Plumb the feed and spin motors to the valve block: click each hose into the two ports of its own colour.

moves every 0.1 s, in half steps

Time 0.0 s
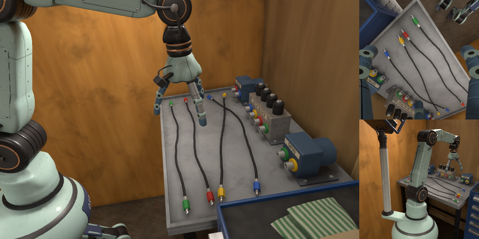C532 R495575386500600500453500588142t500418647i571541647m429541647e410496381

hold
B502502500
B509506500
B518513500
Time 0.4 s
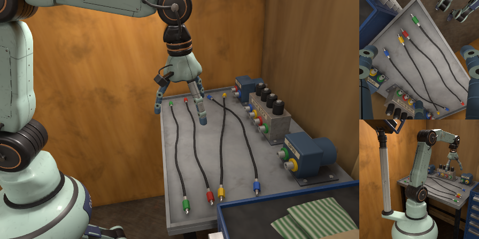C532 R496575387500600500453500588142t500418647i571541647m429541647e411496382

B526519500
B533525500
B540529499
B544532499
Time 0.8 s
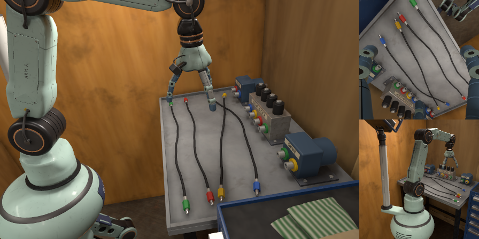C532 R503575402500600500453500588142t500418647i571541647m429541647e418496397

B546535500
B547535500
B546534500
B543532500
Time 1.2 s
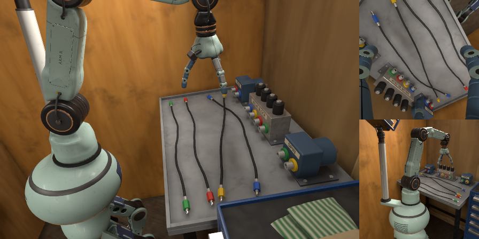C532 R515575425500600500453500589142t500418647i571541647m429541647e429496420

B539529500
B533525499
B526519499
B519513500
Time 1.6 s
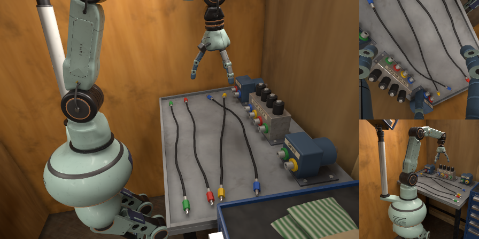C532 R523575443500600500454500589142t500418647i571541647m429541647e437496437

B510507500
hold
hold
hold
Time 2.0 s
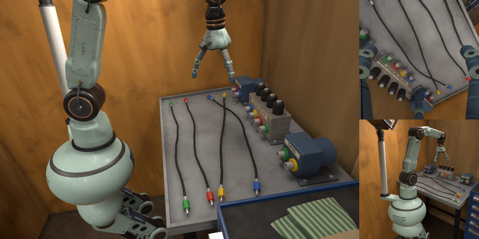C532 R524575444500600500454500589142t500418647i571541647m429541647e439496439

hold
hold
hold
hold
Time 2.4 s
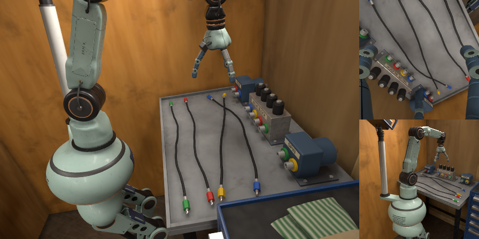C532 R524575444500600500454500589142t500418647i571541647m429541647e439496439

R503514518t500505500i495497500m505497500
R507532540500498500500t500512500i490494500m510494500
R510552564500488500500t500511500i490494500m510494500
R511564579501478498500t500509499i491495499m509495499
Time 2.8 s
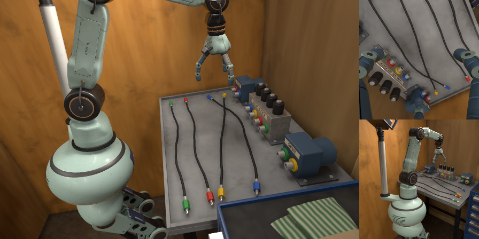C532 R526583454500600500448500586124t500430647i560535647m440535647e442497441

R511570587503472497500t500506500i491495500m509495500
R513570588503468497500t500505500i490495500m510495500
R513570588503466497500t500506500i491495500m509495500
R513570586503466497500t500507500i496498500m504498500
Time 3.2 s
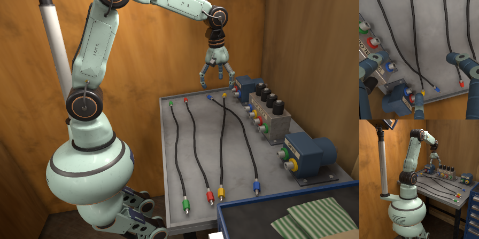C532 R528599473502600502430500571102t500437647i550529647m450529647e449502448

R513570588503464497500t500508500i496498500m504498500
R513570588505464497500t500501500i499499500m501499500
R513570588505466497500t500508501i484490499m516490499
R513570586505466497500t500502500i499499500m501499500
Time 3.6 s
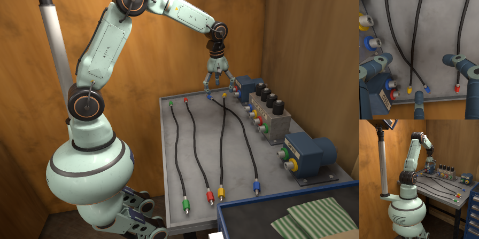C532 R530612489502600504415500553092t500442647i545526647m455526647e458510456

R513568586505466497500t500503500i497498500m503498500
R514566584505468497500i507504500m494504500
R512558577503470497500
R509548566503474499500m496502500
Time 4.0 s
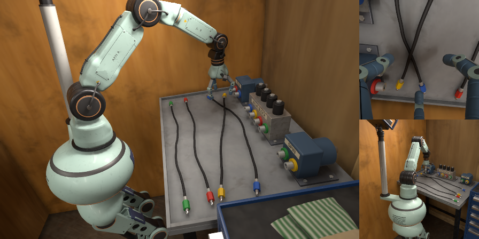C532 R533627509502600507404500528091t500445647i546527647m454526647e466520466

R508534549503482499500m498501500
R506524533503488499500
R502512520503492499500
R500506506
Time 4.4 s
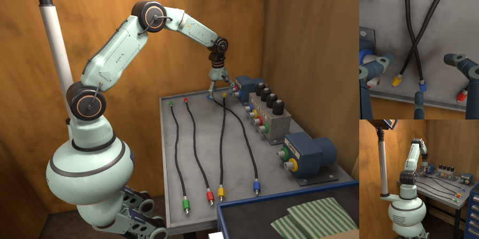C532 R534632516502600508402500520093t500445647i547527647m453527647e469526471

hold
hold
hold
hold
R501504504t500512500i490494500m510494500
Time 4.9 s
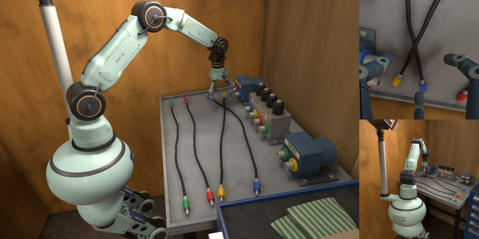C532 R534632516502600508402500520092t500446647i547527647m453527647e469526471

R503508509500502500500
R505512512t500511500i490494500m510494500
R505512512t500511500i490494500m510495500
R503512511t500512497i486492497m514492497
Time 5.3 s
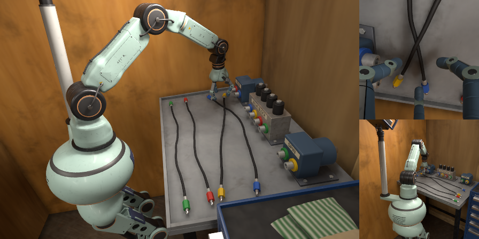C532 R535635518502600508402500521062t500462647i534519647m466520647e470529472

R503510509t500505500i496498500m504498500
R505510510500502500500t500511497i487493496m513492496
R505512512t500498501i502501501m497501501
R503514511m497502501
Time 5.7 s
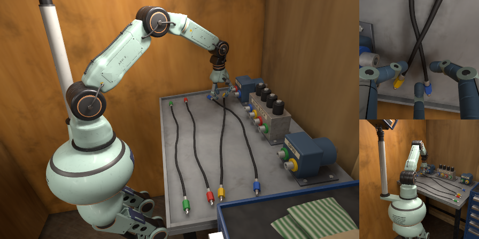C532 R536637521502600508402500522045t500468646i526515645m474515645e471531474

R501512509
R502514507i503502501
R502516507
R501516504500502500500
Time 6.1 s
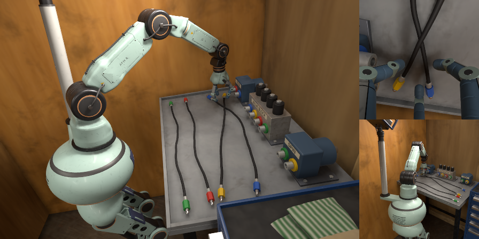C532 R536640522502600508402500522054t500464647i530517647m470518647e472534475

R501516503
R500516500
R500516500
R500516500
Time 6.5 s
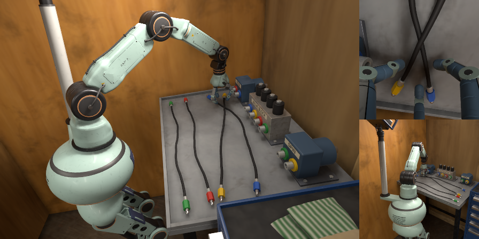C532 R536643522502600508403500522054t500464647i530518647m470518647e473536476

R500516500
R500514500
R498510499
R489508501
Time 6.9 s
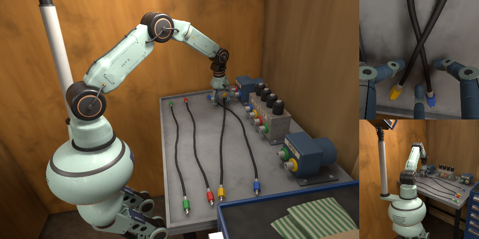C532 R536646522502600508403500522054t500464647i530518647m470518647e474537476

R479508502
R469506505
R462502507
R458502508t500501500
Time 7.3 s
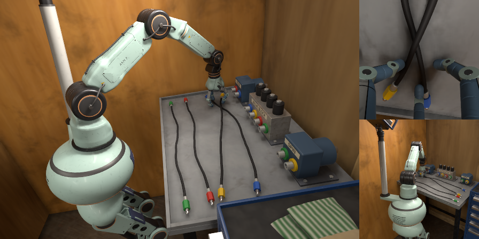C532 R529647523502600508403500523055t500464647i530518647m470517647e471534477

R460500507
R476500503
hold
hold
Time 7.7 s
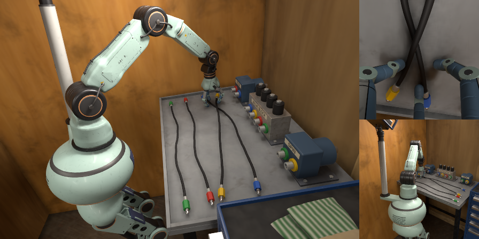C532 R524647524502600508403500523054t500465647i530518647m470517647e468531477

Rm499501500
R501496503
R509472513
R518446529
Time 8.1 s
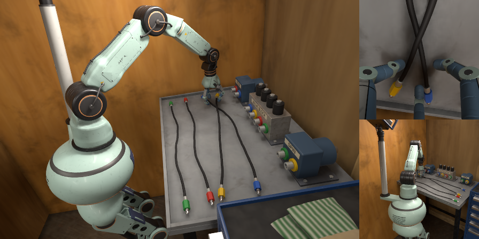C532 R525645525502600508403500523055t500465647i530518647m469518647e468531477

R526450552
R529472570500502500500
R526488565m501500500
R519490548
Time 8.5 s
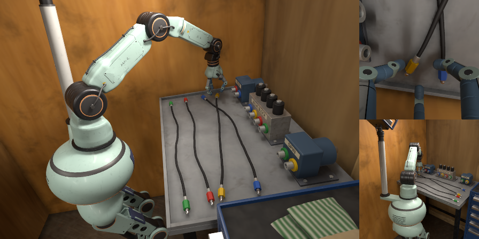C532 R531637538502600508403500523055t500465647i530518647m469518647e469537483

R510494522
R502498507
hold
R500500500
R500506500t500505500i496497500m504497500
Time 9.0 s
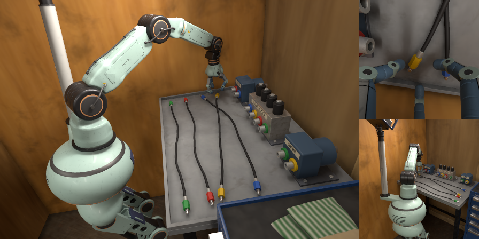C532 R532637541502600508403500523054t500465647i530518647m470518647e470539484

R500528500
R502552501t500505500i496498500m504497500
R502552501t500505500i495498500m504497500
R500538500t500505500i495498500m504498500
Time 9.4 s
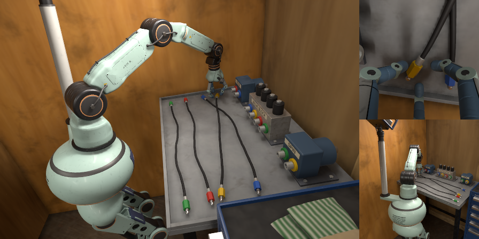C532 R532645541502600508403500523043t500471647i526515647m474515646e471544485

R498524499t500505500i496497500m504498500
R500516500t500505500i496497500m504498500
R500510500t500505500i496497500m504498500
Rt500505500m504498500
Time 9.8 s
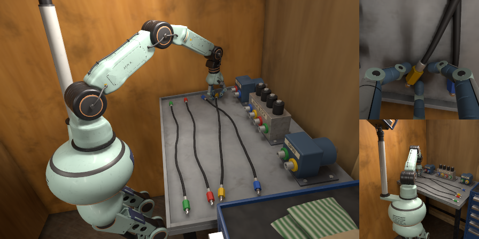C532 R532648541502600508403500523033t500476647i521512646m478513647e472545486

R502506501t500499500i497498501m504497500
Ri497498501m504497500
R500504500i497498501m505496500
Ri497498500m505496499
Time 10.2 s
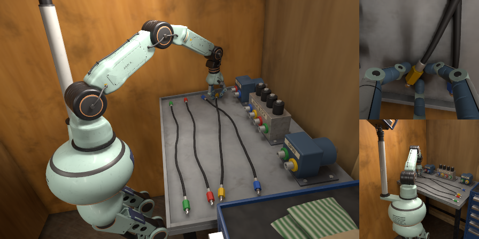C532 R532648541502600508403500523028t500476647i517509646m482512647e472545486

Ri496498500m506496499
R502506501m506496499
Ri497498501
R500504500t500501500i501501501m501497499
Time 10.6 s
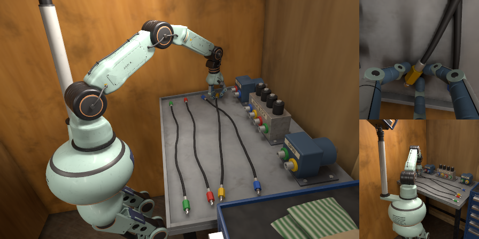C532 R532648541502600508403500523023t500475647i513507646m486510648e472545486

Rt500517493i483490490m519487488
Rt500532482i468482472m534479470
Rt500540472i460477456m540474455
Ri466477461m531476465
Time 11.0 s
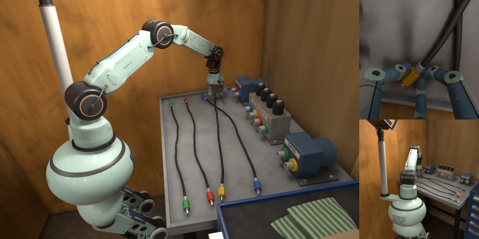C532 R532648541502600508403500523010t500477646i507505642m496506641e472545486

Rt500540471i467478466m528477470
Ri468479468m527478472
Rt500540472
R499490496502506501500
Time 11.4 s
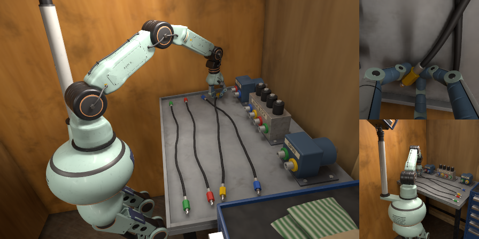C532 R532648541503600508403501523009t500477646i506504641m496506641e472545486

R499478489502518501500t500540471i469478467m527477472
R502470480503546499500t500539473i471478471m525478475
R505474470503572499500t500535477i476480478m519480482
R507474450503584499500t500536477
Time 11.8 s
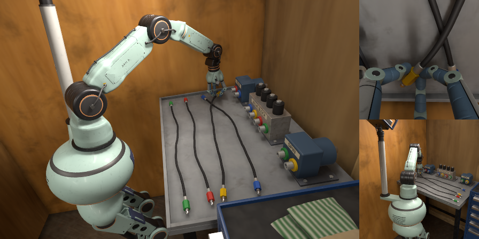C532 R533643537506599509415500553009t500477646i506504642m496506642e470539483

R509474430503584499500t500539473i472478472m523478477
R509478409501582496500t500542469i469477467m526476472
R510488394499572496500t500542468i470476466
R509496390501556498500i470476467m525476473
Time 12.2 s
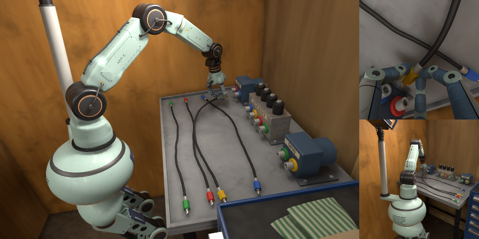C532 R535639518513599505459501591009t500477646i506504642m496506642e468528474

R511498390500540500500t500541469
R512498388498522499500
R509500390t500539472i473477471m522477478
R510500388t500535477i479479478m516480485
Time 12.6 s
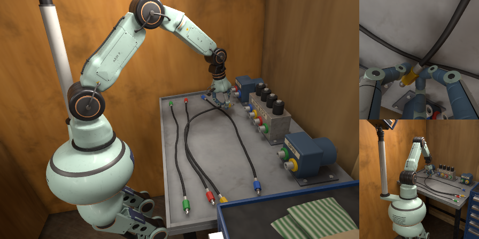C532 R538639493514599503477501597009t500477646i506504642m496505642e468521463

R511500390t500533479i482480483m511482489
R512500401t500536476i483480483
R515500419m511482489
R521500446
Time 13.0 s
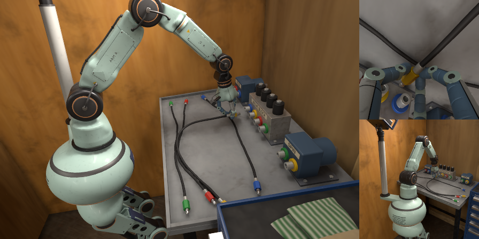C532 R541639473514599503477501597010t500477646i506504642m495506643e469519453

R524500470t500537475i483479483
R516500488m510481490
Rt500539472i482478480m512480488
Rt500542468i478476475m517478483
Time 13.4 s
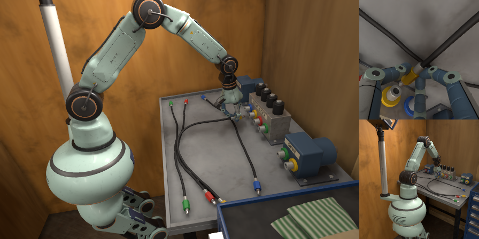C532 R544639468514599502477501597010t500477646i506505642m494506643e471520452

Rt500544464i475474470m521476478
R500498500500498500500i474473468m522475476
R508496500501492503500t500541468m522475477
R517496499501488503500
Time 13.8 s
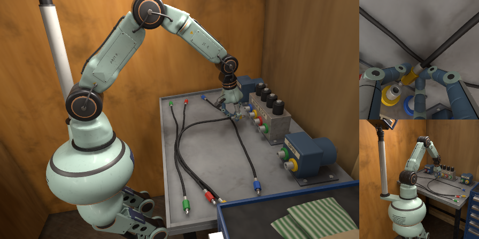C532 R544639468514599502476501597009t500477646i505504642m494506643e472520452

R519498500499490502500t500540470i477474472m519476481
R518500502t501536476i483476480m511479488
R516500501t501533479i487477484m507481492
R516498501t501535476m507481492
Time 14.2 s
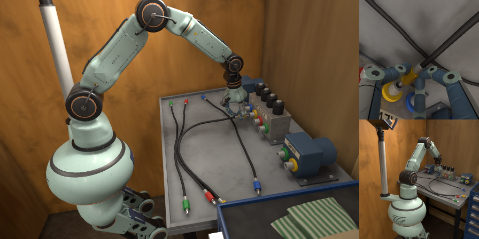C532 R548638469512599503470501596009t500477646i505504642m494505643e474523452

R516500501t500539472
R515500500t500542467i483475480m512479487
R512498502501500498500t500543465i479473474m517477482
R510498501i475472469m521475477
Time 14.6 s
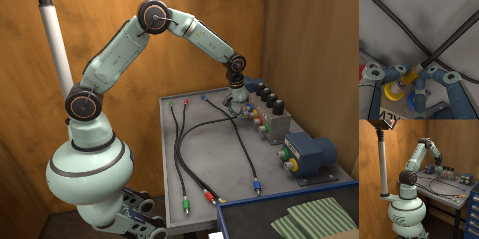C532 R550639469512599503471501596010t500477645i505505642m494506644e475524452

Rt500541468m520474478
Ri476472469
hold
R516498503
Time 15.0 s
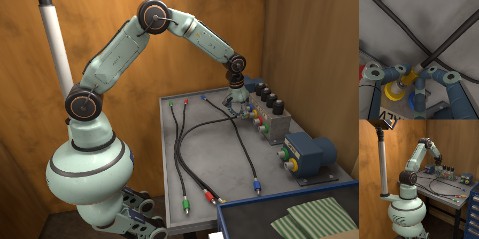C532 R550639469512599503471501596009t500477645i505505642m494505644e475524452

R522498503
R522500503
R527498502
R532498504t500539474i467479463m534478460
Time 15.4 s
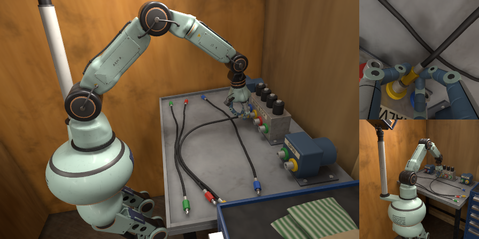C532 R552639469511599503471500596009t500477645i506505642m495505643e477526452

R536498505
R528498504
R524498505
R513498504
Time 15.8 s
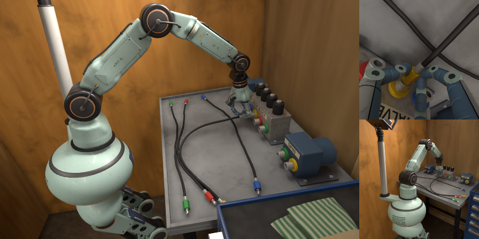C532 R554639469511599503472500596010t500477645i507505642m497506642e478528452

R503498503
R503498503
hold
hold
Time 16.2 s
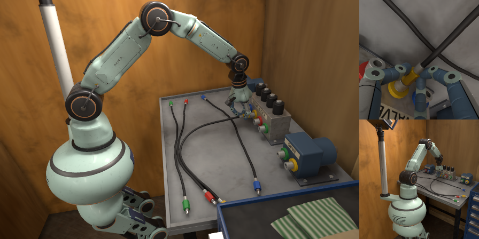C532 R553639469512599503471501596009t500477645i506505642m496506643e477526452

R503498503t500522490i480488485m519487484
R501498503t500501500i499500500m501500500
Rt500498500i502501500m499501500
Rt500497499i503502500m498502500
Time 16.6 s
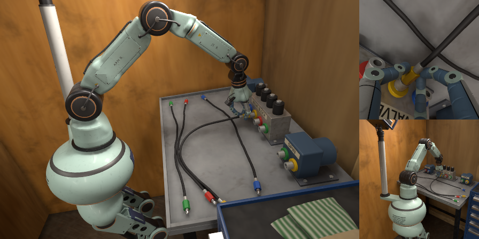C532 R553638469512599503471501596014t500474647i507506643m494507644e476526452

Rt500491500i513507502m486507501
Rt500484500i519510503m479510502
R498500499t500487500i518509503m480508502
R496492499t500497500i512506502m486505502
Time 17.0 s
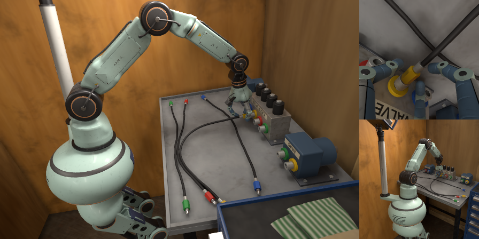C532 R553638469513599503471501596047t500460646i524515645m477515645e476526452

R494470500t500504500i507503501
R483448507500492500500
R465434525499472502500
R450442547499454502500m499500500
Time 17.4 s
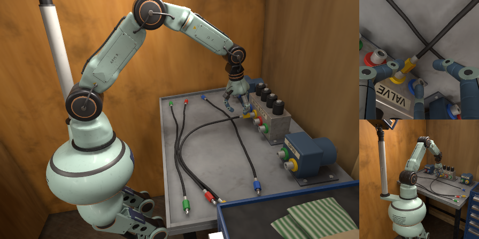C532 R551631470513599504466501594054t500464646i530517646m471517647e471519451

R445468575499440502500
R448492595499436502500
R451504604499434502500
R451508604499434502500
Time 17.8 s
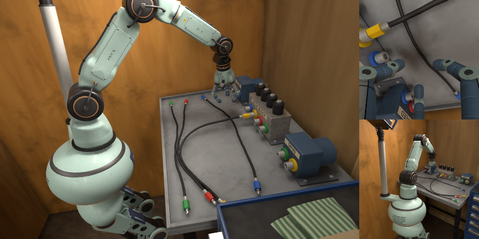C532 R539625487509599508429501570054t500464646i530518646m470517647e465515458

R450508602499434502500
R449508604499434502500
R451510604499434502500
R452514600499436502500
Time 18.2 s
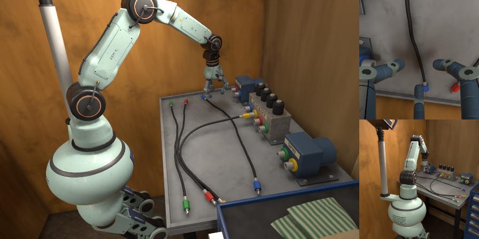C532 R526627512503600510402501521054t500464646i530518646m470517647e462518467

R452520602499434502500
R454526595500438500500
R462532581500446500500
R470532564500456500500
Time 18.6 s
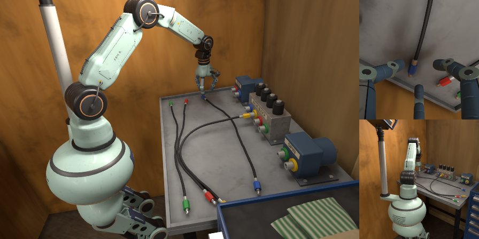C532 R516632532498600508403500476054t500464646i530518646m470517647e462524478

R478528545500466500500
R487520529500478500500
R494510513
R499504502502498501500
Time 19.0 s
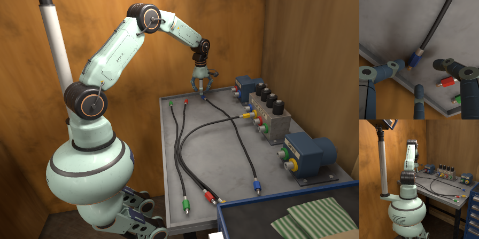C532 R513637540496600507409500459054t500464646i530518646m470517647e462529483

hold
hold
R502508501t500504500i496498500m504498500
R505534497500502500500
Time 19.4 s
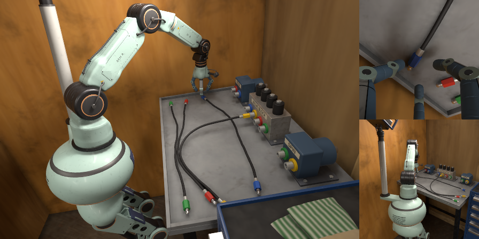C532 R513637540496600508409500459053t500465646i530517646m470517647e462529483

R508552496t500504500i496498500m504498500
R505546497t500504500i496498500m504498500
R503532499t500504500i496498500m504498500
R500524500t500504500i496497500m504497500
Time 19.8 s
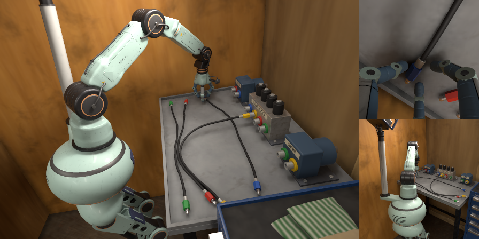C532 R514647539496600508409500459042t500471646i525515646m475514647e465534485

R500516500t500504500i496497500m504497500
Rt500504500m504497500
R500506500t500504500i498498501m504498500
R499504502t500504500i498499501m505498500
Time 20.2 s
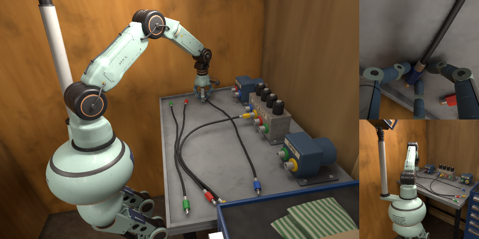C532 R514648539496600508409500459031t500475646i520512645m480511647e465535485

Rt500499500i498499501m501500500
Ri498498501
Ri498498501
Ri498498501
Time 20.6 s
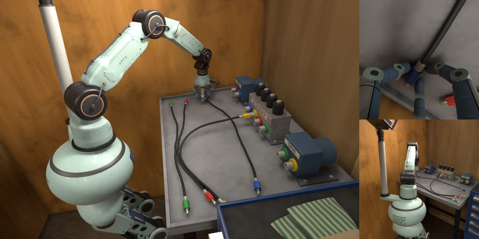C532 R514648539496600508409500459029t500474646i517510646m481512647e465535485

Ri497498501
hold
Ri497498501
Ri497498501
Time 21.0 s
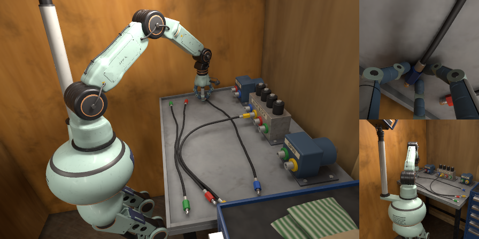C532 R514648539497600508409500459027t500474646i514508646m481512647e465535485

Ri497498501
R499506502t500504499i496498498m505496498
Rt500520491i478488484m525485485
Rt500534481i465480467m538478468
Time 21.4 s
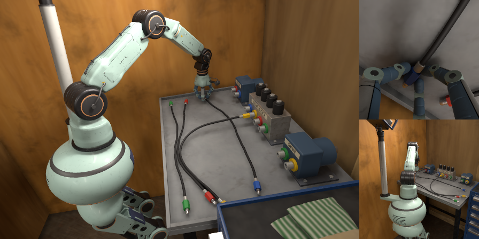C532 R514648539497600508409500459017t500476646i508507644m487508644e466535485

Rt500538474i464476458m537478463
Rt500538474i469477464m529479471
Rt500539473i470478466m528480473
Ri471478468m528481474
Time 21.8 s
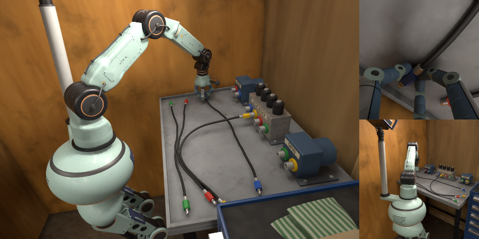C532 R514648539497600508409500459009t500477645i503504641m493506640e466535485

Ri471477468m528480474
hold
hold
R504486495500510500500
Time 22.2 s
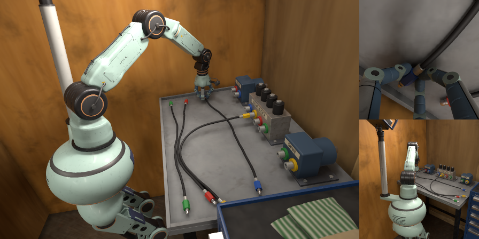C532 R514648539497600508409500459009t500477645i503504641m493506641e465535485

R509472490500524500500t500540472i472476468m527480474
R520464483500550500500t500538474i474476471m525481477
R528466477501574503500t500532480i474483475m525484478
R532474472502584501500i474483474m526484477
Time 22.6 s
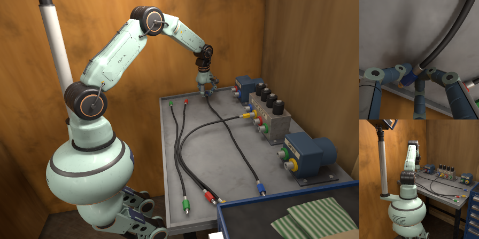C532 R518642536499600509400500493008t500477645i503504641m493506641e465531482

R535480469500586500500t500535477i471481468m529482472
R535488467500586500500t500537474i469479463m532480467
R536492465501586498500
R536496465501586498500
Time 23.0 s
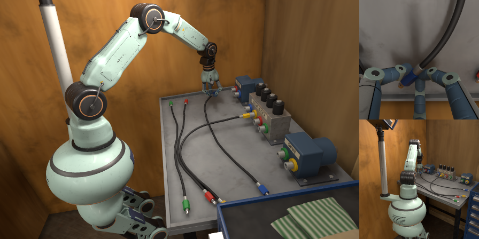C532 R526639529506599508416500555008t500478645i503505641m493506641e466529478

R536498465501586498500
R534500471501578498500
R530500478501564498500
R529500486500544500500
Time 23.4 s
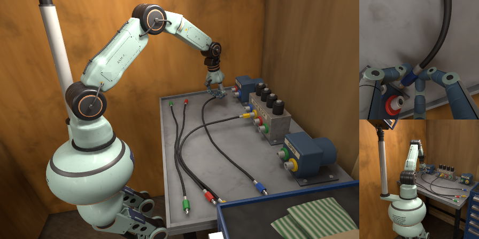C532 R533639523510599505454500589008t500478645i503505641m493506641e468529476

R528500492500524500500
R518500497500510500500
hold
hold
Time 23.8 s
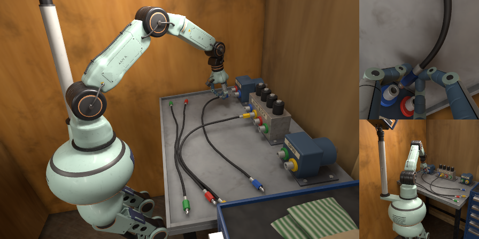C532 R538639521511599503469500595008t500478645i503505641m493506641e470532476

hold
R508498500499504502500
R516498501498506506500
R519498500
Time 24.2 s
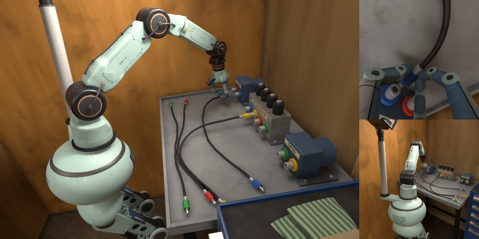C532 R539638521509600502471500596008t500478645i503505641m493506641e471534476

R516500501
R516500501
R516500501
R516500501
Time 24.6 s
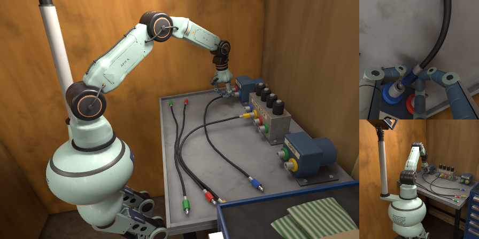C532 R542638521508600502471500596008t500478645i503505641m493506641e473537477

R516500503
hold
R506498500
hold
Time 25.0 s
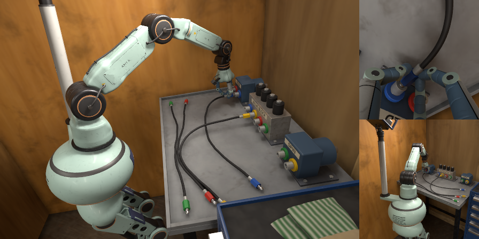C532 R544639522508600502471500596008t500478645i503505641m493506641e474538477

hold
R510500501
R518500502
R522498503
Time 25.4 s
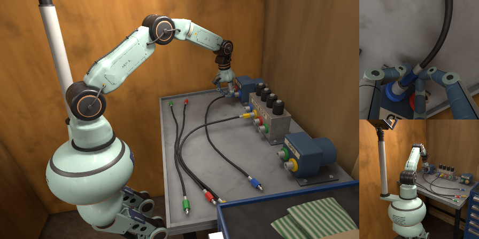C532 R545639522508600502471500596008t500478645i503505642m494506641e475540477

R524498503
R529498503t500536476
R530498503501500498500
R524498503
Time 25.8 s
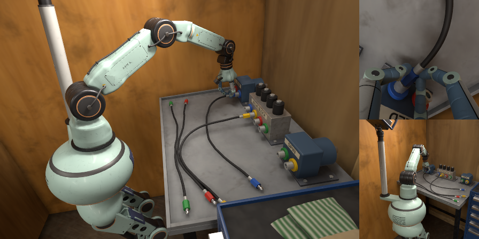C532 R547639522507600502472500596008t500478645i505505642m495506640e476543477

hold
R512498502
R502498501
R502498501
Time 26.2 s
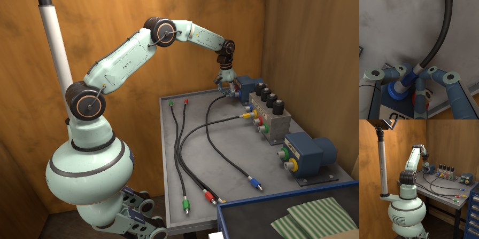C532 R547638522507600502472500596008t500478645i504505642m495506641e476541477

R504498501i467479463
hold
hold
R502500501t500520490i481487484m517488486
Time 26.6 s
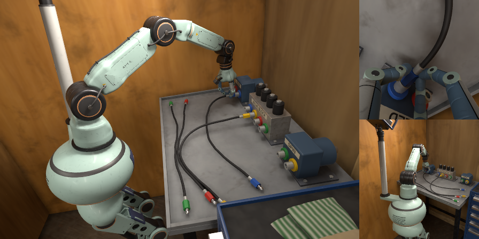C532 R547638522508600502472500596008t500478645i504505642m495506641e476541477

R500500500t500501500i499500500m501500500
R498500499t500498500i502501500m499501500
Rt500496500i503502500m498502500
Rt500490500i515507502m488506502
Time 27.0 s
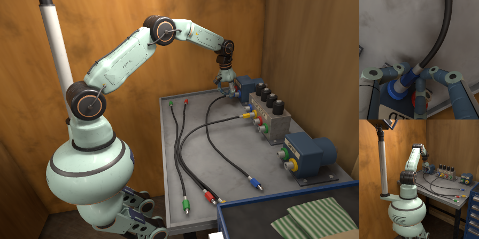C532 R547638522508600502472500596016t500474646i507507642m492508642e475540477

R500500500t500484500i523511503m482508503
Rt500490501i524511504m482508504
R497490501t500499501i514506502m487505503
R494468500m492503502
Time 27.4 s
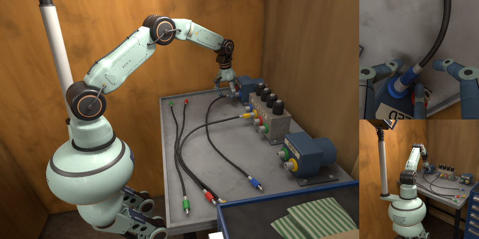C532 R546638522508600502471500596052t500462646i529517646m474516646e475540477

R486446490500504500500
R476432461500516500500
R476438430500526500500
R485466401500532500500
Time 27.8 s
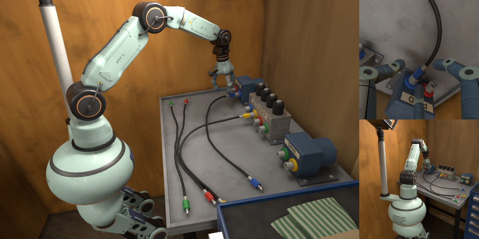C532 R542625514509600501482500598054t500465647i531518646m470517647e469527471

R496492384499534502500
R501502377499536502500
R502504379499536502500
R500504379500534500500
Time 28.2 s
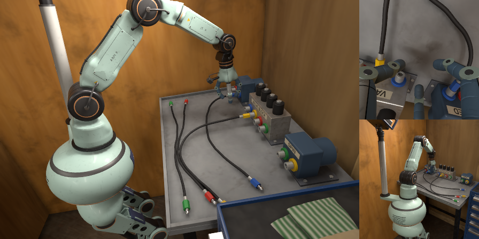C532 R542624488509600500508500600054t500465647i531517646m470517647e467519459

R501504377498534499500
R502504377498534499500
R502506379499534502500
R502504379499536502500
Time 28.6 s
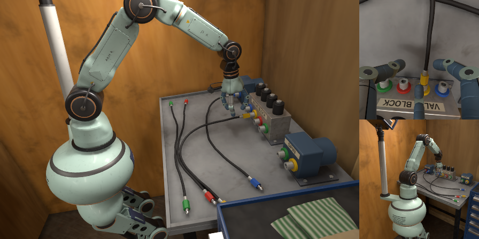C532 R543626462508600498533499594054t500465647i531517646m470517647e467515449

R501504377498536499500
R502504379498534499500
R501504377498536499500
R501504377500536500500
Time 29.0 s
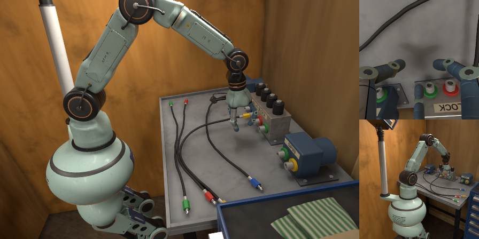C532 R543626432507600495560499580054t500465647i531517646m470517647e467514438

R501506377500534500500
R502506379497534501500
R502508379497536501500
R501514381498536499500
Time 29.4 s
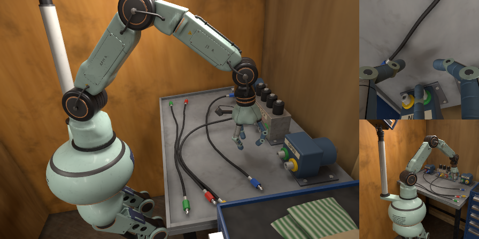C532 R544628405505600494579500562054t500465647i531518646m470517647e470516427

R502524385498534499500
R501532402498528499500
R501534423498522499500
R500528448498518499500
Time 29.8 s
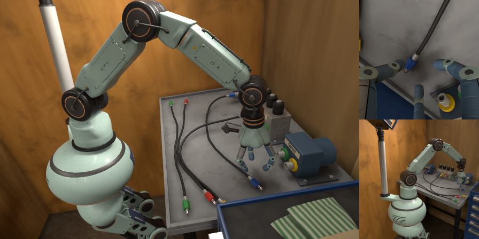C532 R544635385504600492589500545054t500465647i531518646m470517647e474522417

R500520466500512500500
R500510485500506500500
R501502496
hold
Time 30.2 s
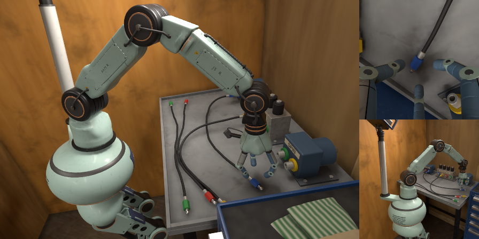C532 R544637383503600492591500541054t500465647i531518646m470517647e476525414

R500500500
R502510501500498500500t500506500i496498501m504498500
R504536501500494500500
R506554502500494500500t500506500i496498500m504497500
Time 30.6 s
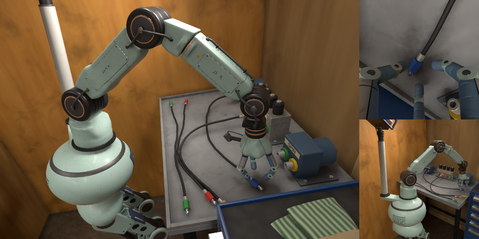C532 R544642383503600492590500543046t500470647i528516647m473516647e477526414

R504548501500496500500t500506500i495497500m504497500
R500532500t500506500i495497500m504497500
R498522499t500506500i495497500m504498500
R500516500t500506500i495497500m504498500
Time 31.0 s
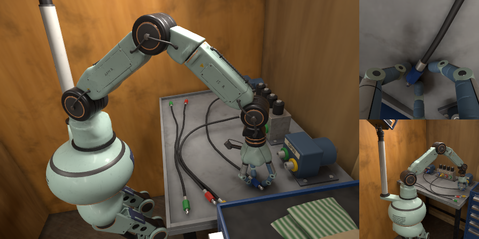C532 R545648383504600493590500544034t500477647i522513646m477513647e480531413

R500510500t500499500i496498500m504498500
R500506500t500498500i496498501m500500499
Rm499500500
Ri497499501
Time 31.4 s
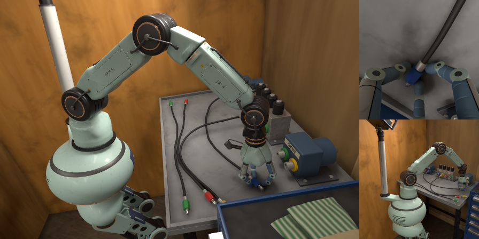C532 R545648383504600493590500544030t500476647i518510646m478513646e480531413

Ri497498501
R499504497i497498501
Ri497498501
Rt500501499i500501500m501500499
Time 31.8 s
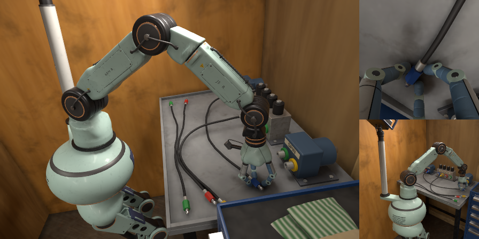C532 R545648383504600493590500544029t500475647i514508646m477513647e480531413

Rt500514494i486492491m517490492
Rt500529484i470482475m534481477
R500502500t500538474i460476457m541476462
Ri466475462m528480474
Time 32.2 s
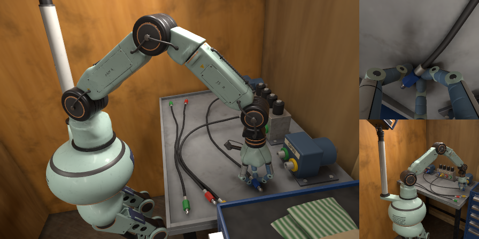C532 R545648383504600492590500544010t500480645i506507642m495508639e480531413

R500502500t500534478i472477471m517483486
Rt500529483i478480479m511486492
R500502500t500530482i477478477m512485491
Rt500533479i473476471m516482486
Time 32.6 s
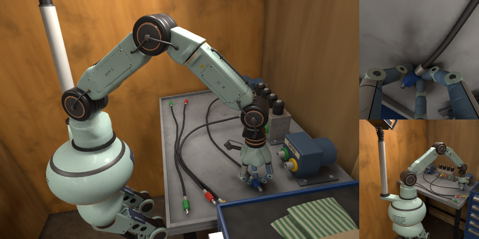C532 R545649383504600492590500544010t500480645i506508643m494508640e480531413

Rt500536475i470474465m520480481
Rt500538472i469473462m522479479
R499494502m521479480
R495472509500498500500t501537473i470473462
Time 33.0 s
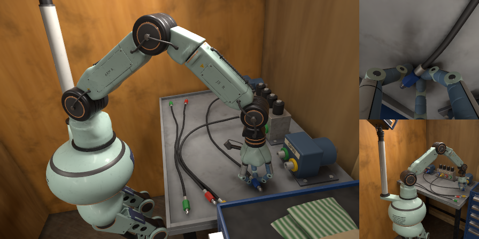C532 R544648383503600492590500545009t500480645i505507642m494507639e480531413

R488444526500488500500t501536475i473474468m516482486
R474424551500472500500t501532480i479476476m509485492
R469420574500458500500t501534477i477474473m511484491
R473434594500454500500t501538473i474473468m515482487
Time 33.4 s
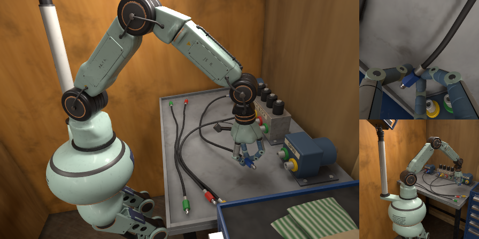C532 R539632395506600493577500564010t500480645i506507643m494507640e471518420

R483454610500452500500t501540468i471471461m518480482
R495478618500454500500t501541468m518480483
R503492620500454500500t501538471m517480484
R504498623501454503500t501537473m516480485
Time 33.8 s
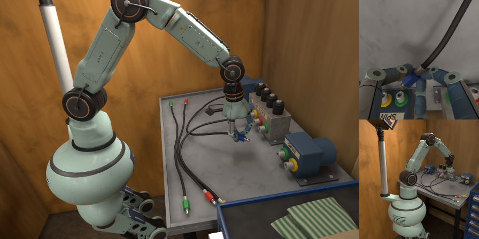C532 R538628421509599494550501587009t500480645i506507643m494507640e465511432

R506500623502454501500
R506500623502454501500t501538472i472471462m515480486
R506500623502452501500
R506500621500454500500t501538471i472470461m514480487
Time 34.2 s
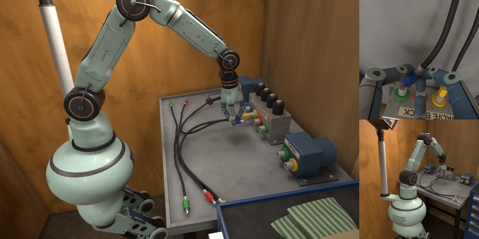C532 R539628448509600498517501599009t500480645i506506643m494507640e465512442

R506504621500454500500
R506510621502454501500t501538471m512480488
R509522614502456501500
R512536590503462499500t501539471i472470461m511481489
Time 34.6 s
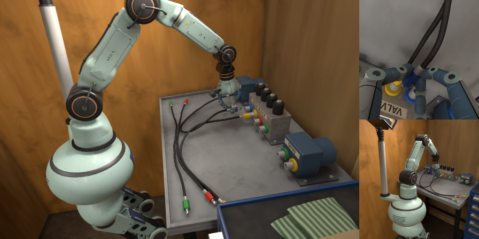C532 R540630470509600500486501599009t500479645i506506643m494507640e467516452

R513544565503472499500
R512540541502484501500t501539471m510480490
R509530526
R505516510t501539470m509480490
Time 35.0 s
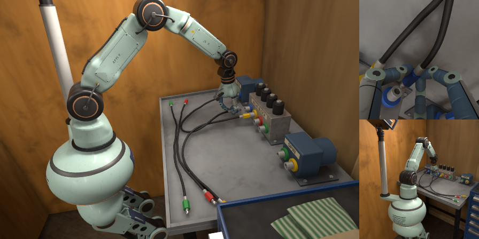C532 R543638481509600502472500596009t500479645i506506643m494507640e472523457

Rt501539470
Rt501539470
Rt501539470i472471462m508479491
R502498501501502498500t501539470
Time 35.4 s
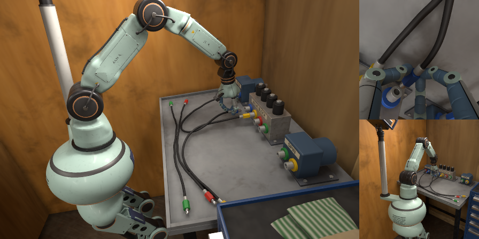C532 R543639481509600503472500596009t500479645i505506643m494506640e472523457

R507498504502504494500t501539470m507479491
R513498506500506494500t502539470
R516500503t502540469
R518500503t502540469
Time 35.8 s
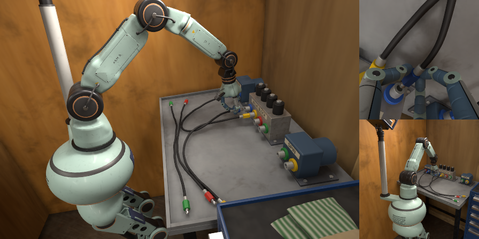C532 R546639482513599502475501597009t500479645i505506642m493506640e472523458

R518500502t502540469
R516500501t502540469
R516500503t502540469
R514500502t502540469
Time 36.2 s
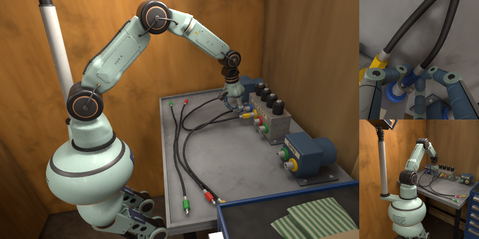C532 R549639482512599502475501597009t500479645i505506642m494506640e474526458

Rt502540469
Rt502540469
Rt502540469
Rt502540469
R506500500t502540469
R514500502t502540469
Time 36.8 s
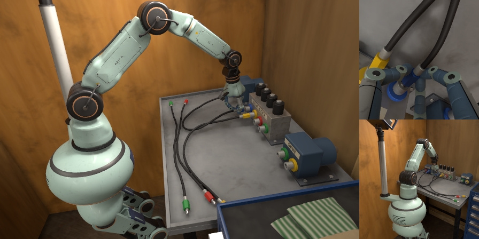C532 R549639482512599502475501597009t500479645i506506643m494506640e475526458

R518498502t502540469
R522498503t502540469
R527498502t502540469
R530498503t500537475i467479462m528481471
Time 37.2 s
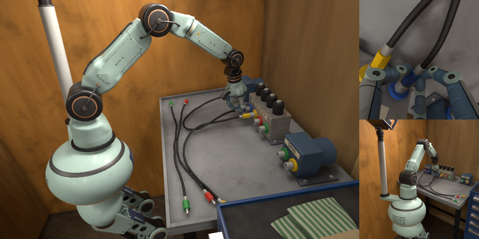C532 R552639483512599502475501597009t500479645i506506643m494506640e476528458

R529500503
hold
R520498504
R510498503
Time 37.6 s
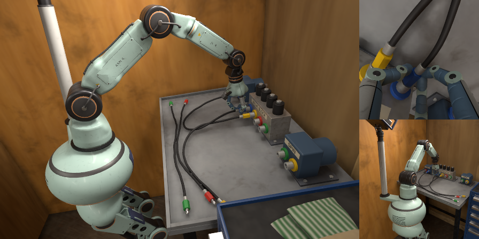C532 R552639482511599502476501597010t500480645i508507643m497507639e477529458

R501498503
hold
hold
R501498503t500532480i469480469m522483477
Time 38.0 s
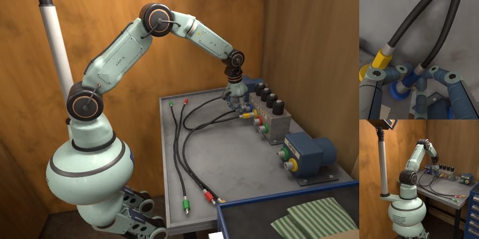C532 R552639482512599502475501597009t500480645i507507643m497507639e476528458

R499498502t500515494i485490490m511492492
Rt500499500i501500500m500500501
Rt500497500i502501500m498501500
Rt500496499i504502500m497502500
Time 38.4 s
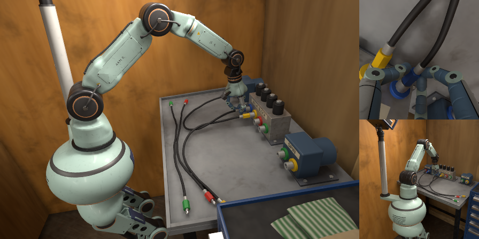C532 R552639483513599502475501597014t500476646i509508644m495508640e476527458

Rt500486500i517509502m482508504
Rt500484500i519509502m480508505
R498492499t500490501i516508502m481507505
R492468498t500500501i509504501m488504503
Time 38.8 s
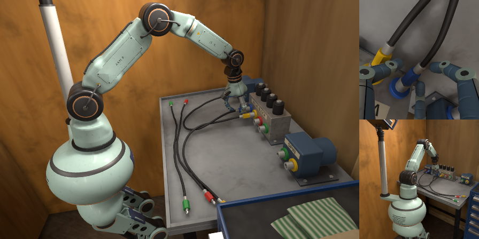C532 R552638483513599502475501597048t500461646i525516646m477515645e475527458

R483446488500504500500i505502501m493502502
R468434467500514500500
R460440439500522500500t500501500
R463466411499528502500
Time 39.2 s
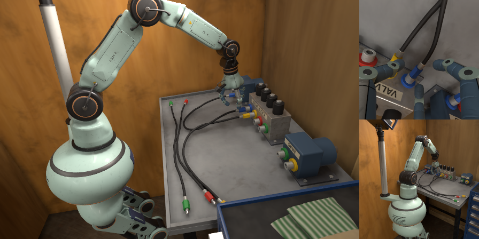C532 R546626476513599501484501599054t500464647i530518646m471517647e467517454

R467490391501530503500m499500500
R468504386501530503500
R470504386499530502500
R470504386499530502500
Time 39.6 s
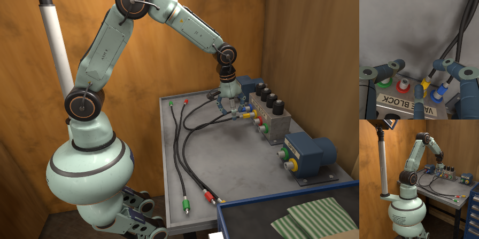C532 R539625451512599500507500600054t500465647i530518647m470517647e462510444

R470504386499530502500
R470504386497530501500
R469506384499532502500
R470506386499532502500
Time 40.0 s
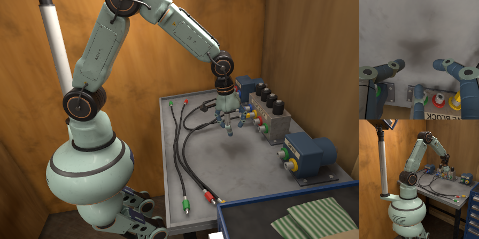C532 R532626426511599497529499596054t500465647i530518647m470517647e460507435

R469504384499530502500
R470504386499530502500
R470504386499530502500
R470506386499530502500
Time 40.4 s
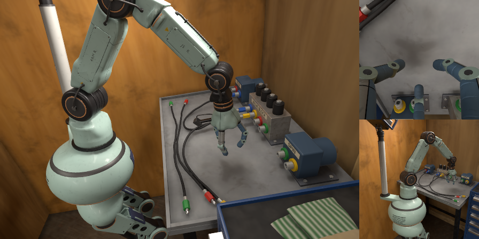C532 R526627401509600496550499586054t500465647i530518647m470517647e459507425

R470508386499530502500
R472516387499530502500
R474524394497530501500
R476532409497526501500
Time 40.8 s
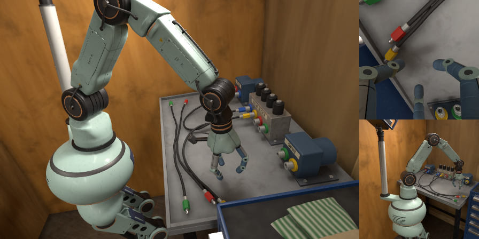C532 R520630377507600494569500573054t500465647i530518647m470517647e460510414

R480532429500520500500
R486528450500516500500
R491522468498512499500
R496512486
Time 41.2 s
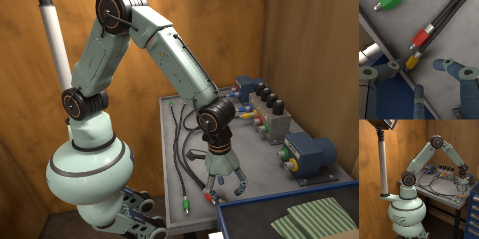C532 R517636365506600494577500564054t500465647i530518647m470517647e463514407

hold
hold
R503510499500502500500t500505500i496497500m505498500
R504534495500510500500
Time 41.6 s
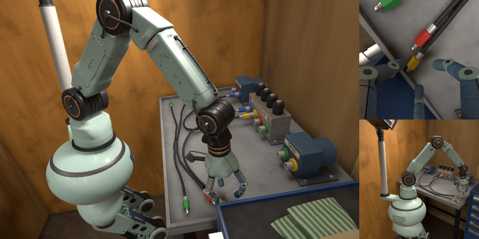C532 R517638364506600493578500563052t500466647i530517647m470517647e463515406

R504550495500514500500t500505500i496497500m505498500
R503546497t500505500i496498500m504497500
R500532500500502500500t500505500i496498500m504497500
R497522501t500505500i496498500m504497500
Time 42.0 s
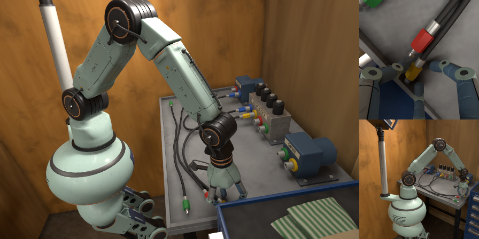C532 R517646363505600493582500558041t500472647i525514647m476514647e468520403

R500516500t500505500i496498500m504497500
Rt500505500i496498501m505497500
R500506500t500500499m505498500
R500504500t500499500i498499501m501500500
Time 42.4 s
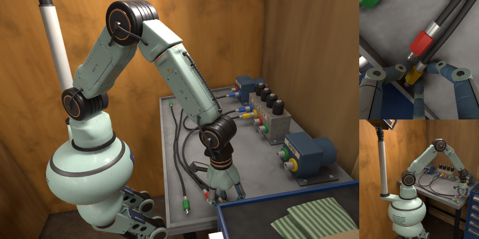C532 R517648364505600493582500558030t500477647i520512646m480512647e468521403

Ri497498501
Ri497498501
hold
Ri497498501
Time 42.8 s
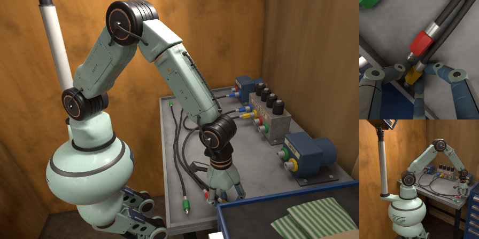C532 R517648364505600493582500558028t500475647i516509646m481512647e468521403

Ri497498501
Ri497498501m499500500
Ri496498501
Rt500514494i487492492m516490492
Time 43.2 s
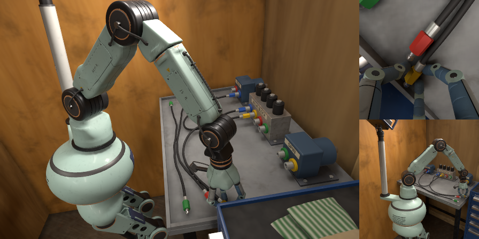C532 R517648364505600493582500558026t500475647i512507647m480512647e468520403

R501504498t500529485i471483476m533480477
R501502498t500539473i462477456m541476459
Rt500538473i463475456m530478469
Rt500538473i463475457m522477476
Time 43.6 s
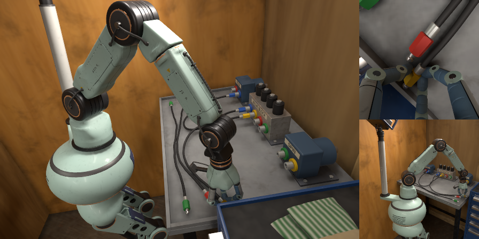C532 R517648364505600493582500558010t500480645i508507644m498508639e468521403

Rm521477478
Ri464474458
hold
R506492500500496500500i464474457m520476478
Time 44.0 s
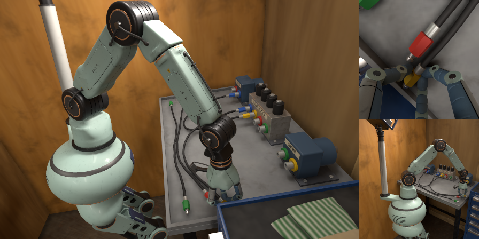C532 R517648364505600493582500558010t500480645i508507644m498508640e468521403

R517472505500486500500t501538473m519476478
R536458518498468499500
R565454539497438497500t501535476i468475463m515478484
R587464556497414497500t501532480i471476469m511480489
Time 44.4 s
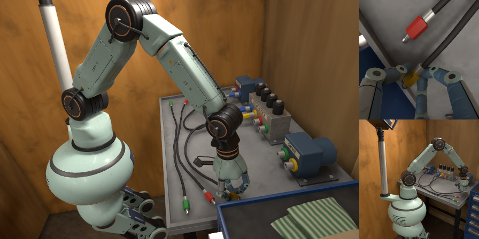C532 R525641368508599494564500577010t500479645i507506644m497508640e468519407

R598480564499406497500t501536475i468474463m514478485
R594494561499410497500t501540470i465473457m518476480
R585500551499420496500t501540469m517476480
R571500541501436496500t501538473m517476481
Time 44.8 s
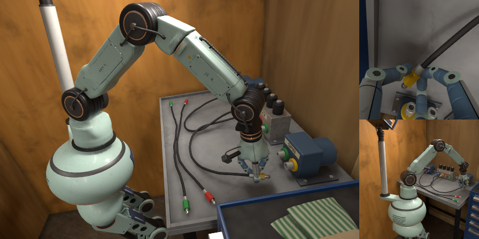C532 R545639381512599499504501600009t500480645i507506644m497508640e474524412

R555498525501460498500t501537473
R538500514501480498500t501537473m516476482
R517500505t501538473i466473456m515476483
Rt501538473
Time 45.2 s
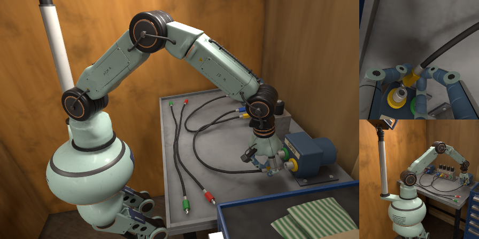C532 R554639386513599502484500599009t500479645i506506644m496507640e478529412

Rt501538472i467472456m514476484
Rt501538472
R500500500t501538472m513476485
Rt501539472m512476486
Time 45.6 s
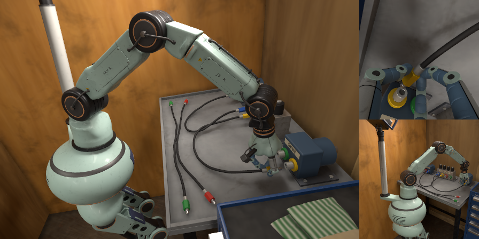C532 R554639385513599502484500599009t500479645i506506643m496506640e478529412

R503500503499496502500t502539472
R505500506499492502500t502539472m512476487
R506500506499490502500t502539472i468472457m511477487
R506500506499488502500t502539471
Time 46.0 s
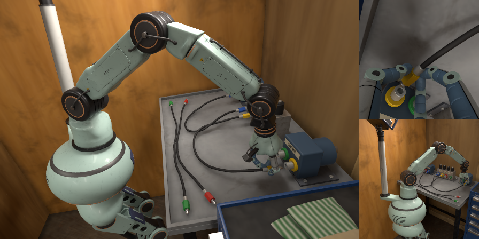C532 R554639386512599502480500598009t500479645i505505643m495506641e479529413

R511500505499492502500t502539472i469472457m510477488
R516502503t502539471
R516500501t502539471i470471457
R516500501t502539471
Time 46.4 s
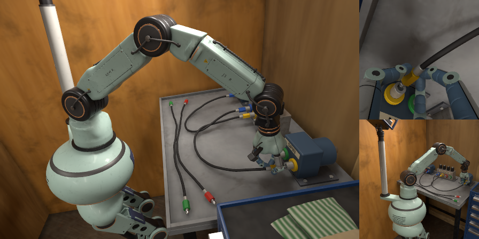C532 R557639387511599502476500597009t500478645i505505643m494506641e481532413

R516500503t502540471
R516500501t502540471
R515500500t502540471
Rt502540471m510477489
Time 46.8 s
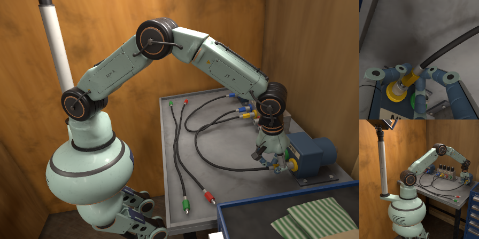C532 R560639388511599502476500597009t500478645i505505643m495506641e482534413

Rt502540471
Rt502540471
Rt502540471i469472457
R509500499t502540471
R515500500t502540471
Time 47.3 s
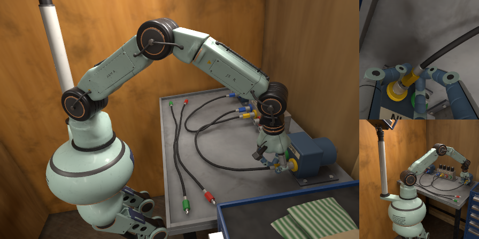C532 R560639388511599502476500597009t500478645i505505643m495506641e482534413

R521500500t502540471
R527500502t502540470
R531500501t500538474i465478459m530480467
R535500502
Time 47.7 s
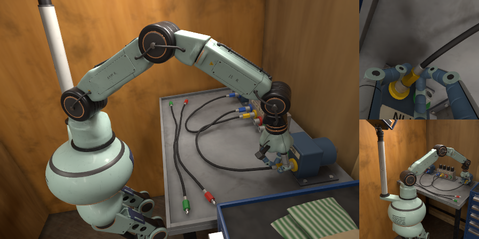C532 R562639388511599502476500597009t500478645i506505644m495506641e484537412

R529498503
Rt500537475m526479469
R515500505
R505500504
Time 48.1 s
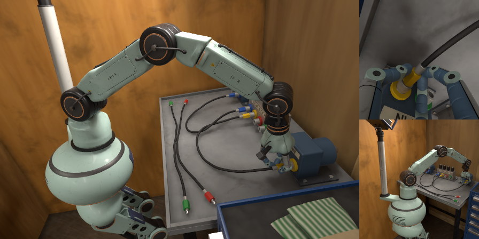C532 R562639387510599502477500597010t500479645i508506644m498508640e484537412

R503500503
hold
hold
R503500503t500524487i475484478m518486483
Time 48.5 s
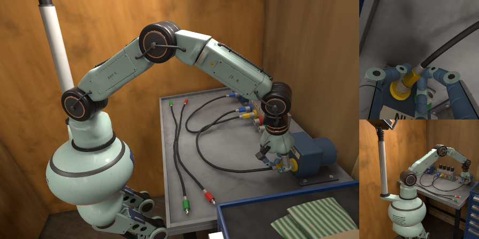C532 R562639387511599502477500597009t500479645i507506644m498507640e483536412

R501500504t500504499i495497498m504497498
Rt500498500i501501500m499501500
Rt500497500i503502500m498502500
Rt500493500i510505500m490505502
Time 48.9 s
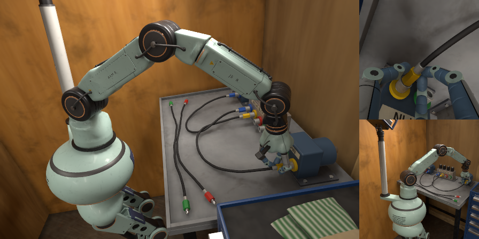C532 R562639388511599502476501597016t500475646i510508645m495509640e483536413

Rt500484500i519510501m480508504
Rt500484500i518509502m479508505
R496490499t500494501i513506502m483505504
R492470498t500503500m490503502
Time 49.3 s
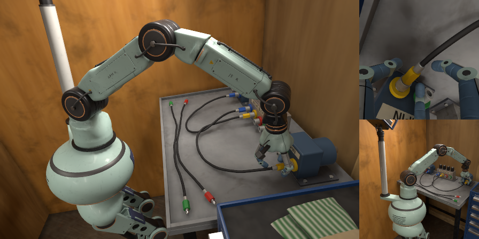C532 R562637388511599502476501597053t500461646i528517647m474517646e483535413

R480448496500510500500i503501500
R454436492500532500500
R426442483501552503500m498500501
R405470475501564503500i501500500
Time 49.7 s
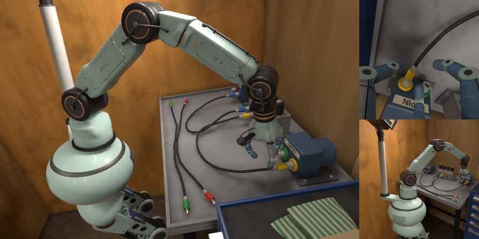C532 R550625385511599500504500600054t500465646i530518646m470518647e474523414

R394496469501570503500m499500500
R391508466501574503500
R393514467501574503500
R395522467501572504500
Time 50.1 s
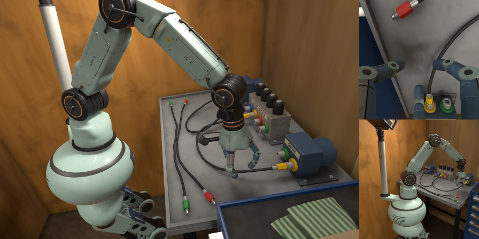C532 R527628378509599495555499583054t500465646i530517646m469518646e463512414

R401528469501570504500
R416534474499562502500
R435534480499548502500
R452528485501538503500
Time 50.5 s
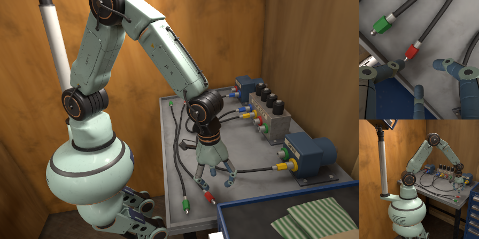C532 R510634372505600492585500553054t500465646i530517646m469518646e458509412

R469520491502526501500
R485510495500512500500
hold
hold
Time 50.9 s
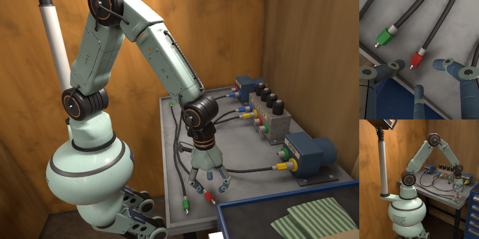C532 R507636371504600492589500546054t500465646i530517646m469518646e458509411

R501502503t500502500i497498500m503499500
R498524506t500504500i496498500m504498500
R497550510500498500500i496498500
R497554510t500504500i496498500m504498500
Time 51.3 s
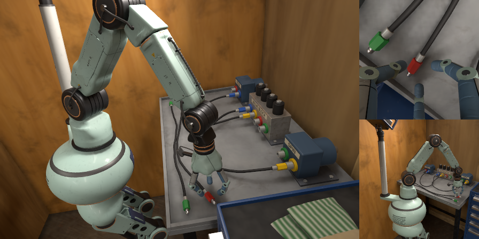C532 R506643373504600492589500546046t500469646i527515646m473516646e461511410

R499540504t500504500i496498500m504498500
R498526499i496498500m504498500
R500518500t500504500i496498500m504498500
R500512500i496497500m504498500
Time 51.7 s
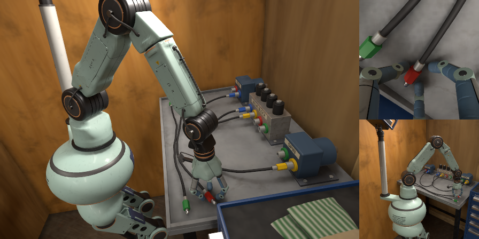C532 R506648373504600493589499546036t500473646i522513646m477514646e464514408

R500508500t500504501i497498501m504498501
R501504498t500504500m504497500
Rt500504500i498499501m504497500
Ri497498501m505497500
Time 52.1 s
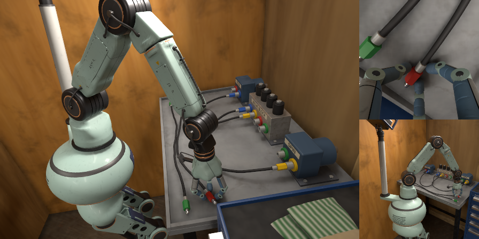C532 R506648373504600493589499546028t500477647i518510646m481511647e464515408

Rt500499500m500499500
Rt500499500i497499501
Ri497498501
Ri497498501
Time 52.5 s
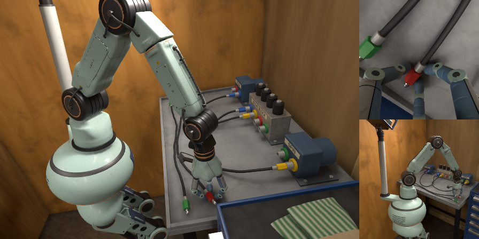C532 R506648373504600493589499546026t500476647i515508646m481511647e464515408

Ri497498501
Ri497498501
Ri496498501
hold
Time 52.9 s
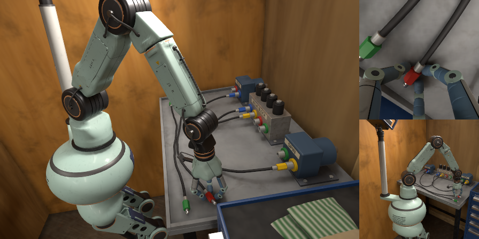C532 R506648373504600493589499546024t500475647i511507647m481511647e464514408

Ri496497500
R501502498i496497500
Ri496497500
Rt500514495i486491491m516491492
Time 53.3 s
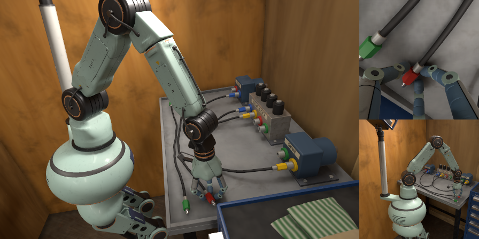C532 R506648373504600493589500546022t500474647i508506647m481510647e464514408

Rt500529485i470482473m533481476
Rt500540473i462476452m541477459
R500502500t500539472i465474454m532480468
Rt500539473i465474456m531480470
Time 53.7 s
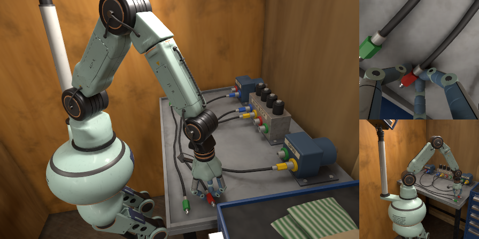C532 R506648373504600492589500547010t500478645i502506644m492507641e464515408

Rt500534478i469475464m526482477
Rt500529483i474477472m520484484
Rt500529484i475477473m520484485
Ri475476473
hold
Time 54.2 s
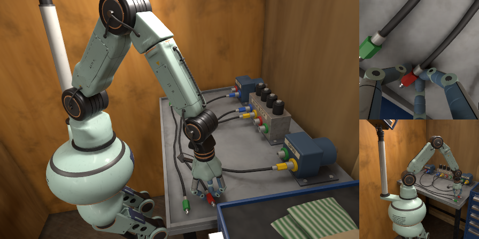C532 R506648373504600492589500547010t500478646i503506644m492506642e464515408

R499490502500498500500
R500472506500492500500t500530483i475475472m519485485
R499464510500470500500
R498468512499440502500
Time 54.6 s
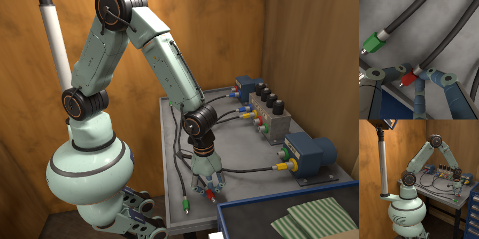C532 R506643374505600493583500556010t500477646i503506645m492506642e461512410

R498468518499418502500t500534478i472473466m522483481
R497456529500410500500t500537474i469472460m526481476
R502446547500410500500t500540471i467471455m529480472
R510442568500410500500
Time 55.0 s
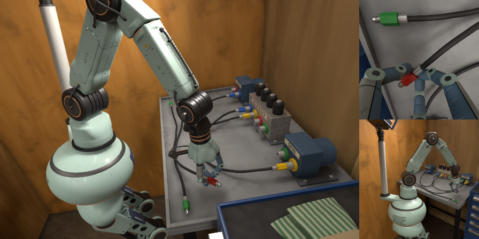C532 R506634381509600496534500594010t500478646i502506644m492506642e455506415

R523452587501412503500
R539472598501420503500t500539473i468471455m529480473
R552488602502438501500
R556496603501464498500
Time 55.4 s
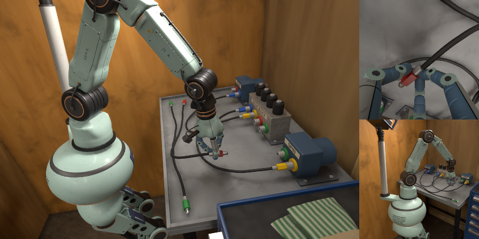C532 R514627401508600501477500597009t500478646i502505644m492506642e453503425

R556500603500484500500t500539472i468470455m528480474
R558502604
R560502604
R560502604m527480475
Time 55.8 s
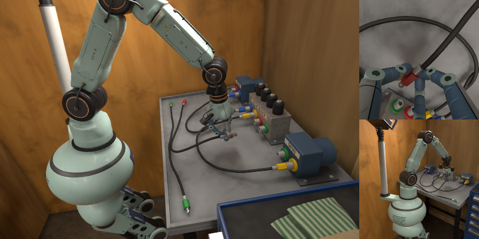C532 R525627421508600501470501595009t500478646i502505644m492506642e458506433

R558506602
R560514602
R554526588i469469454m526481476
R545540571
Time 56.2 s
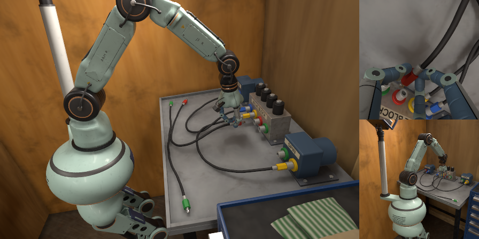C532 R539630445508600501470501595009t500478646i502505644m492506642e466513441

R535544549
R526540531i469469455m525481478
R516526515
hold
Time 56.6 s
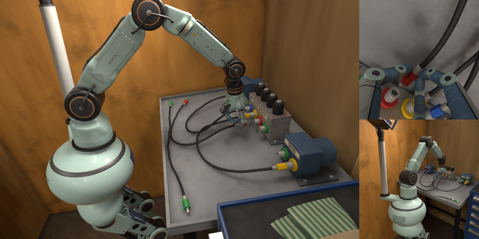C532 R544639453508600502470501595009t500478646i502505644m492506642e473520445

hold
Rt501539471m524481479
hold
R500500500
Ri469468454m523482480
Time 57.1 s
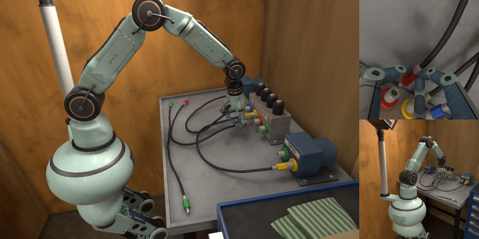C532 R545639453508600502470500595009t500478645i502505644m492506642e473520445

R508496502501502498500
R513492504501502496500
R517494505
R518498503
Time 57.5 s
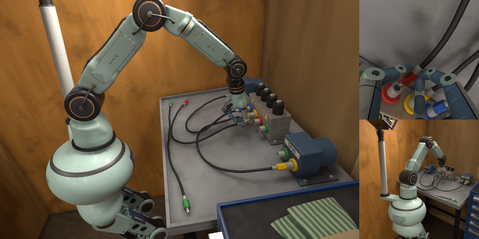C532 R548638454510599503471500596009t500478645i502505644m492506642e474521445

R518500502t501540471m522481481
R516500501
R516498501
R515500500
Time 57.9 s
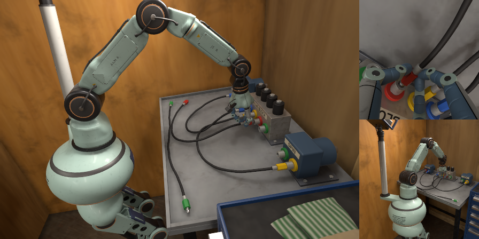C532 R551638454510600503471500596009t500478645i502505644m492506642e475523445

R510500501
hold
hold
R514498502
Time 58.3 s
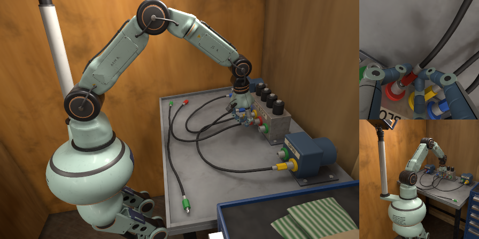C532 R551638454510600503471500596009t500478645i502505644m492506642e476524445

R520500502t501539471m521481482
R522500503
R524498503
R530498505t500537475i464476455m533480465
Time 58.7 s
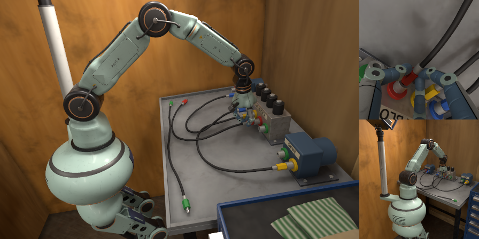C532 R553638455509600502471500596008t500478645i503505644m493506642e478526445

R534500504
hold
R522500505
R511500504
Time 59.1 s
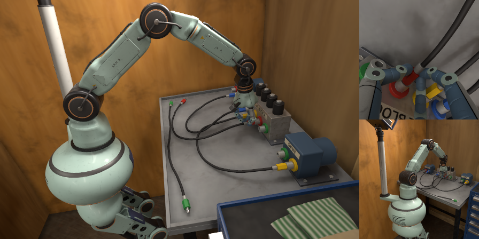C532 R554638454508600502472500596009t500479645i504506645m495507642e478527445

R501500503
R501500503
hold
hold
R501500503t500520490i478485481m519487485
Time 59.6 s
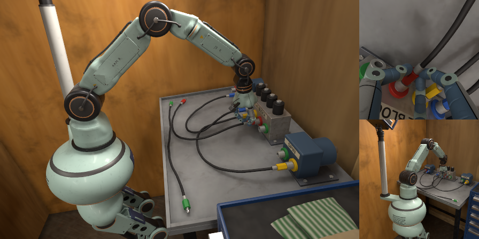C532 R554638455510600502471500596009t500479645i503506645m494507642e478525445

R499500502t500501500i499500500m501500500
Rt500498500i502501500m499501500
R499502502t500497500i503502500m497502500
Rt500490500i514507500m488506502
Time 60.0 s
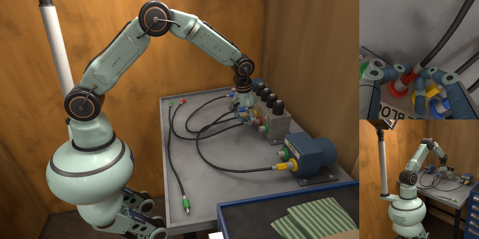C532 R554638455510599503471500596014t500475645i506508646m492508643e477525445

Rt500481500i523511501m481509503
Rt500483501i522509501m482508503
R498492499t500495501m488505502
R494472500t500505501m493503501
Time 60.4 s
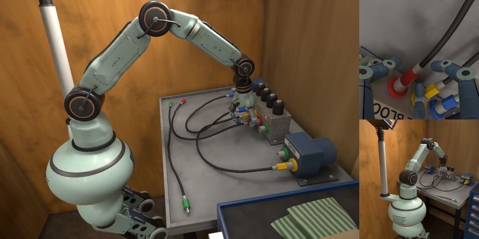C532 R554637455510599503471500596054t500458646i528517646m473516646e477525445

R484450503500496500500
R463436518500490500500
R443438537500484500500
R430462562499478502500
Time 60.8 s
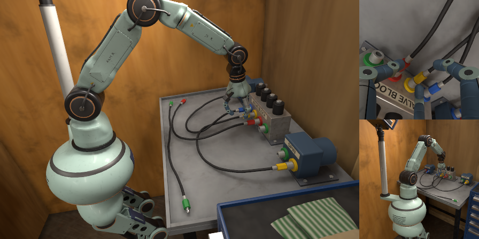C532 R548627457510599503466500594054t500464647i530518646m470518646e468515446

R427490580499476502500
R429504587501476503500
R429506589501476503500
R429506589499476502500
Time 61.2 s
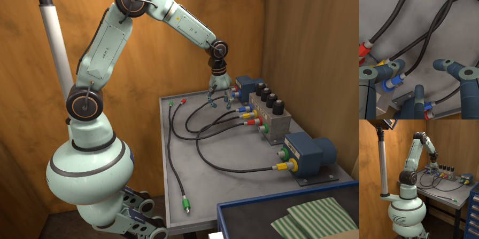C532 R530625477509600505448500586054t500465647i530518646m470518646e459509452

R429506589499476502500
R431508588501476503500
R429508589501474503500
R429508587502476501500
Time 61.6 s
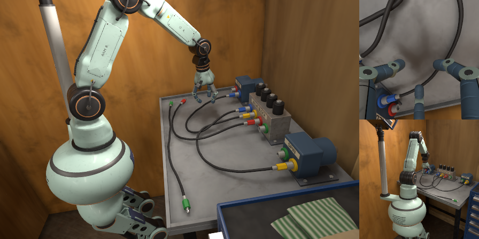C532 R515626496507600506434500575054t500465647i530518646m470518646e453507459

R429508589500476500500
R429508587499476502500
R430512589501476503500
R431518588501476503500
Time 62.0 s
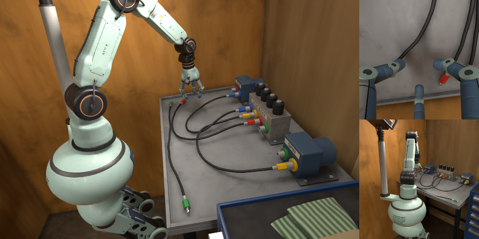C532 R501628513506600506422501563054t500465647i530518646m470518646e448507467

R435526582502476501500
R442532572502478501500
R453534557500482500500
R469528541500488500500
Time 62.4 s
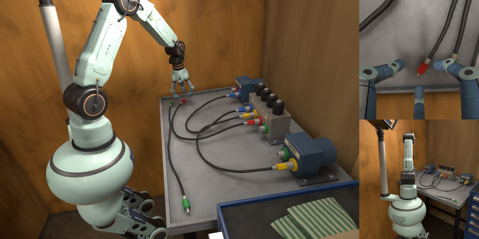C532 R486635530504600507412500548054t500465647i530518646m470518646e446511476

R480520525502492501500
R490510512
hold
R500500500
hold
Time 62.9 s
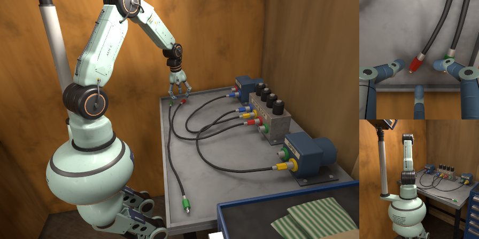C532 R483637534504600508411500545054t500465647i530518646m470518646e446513479

R500508500t500506500i496497500m504498500
R499530504500504500500
R498548508500506500500t500506500m504497500
R498546506t500506500i496498500m504497500
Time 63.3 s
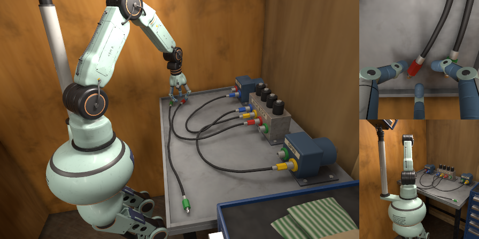C532 R483642534504600508411500547046t500470647i527516646m473516646e448516482

R499532502t500506500i496498500
R498522499t500506500i496498500m504498500
R498516499t500506500i496498500m504498500
R500510500t500506500i497498501
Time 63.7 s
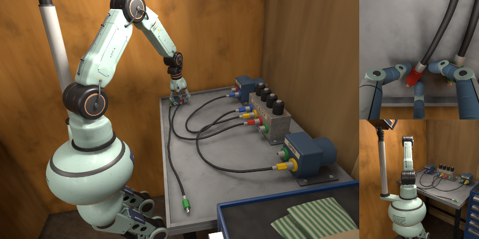C532 R483648535504600508412500547033t500478647i522513645m477513646e449519484

R502508501t500506500m504498500
R502506501500500500500t500500499i498498501m504497500
R500504500i497498501m500499500
hold
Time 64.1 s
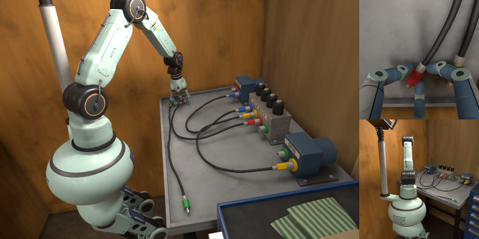C532 R483648535504600507412500547028t500479647i519511646m480513647e449519484

Ri497498501
Ri497498501
Rt500499501i497498501
Rt500509496i490494495m513492494
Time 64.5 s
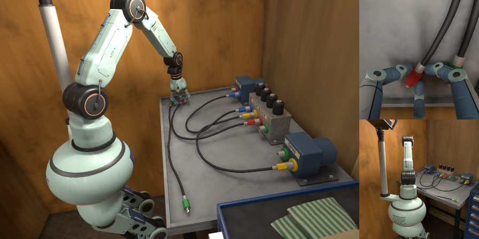C532 R483648535504600507412500547027t500478647i515509646m479513647e449519484

Rt500525486i473484480m531482479
Rt500537474i463478462m541476463
Rt500537473i467477463m532477469
R499502502t500535476i473478472m519480483
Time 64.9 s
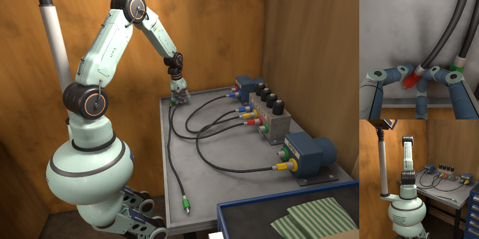C532 R483648535504600508412500547009t500481645i506507641m495508639e450519484

Rt500531481i479480480m512483490
R500504500i478479479m513482489
Rt500535476i475476473m517479484
Rt500537473i471474467m521476479
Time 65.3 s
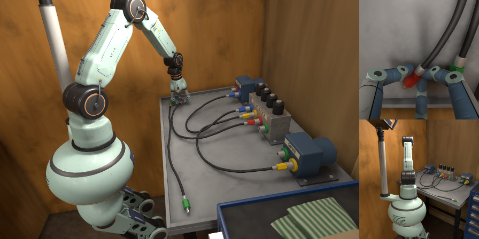C532 R483648535504600508412500547010t500481645i506508642m495509640e450519484

Ri471474466m521476478
Ri472474466m520476479
Rm519476480
R504498501499502502500
R516480501499508502500i473473467m518476481
R538462499500518500500t501535475i476474472m513478486
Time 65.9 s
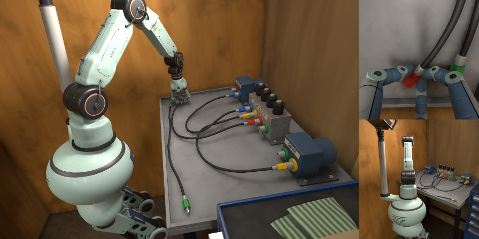C532 R484647535504600507413500549009t500481645i506507642m495508640e450519483

R570454499501536498500t501531480i481476479m506481492
R599462497501550498500t501532479i481476478m506480492
R614478498500556500500t501537473i477474473m511478488
R618492499500556500500t501541467i474473468m515476484
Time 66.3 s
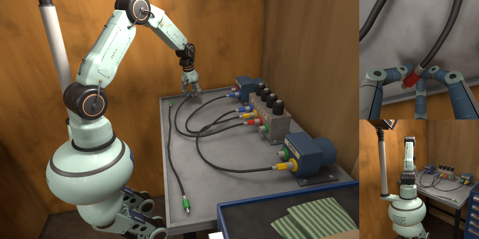C532 R504639534506600506434500575009t500480645i506506642m495508640e455521481

R616498498501556498500t501540468i474473467
R612500497501554496500t501539471m514476485
R601500498501548496500t501539470m513476485
R584500499501538498500t501539470i475472468m512475486
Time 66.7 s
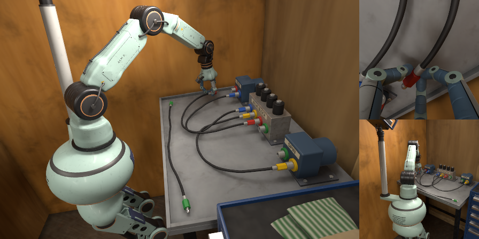C532 R525639534509600503464500593009t500480645i506506642m495507640e466532482

R563500501501524498500
R539500502501512498500t501539470m510475487
R518500502
hold
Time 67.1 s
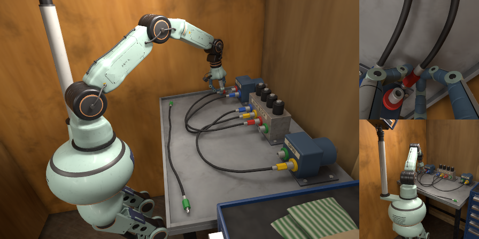C532 R537639534509600502479500598009t500480645i506506642m494507640e470539483

R500500500t501539469i476472468m509475487
hold
R502500501
R508498502499500496500
R513498504t501540469i476472469m509476488
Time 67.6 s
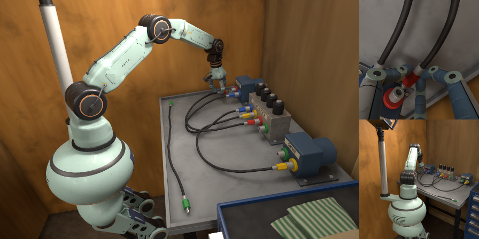C532 R538639535511599502479500598009t500480645i506506642m494507640e470540483

R516498503t501540468
R518500502501502498500
R516502501
R516500503
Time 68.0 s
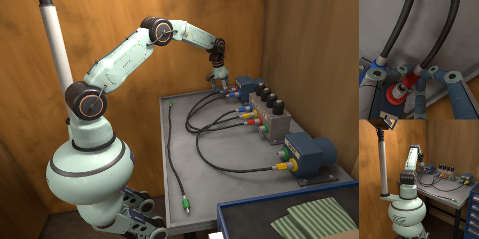C532 R542639535513599502480500598009t500480645i506506642m494507640e472542484

R516500503t501540468
R514500502t501540468
Rt501540468m508476489
R508498500t501540468
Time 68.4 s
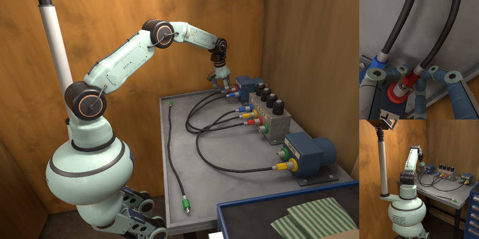C532 R543639536512599502480501598009t500480645i506506642m495507640e473544484

Rt501540468
Rt501540468
Rt501540468
R504500499t501540468
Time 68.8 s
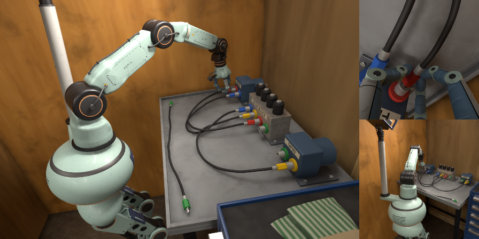C532 R544639536513599502480501598009t500480645i506506642m494507641e473545484

R510500501t501540468
R516500501t501540468
R520498502t501540468
R527498502t501540468
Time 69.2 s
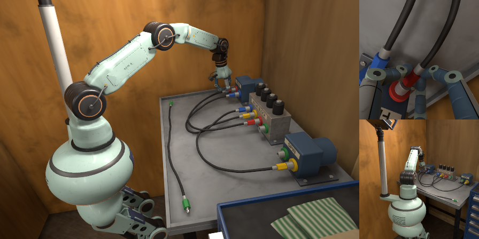C532 R545639536512599502480501598009t500480645i507505642m495507640e474547484

R530498503t500538474i467480464m528480470
R532498504501498498500
R527500502
R524500503
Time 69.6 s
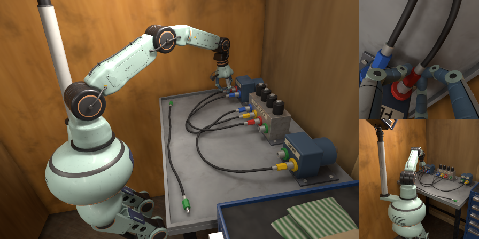C532 R546639536511599501480501598009t500480645i508506643m498507640e475550485

R514500502
R504500501
R503500503
hold
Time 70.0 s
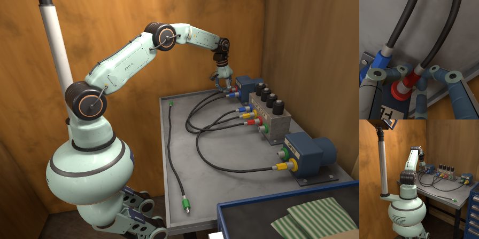C532 R546639536512599502480501598009t500480645i507506642m497508640e474547484

hold
R504500501t500521489i480487484m515488487
R501500503t500501500i499500500m501500500
Rt500498500i502501500m499501500
Rt500496500i503502500m497502500
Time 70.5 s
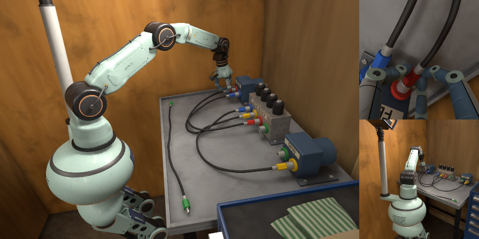C532 R546639536512599502480501598013t500477646i509507643m496509641e474547484

R500502500t500490499i512506501m487506502
Rt500484500i518509503m480508505
Rt500488501i517508503m480507505
Rt500497501i512505502m485504504
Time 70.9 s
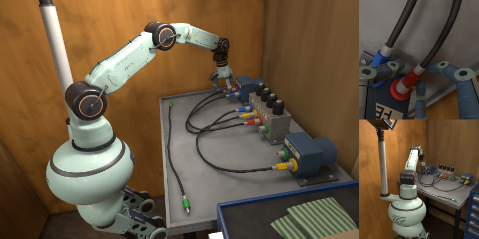C532 R546639536513599502480501598045t500463646i524515646m479515644e474547484

R498492499m491502502
R494470500t500502500
R485448493500504500500
R470434470500512500500
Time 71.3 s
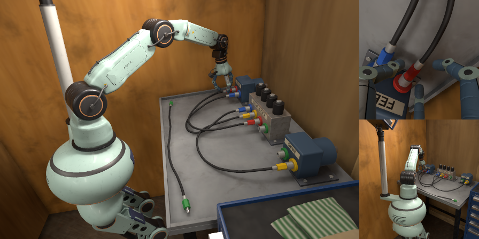C532 R545635536513599502480501598053t500465647i530517646m471517646e472542483

R458438441499522502500i501501500m499500500
R456460411499528502500
R460488393499530502500
R463500384499532502500
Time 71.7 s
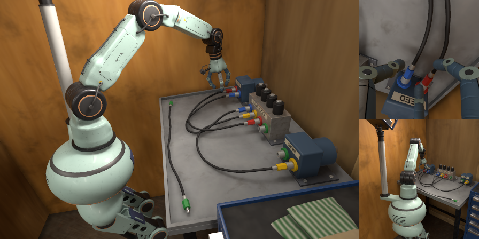C532 R536624518513599500499500600054t500465646i530518646m470517646e465523473

R463502384499532502500
R463502382499532502500
R463502384497530501500
R464502386497530501500
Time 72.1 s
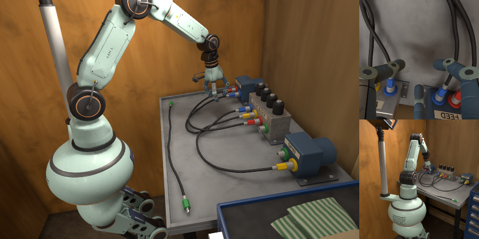C532 R528625492512599497523500597054t500465646i531518646m470517646e458512461

R464504386499530502500
R465504384499532502500
R465502382499532502500
R464502386499530502500
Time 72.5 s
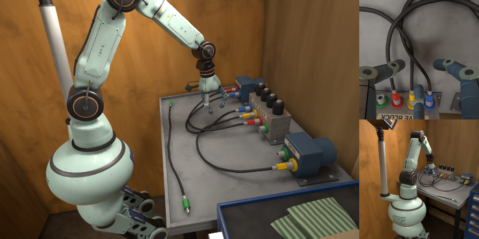C532 R521626470510599495542500591054t500465646i531518646m470517646e453505450

R463502384499530502500
R465502384497530501500
R465502384497530501500
R464502386499532502500
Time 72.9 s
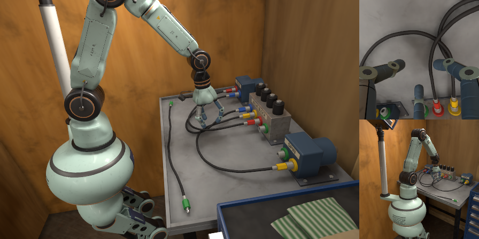C532 R514626445508599493561500579054t500465646i531518646m470517646e448500442

R465502384499532502500
R467502385499530502500
R466502387498530499500
R464504386498530499500
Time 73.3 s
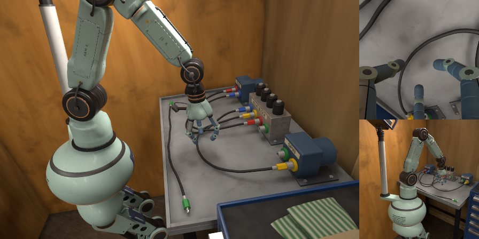C532 R506627420506600493578500562054t500465646i531518646m470517646e445499434

R464504386499530502500
R465504384499532502500
R467506385497530501500
R465512382497530501500
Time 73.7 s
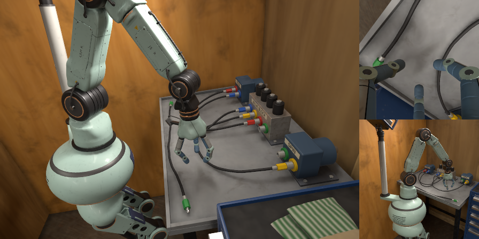C532 R497628392504600492592500540054t500465646i531518646m470517646e445499425

R467522391499530502500
R472530408500526500500
R479534426498522499500
R486530445498516499500
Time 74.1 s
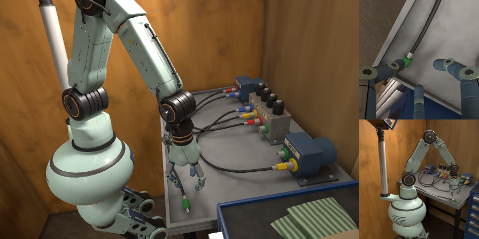C532 R491633372502600492598500521054t500465646i531518646m470517646e449503413

R490522465497510501500
R495510484
hold
R502500501500500500500
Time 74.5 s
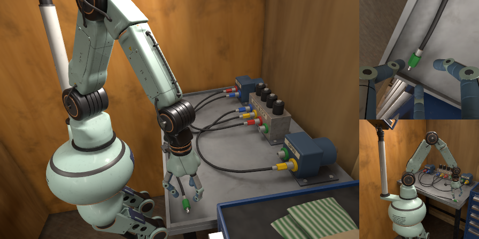C532 R489636367501600491599501517054t500465646i531518646m470517646e451505410

hold
hold
R498508499t500505500i496498500m504498500
R494534500500494500500
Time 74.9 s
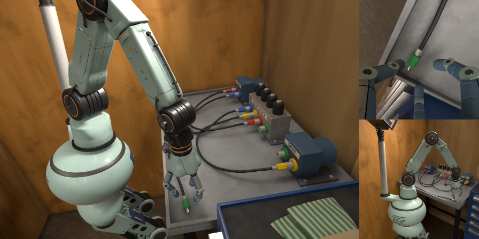C532 R490636367501600491599501517054t500465646i531518646m470517646e452505410

R491554501500492500500t500505500i496498500m504498500
R496550501t500505500i496498500m504498500
R500534500t500505500i497498500m504498500
R500524500t500505500i497498500m504498500
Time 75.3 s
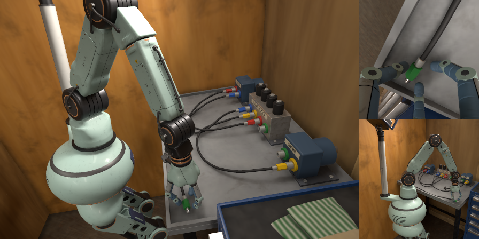C532 R488647367501600491598501520041t500473646i525515646m475514646e457510405

R499516502t500505500i497498500m504498500
R500510500t500505500i497498501m504498500
R498506499t500505500m504498500
R498504499t500499500i499499502m504497500
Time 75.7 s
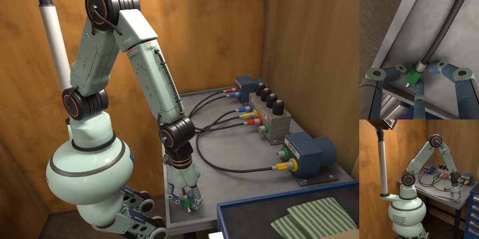C532 R488648367501600492598500520032t500478647i521512645m479513647e457511405

Ri498498501m504496500
Rm505496500
R499504497i497498501m501499500
hold
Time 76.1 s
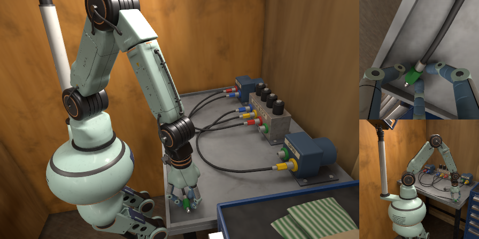C532 R488648367501600492598500520029t500475647i519511646m482511647e457511405

Ri498498501m499500499
Ri497498501
Ri497498501
Ri497498501
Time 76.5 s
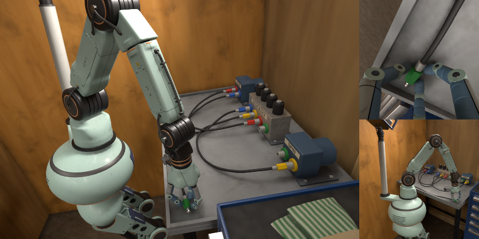C532 R488648367501600491598500520027t500475647i515509646m481512647e457511405

Ri497498501
Rt500504499i498499499m504497499
Rt500520491i480488486m523486486
Rt500534480i466480468m537478469
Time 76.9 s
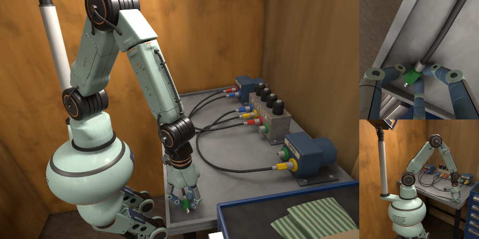C532 R488648367501600491598500520023t500476647i512507646m483510646e457511405

Rt500539473i462476457m538476462
Rt500538473i466476461m525479475
Ri467476462m523479477
Rt500533479i472478471m517481485
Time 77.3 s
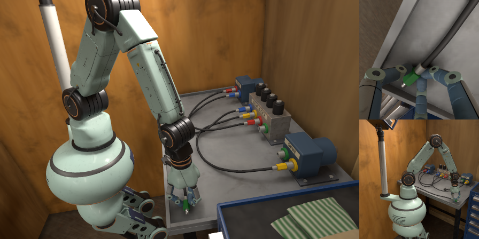C532 R488648367501600491598501520011t500478645i507507643m496508640e458511405

Rt500528483i477479477m511483490
R504494501500498500500t500529483
R509472505500494500500i477478477m510483491
R520448510500484500500
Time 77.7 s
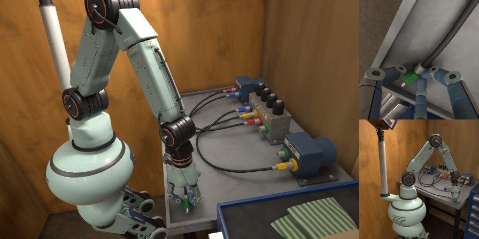C532 R489646367501600491598501522011t500478645i507507643m495508640e457510406

R541426523500460500500t500530482m510483491
R565420535500438500500t501533479i475476473m513481488
R585430543500428500500t501537475i472474467m516479484
R595452550500426500500t501540470i469473461m520477479
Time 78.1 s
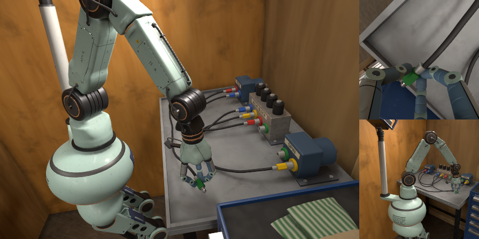C532 R499632373504600491585501552011t500478645i507507643m495508641e452504415

R602474555500426500500t501540469i469473460
R606490556501426498500t501540470m519477480
R604498555503428499500t501539471i469472460
R606504556503428499500
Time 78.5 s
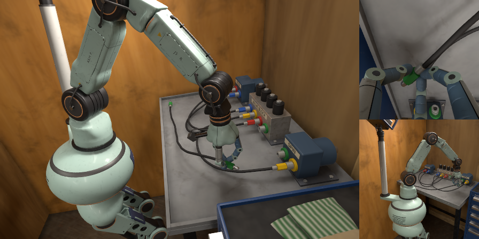C532 R524627387508600496539501592010t500479645i506507643m495508641e459508419

R606514556501426498500t501538472m518477481
R598526549501430498500
R581536538501440498500
R564544528501452498500t501538472i471472460m517477482
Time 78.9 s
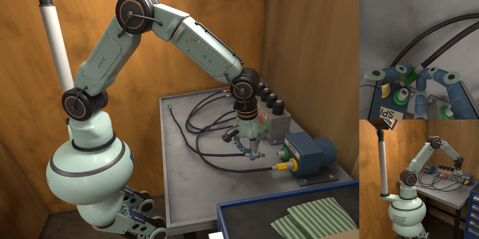C532 R543631397509600500494501600010t500479645i505506643m494507641e472519420

R545542518501472498500
R529532509501488498500t501538472m516477483
R511516504
Rt501538472i472471461m515477484
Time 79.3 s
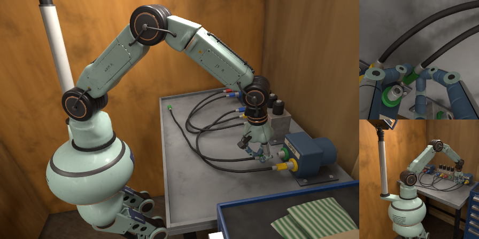C532 R552638401510599502475501597010t500479645i505506643m494507641e478526420

hold
Rt501538472m514477485
hold
hold
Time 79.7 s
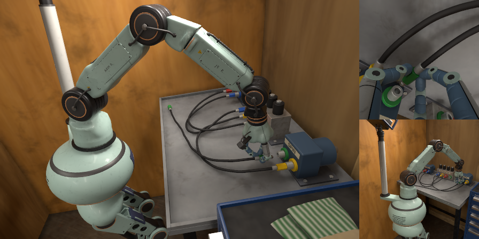C532 R552638400510599502476501597009t500479645i505506643m494507641e478526420

R504498499501496498500
R508496500501490496500t501538472i475472464
R512496502501490496500
R516498503501494498500
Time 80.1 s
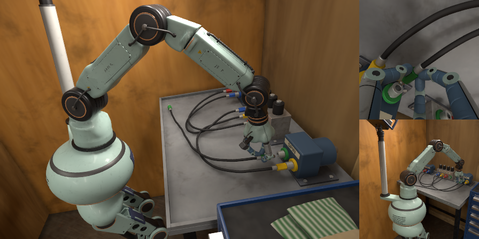C532 R553638401512599503471501596008t500479645i503505642m492506642e478526419

R518500503t501538471m515477484
R516500501
R516498501
R516498501
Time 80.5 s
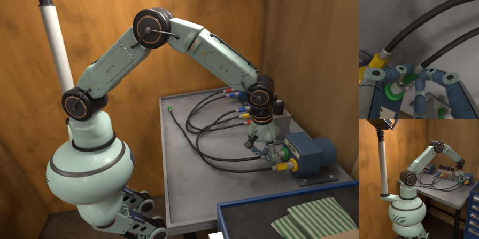C532 R557638401512599503470500595008t500479645i503505642m493506642e479528419

R513500500
Rt501538471i476472465m514476484
R509500499
hold
hold
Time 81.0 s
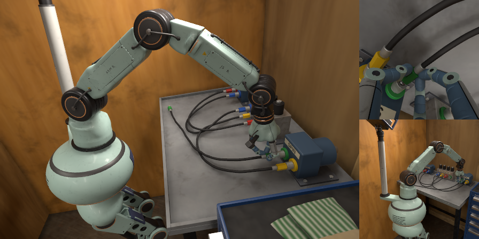C532 R557638401512599504470500595008t500479645i503505642m493506642e480529419

R513500498
R521500500
R523500501
R525498499
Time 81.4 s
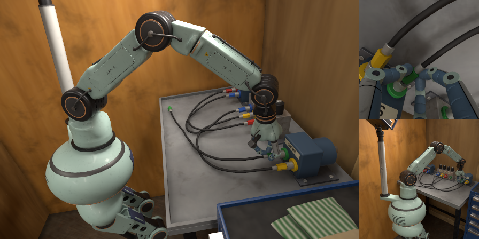C532 R559638402511599504470500595008t500479644i504505642m493507642e481530419

R529500501t500535476i469479463m531480465
R535500502
R533500502
hold
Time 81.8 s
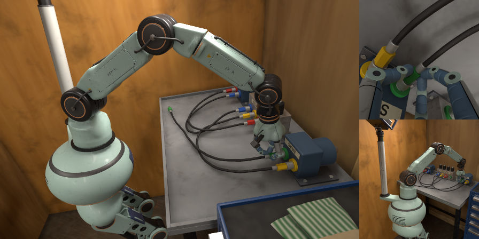C532 R561638401511599504471500596009t500481644i506507642m496509641e482532419

R515500505
R503500503
R501500503
hold
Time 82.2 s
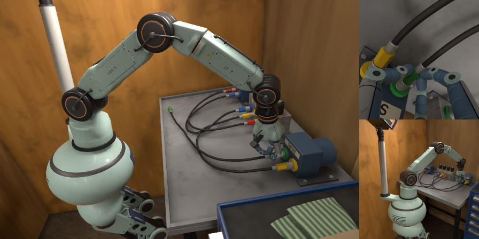C532 R561638401512599503470500596009t500481644i505507642m495508642e481531419

R503500503
hold
Rt500531480i470479468m528480470
R501500503t500515493i484489488m514489489
R499500502t500499500i500500501m499500500
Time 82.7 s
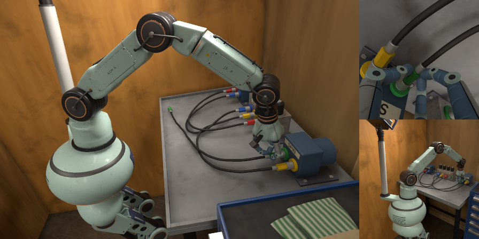C532 R560638401512599503470500595009t500480644i505507642m495508642e481531419

Rt500498500i502501500m498501500
R499502502t500496500i504502500m497503500
Rt500487501i519509502m484508503
Rt500482501i526511502m481508503
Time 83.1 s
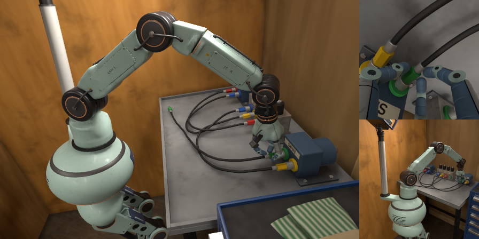C532 R560638402512599503470500595030t500470645i516512644m485513644e481530419

Rt500486501i521509503m482506503
Rt500498501i510504502m489503502
hold
R499500497m497501501
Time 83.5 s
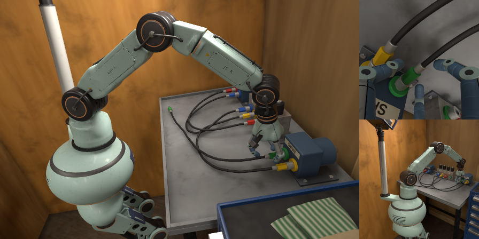C532 R560638401512599503470500595055t500463646i531518646m471517646e481530419

hold
hold
R496476501m499500500
R487450502500498500500
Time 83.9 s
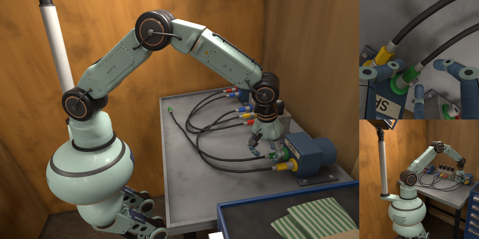C532 R560636401512599503470500595054t500464647i530518647m470518647e480529419

R466432517500488500500
R445434535499478502500
R432456563499472502500
R428486583499468502500
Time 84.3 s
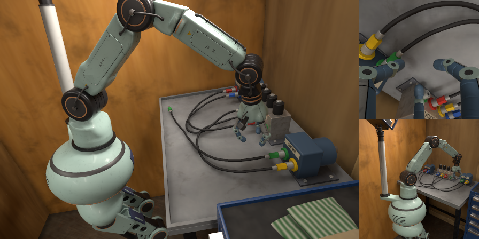C532 R547624411512599505454501589055t500464647i530518647m470517647e470517424

R427500593499466502500
R427504593499466502500
R430504591501468503500
R429506593501466503500
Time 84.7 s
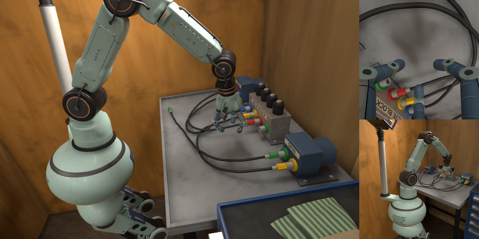C532 R531624431509599507434501575055t500464647i530518647m470517647e460507433

R430506591501466503500
R427504593499468502500
R429504593499468502500
R429504593501466503500
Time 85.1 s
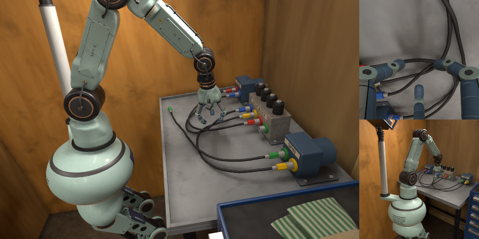C532 R515625451507599508417501556055t500464647i530518647m470517647e451502441

R429506593501466503500
R430504591499468502500
R428504591499468502500
R430504591502468501500
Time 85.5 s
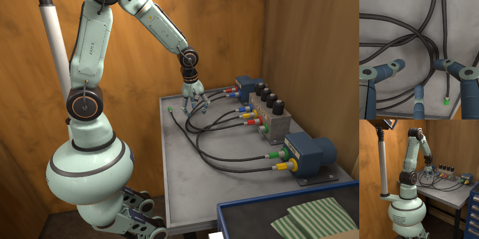C532 R500626471504600508406501534055t500464647i530518647m470517647e443499447

R430506591501468503500
R429504593501466503500
R429506593501466503500
R429508595499466502500
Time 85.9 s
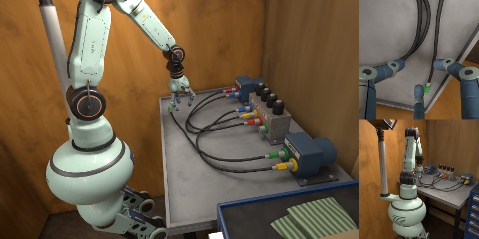C532 R484628491501600509400500509055t500464647i530518647m470517647e439498453

R429514593499468502500
R432522590502468501500
R442530580502470501500
R452534567501476503500
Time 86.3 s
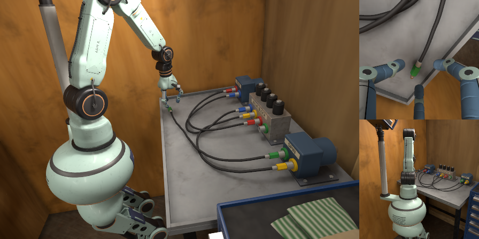C532 R471632507499600508401500488055t500464647i530518647m470518647e438500462

R466530548501482503500
R478524531502488501500
R489514515500494500500
hold
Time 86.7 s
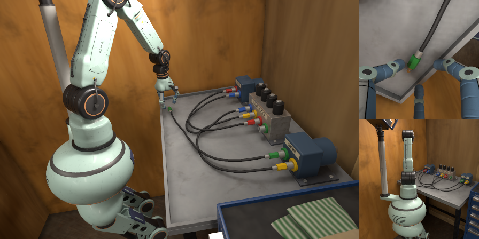C532 R465637514498600508402500479055t500464647i530518647m470518647e439503468

R500500500
R501500498502500501500
hold
hold
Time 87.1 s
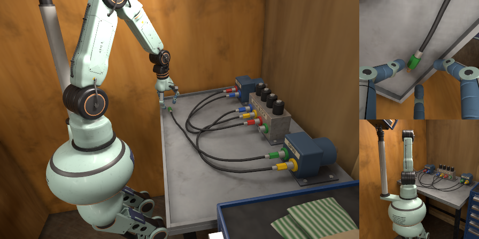C532 R465637514498600508402499478055t500464647i530518647m470518647e439503468

R500504500t500505500i496497500m505497500
R502526501500498500500
R504548501t500505500i496497500
R503548503500498500500t500505500i496497500m505497500
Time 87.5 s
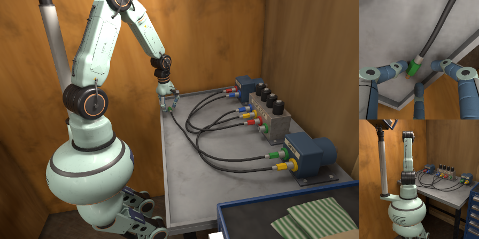C532 R466644514497600508403499477044t500470647i526515647m474515647e442506471

R502534501t500505500i496497500m505497500
R500524500t500505500i496498500
R498518499t500505500i496498500m505497500
R500510500t500505500i496498500m505497500
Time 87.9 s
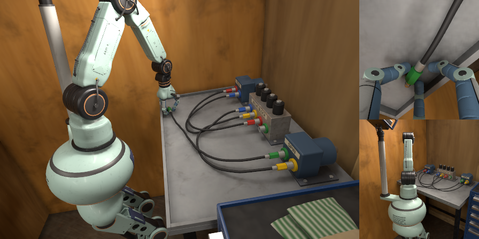C532 R466648514497600508403499477033t500476647i522512646m479512647e444509474

R501506503t500502500m505497500
R501504503t500499500m500500499
R499502502i498499501
Ri498499501
Ri497499501m500499500
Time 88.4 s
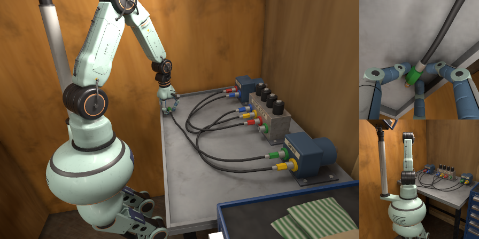C532 R466648514497600508403499477030t500475647i518510646m480512646e444509474

R499504502i497498501m499500501
Ri497498501
Ri497498501m499500500
Ri497498501
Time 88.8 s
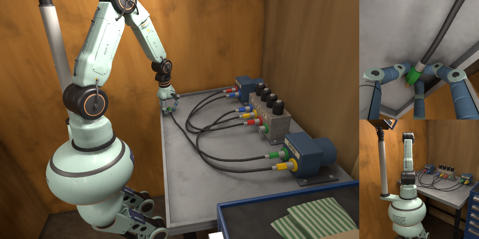C532 R466648514498600508403499477027t500475647i514508646m480512647e444509475

R501502503i497498501
Rt500515493i484491490m519489490
Rt500530483i469482473m535479474
R500502500t500539473i461477456m541476460
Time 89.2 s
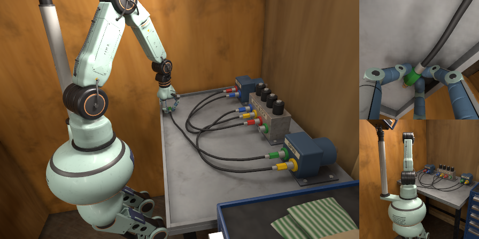C532 R466648515497600508403499477012t500478645i507508644m492507641e445509475

R500500500t500533479i470477468m523482480
R500502500t500528484i477480477m513486489
Rt500527485i478480478m512485490
Rt500528483i476478475m514484488
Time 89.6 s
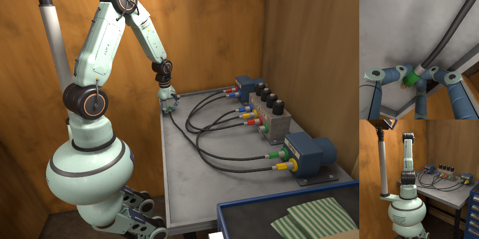C532 R466648515498600508403500477010t500479645i506507643m495507640e445510475

Rt500532480i473476470m518481484
Rt500535476i470474464m521479479
R500498500t500537473i469474461m523479477
R504478495500502500500t500536476i471474465m520480481
R514452488500508500500t500531480i476476473m513483488
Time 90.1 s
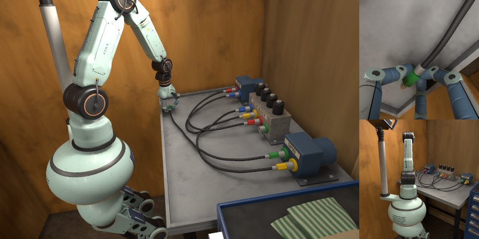C532 R467645514498600508402500478010t500479645i506507643m495507640e444508473

R532430470500522500500t500529483i479477477m509485492
R551420451500538500500t501531481i478476475m511484491
R566430437500546500500t501535476i474474469m515481486
R575450427498546499500t501538473i471473464m518479482
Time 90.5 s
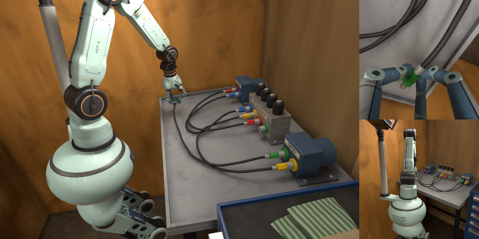C532 R479630503500600510400500506010t500479645i506507643m495507640e439500460

R581472420498546499500t501539471i470472461m520479481
R586486418498546499500t501539471m519479481
R587496414498548499500t501537473m518479482
R587500414498548499500
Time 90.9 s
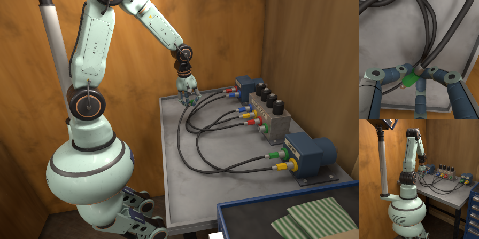C532 R497627485503600509408499540009t500479645i506506643m495507640e443500453

R585502415498546499500t501537473i471472461m517479483
R587502414498546499500
R585502415498546499500t501537473i471471461m516479484
R585502415498546499500
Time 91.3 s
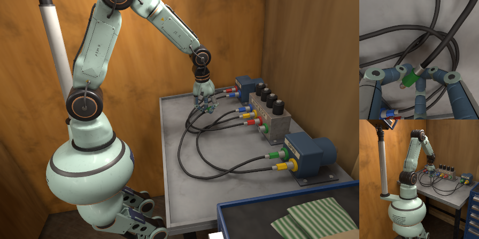C532 R516627467505600507427499569009t500479645i506506643m494506640e451503448

R585500415498546499500t501537473m515479485
R584502417498546499500
R586510418499546497500t501537473i472471461m514479486
R584522424499546497500
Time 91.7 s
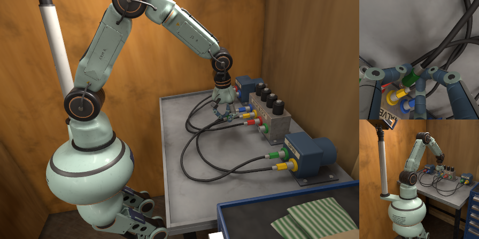C532 R532628451507600505451499587009t500479645i505506643m494506640e462509443

R574534437498540499500t501537473i472470461m513479487
R560542454498532499500
R542540473499520497500
R526532485499508497500t501538473m512479488
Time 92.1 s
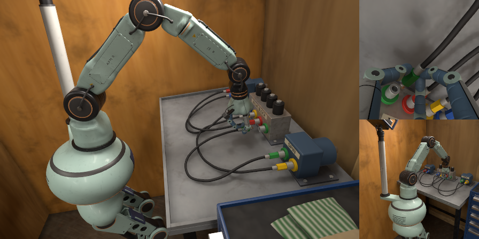C532 R546636441508600503474499597009t500478645i505505643m494506640e473519439

R513518493
Rt501538472i473471462
R500500500
Rt501538472m511479488
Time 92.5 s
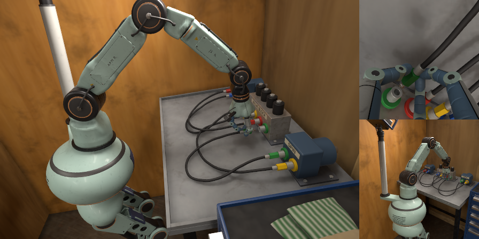C532 R547639440508600502475500597009t500478645i505505643m494506641e475521438

hold
R505498504500496500500
R511498505501494498500t501538472m510478489
R515500505t501538472
R516500503t501538471
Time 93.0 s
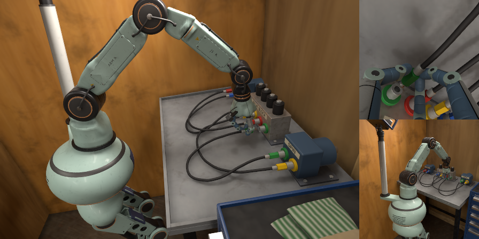C532 R549639440509600503472500596009t500478645i505505642m493505641e475522439

R516500501t501538471i474472463
R516500501t501539471
R516500501t501539471
R515498500t501539471
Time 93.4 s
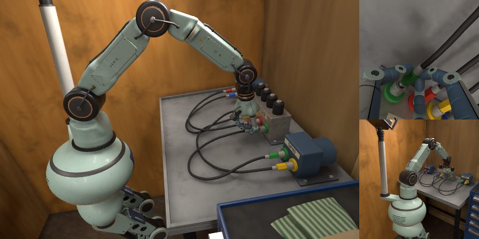C532 R552639441509600503472500596009t500478645i504505642m493505641e477524439

R510500501t501539471
R508500500t501539471
Rt501539471
Rt501539471
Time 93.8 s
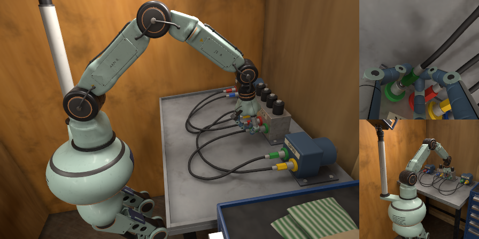C532 R553639441509600503472500596009t500478645i505505642m493505641e478525439

Rt501539471m510479489
Rt501539471
R504500499t501539471i474472464
R513500500t501539471
R518502502t501539471
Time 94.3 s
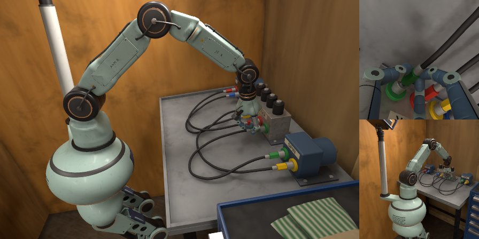C532 R554638441509600503472500596009t500478645i504505642m493505641e478525439

R520500502t501539471
R527500502t501539470
R531500501499498497500t500536476i468479462m530481468
R530500503
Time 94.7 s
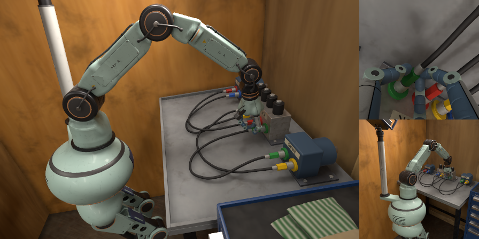C532 R556639441508600502472500596009t500478644i506506643m495506640e480528439

hold
R520498504m527480470
R508498502
R501498503
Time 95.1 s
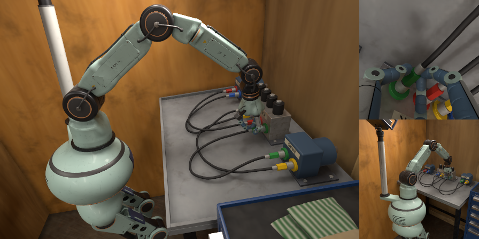C532 R556639441509600502472500596009t500479644i506506643m496507640e480527439

R501498503
hold
R503498503
hold
Rt500523488i477485480m519487484
R499498502t500504499i495497498m504497498
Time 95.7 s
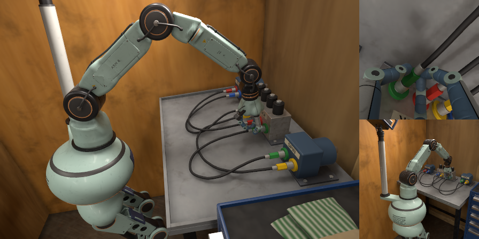C532 R556639441509600502472501596009t500479645i506506643m495507640e479526439

R497500503t500498500i501501500m499501500
Rt500497500i503501500m497502500
Rt500493500i511505501m490505502
R500500500t500485500i520510502m482509504
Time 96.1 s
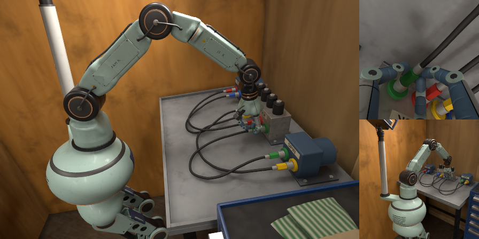C532 R556639441510600502472501596019t500473645i510508644m491509641e479526439

Rt500485501i519509503m481508505
R498496499t500495501i512505502
R494476498t500490501i516508501m483508502
R488452498t500481500i522512500m477512501
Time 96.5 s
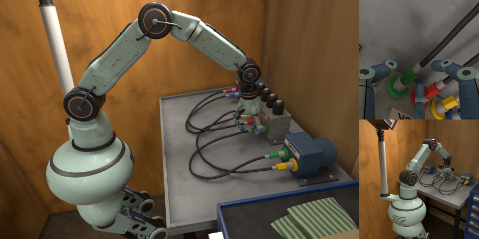C532 R555637441510600502472501596056t500460647i529517646m472517646e478525439

R471430499t500484500
R452414500
R432412502
R421420505i502501500m498501500
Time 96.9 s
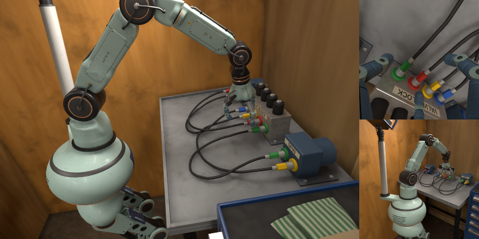C532 R546620441510599502472501596094t500444647i547528646m453527646e465512439

R417426506
R417430506
R425438506
R436448505
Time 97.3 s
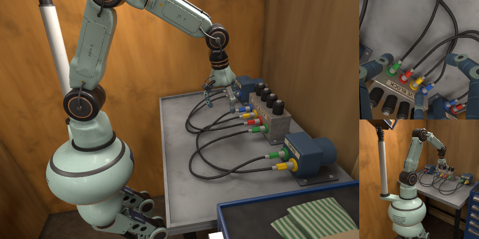C532 R528605442511599502472501596095t500444647i548528646m452528647e446499439

R453462504
R468472503
R483486501
hold
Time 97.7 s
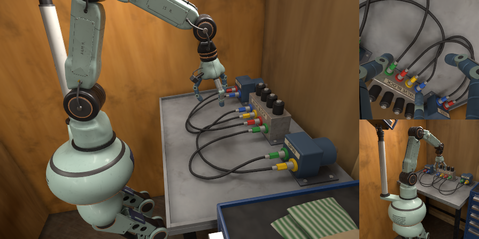C532 R521598442510599502472501596096t500444647i548528646m452528647e438495439

hold
R502500501
hold
hold
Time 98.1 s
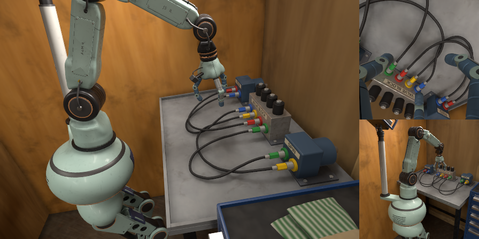C532 R521598443510600502472501596096t500444647i548528646m452528647e438496439

hold
hold
hold
hold
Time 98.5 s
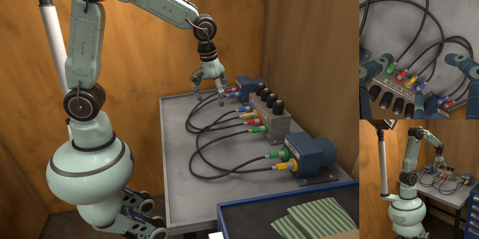C532 R521599443510600502472501596096t500444647i548528646m452528647e438496439

hold
hold
hold
hold
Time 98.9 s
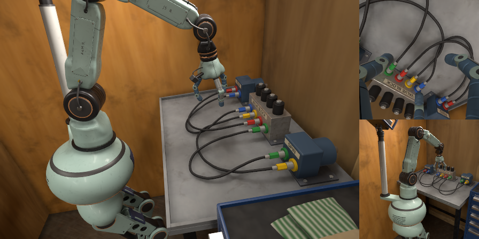C532 R521599443510600502472501596096t500444647i548528646m452528647e438496439

done
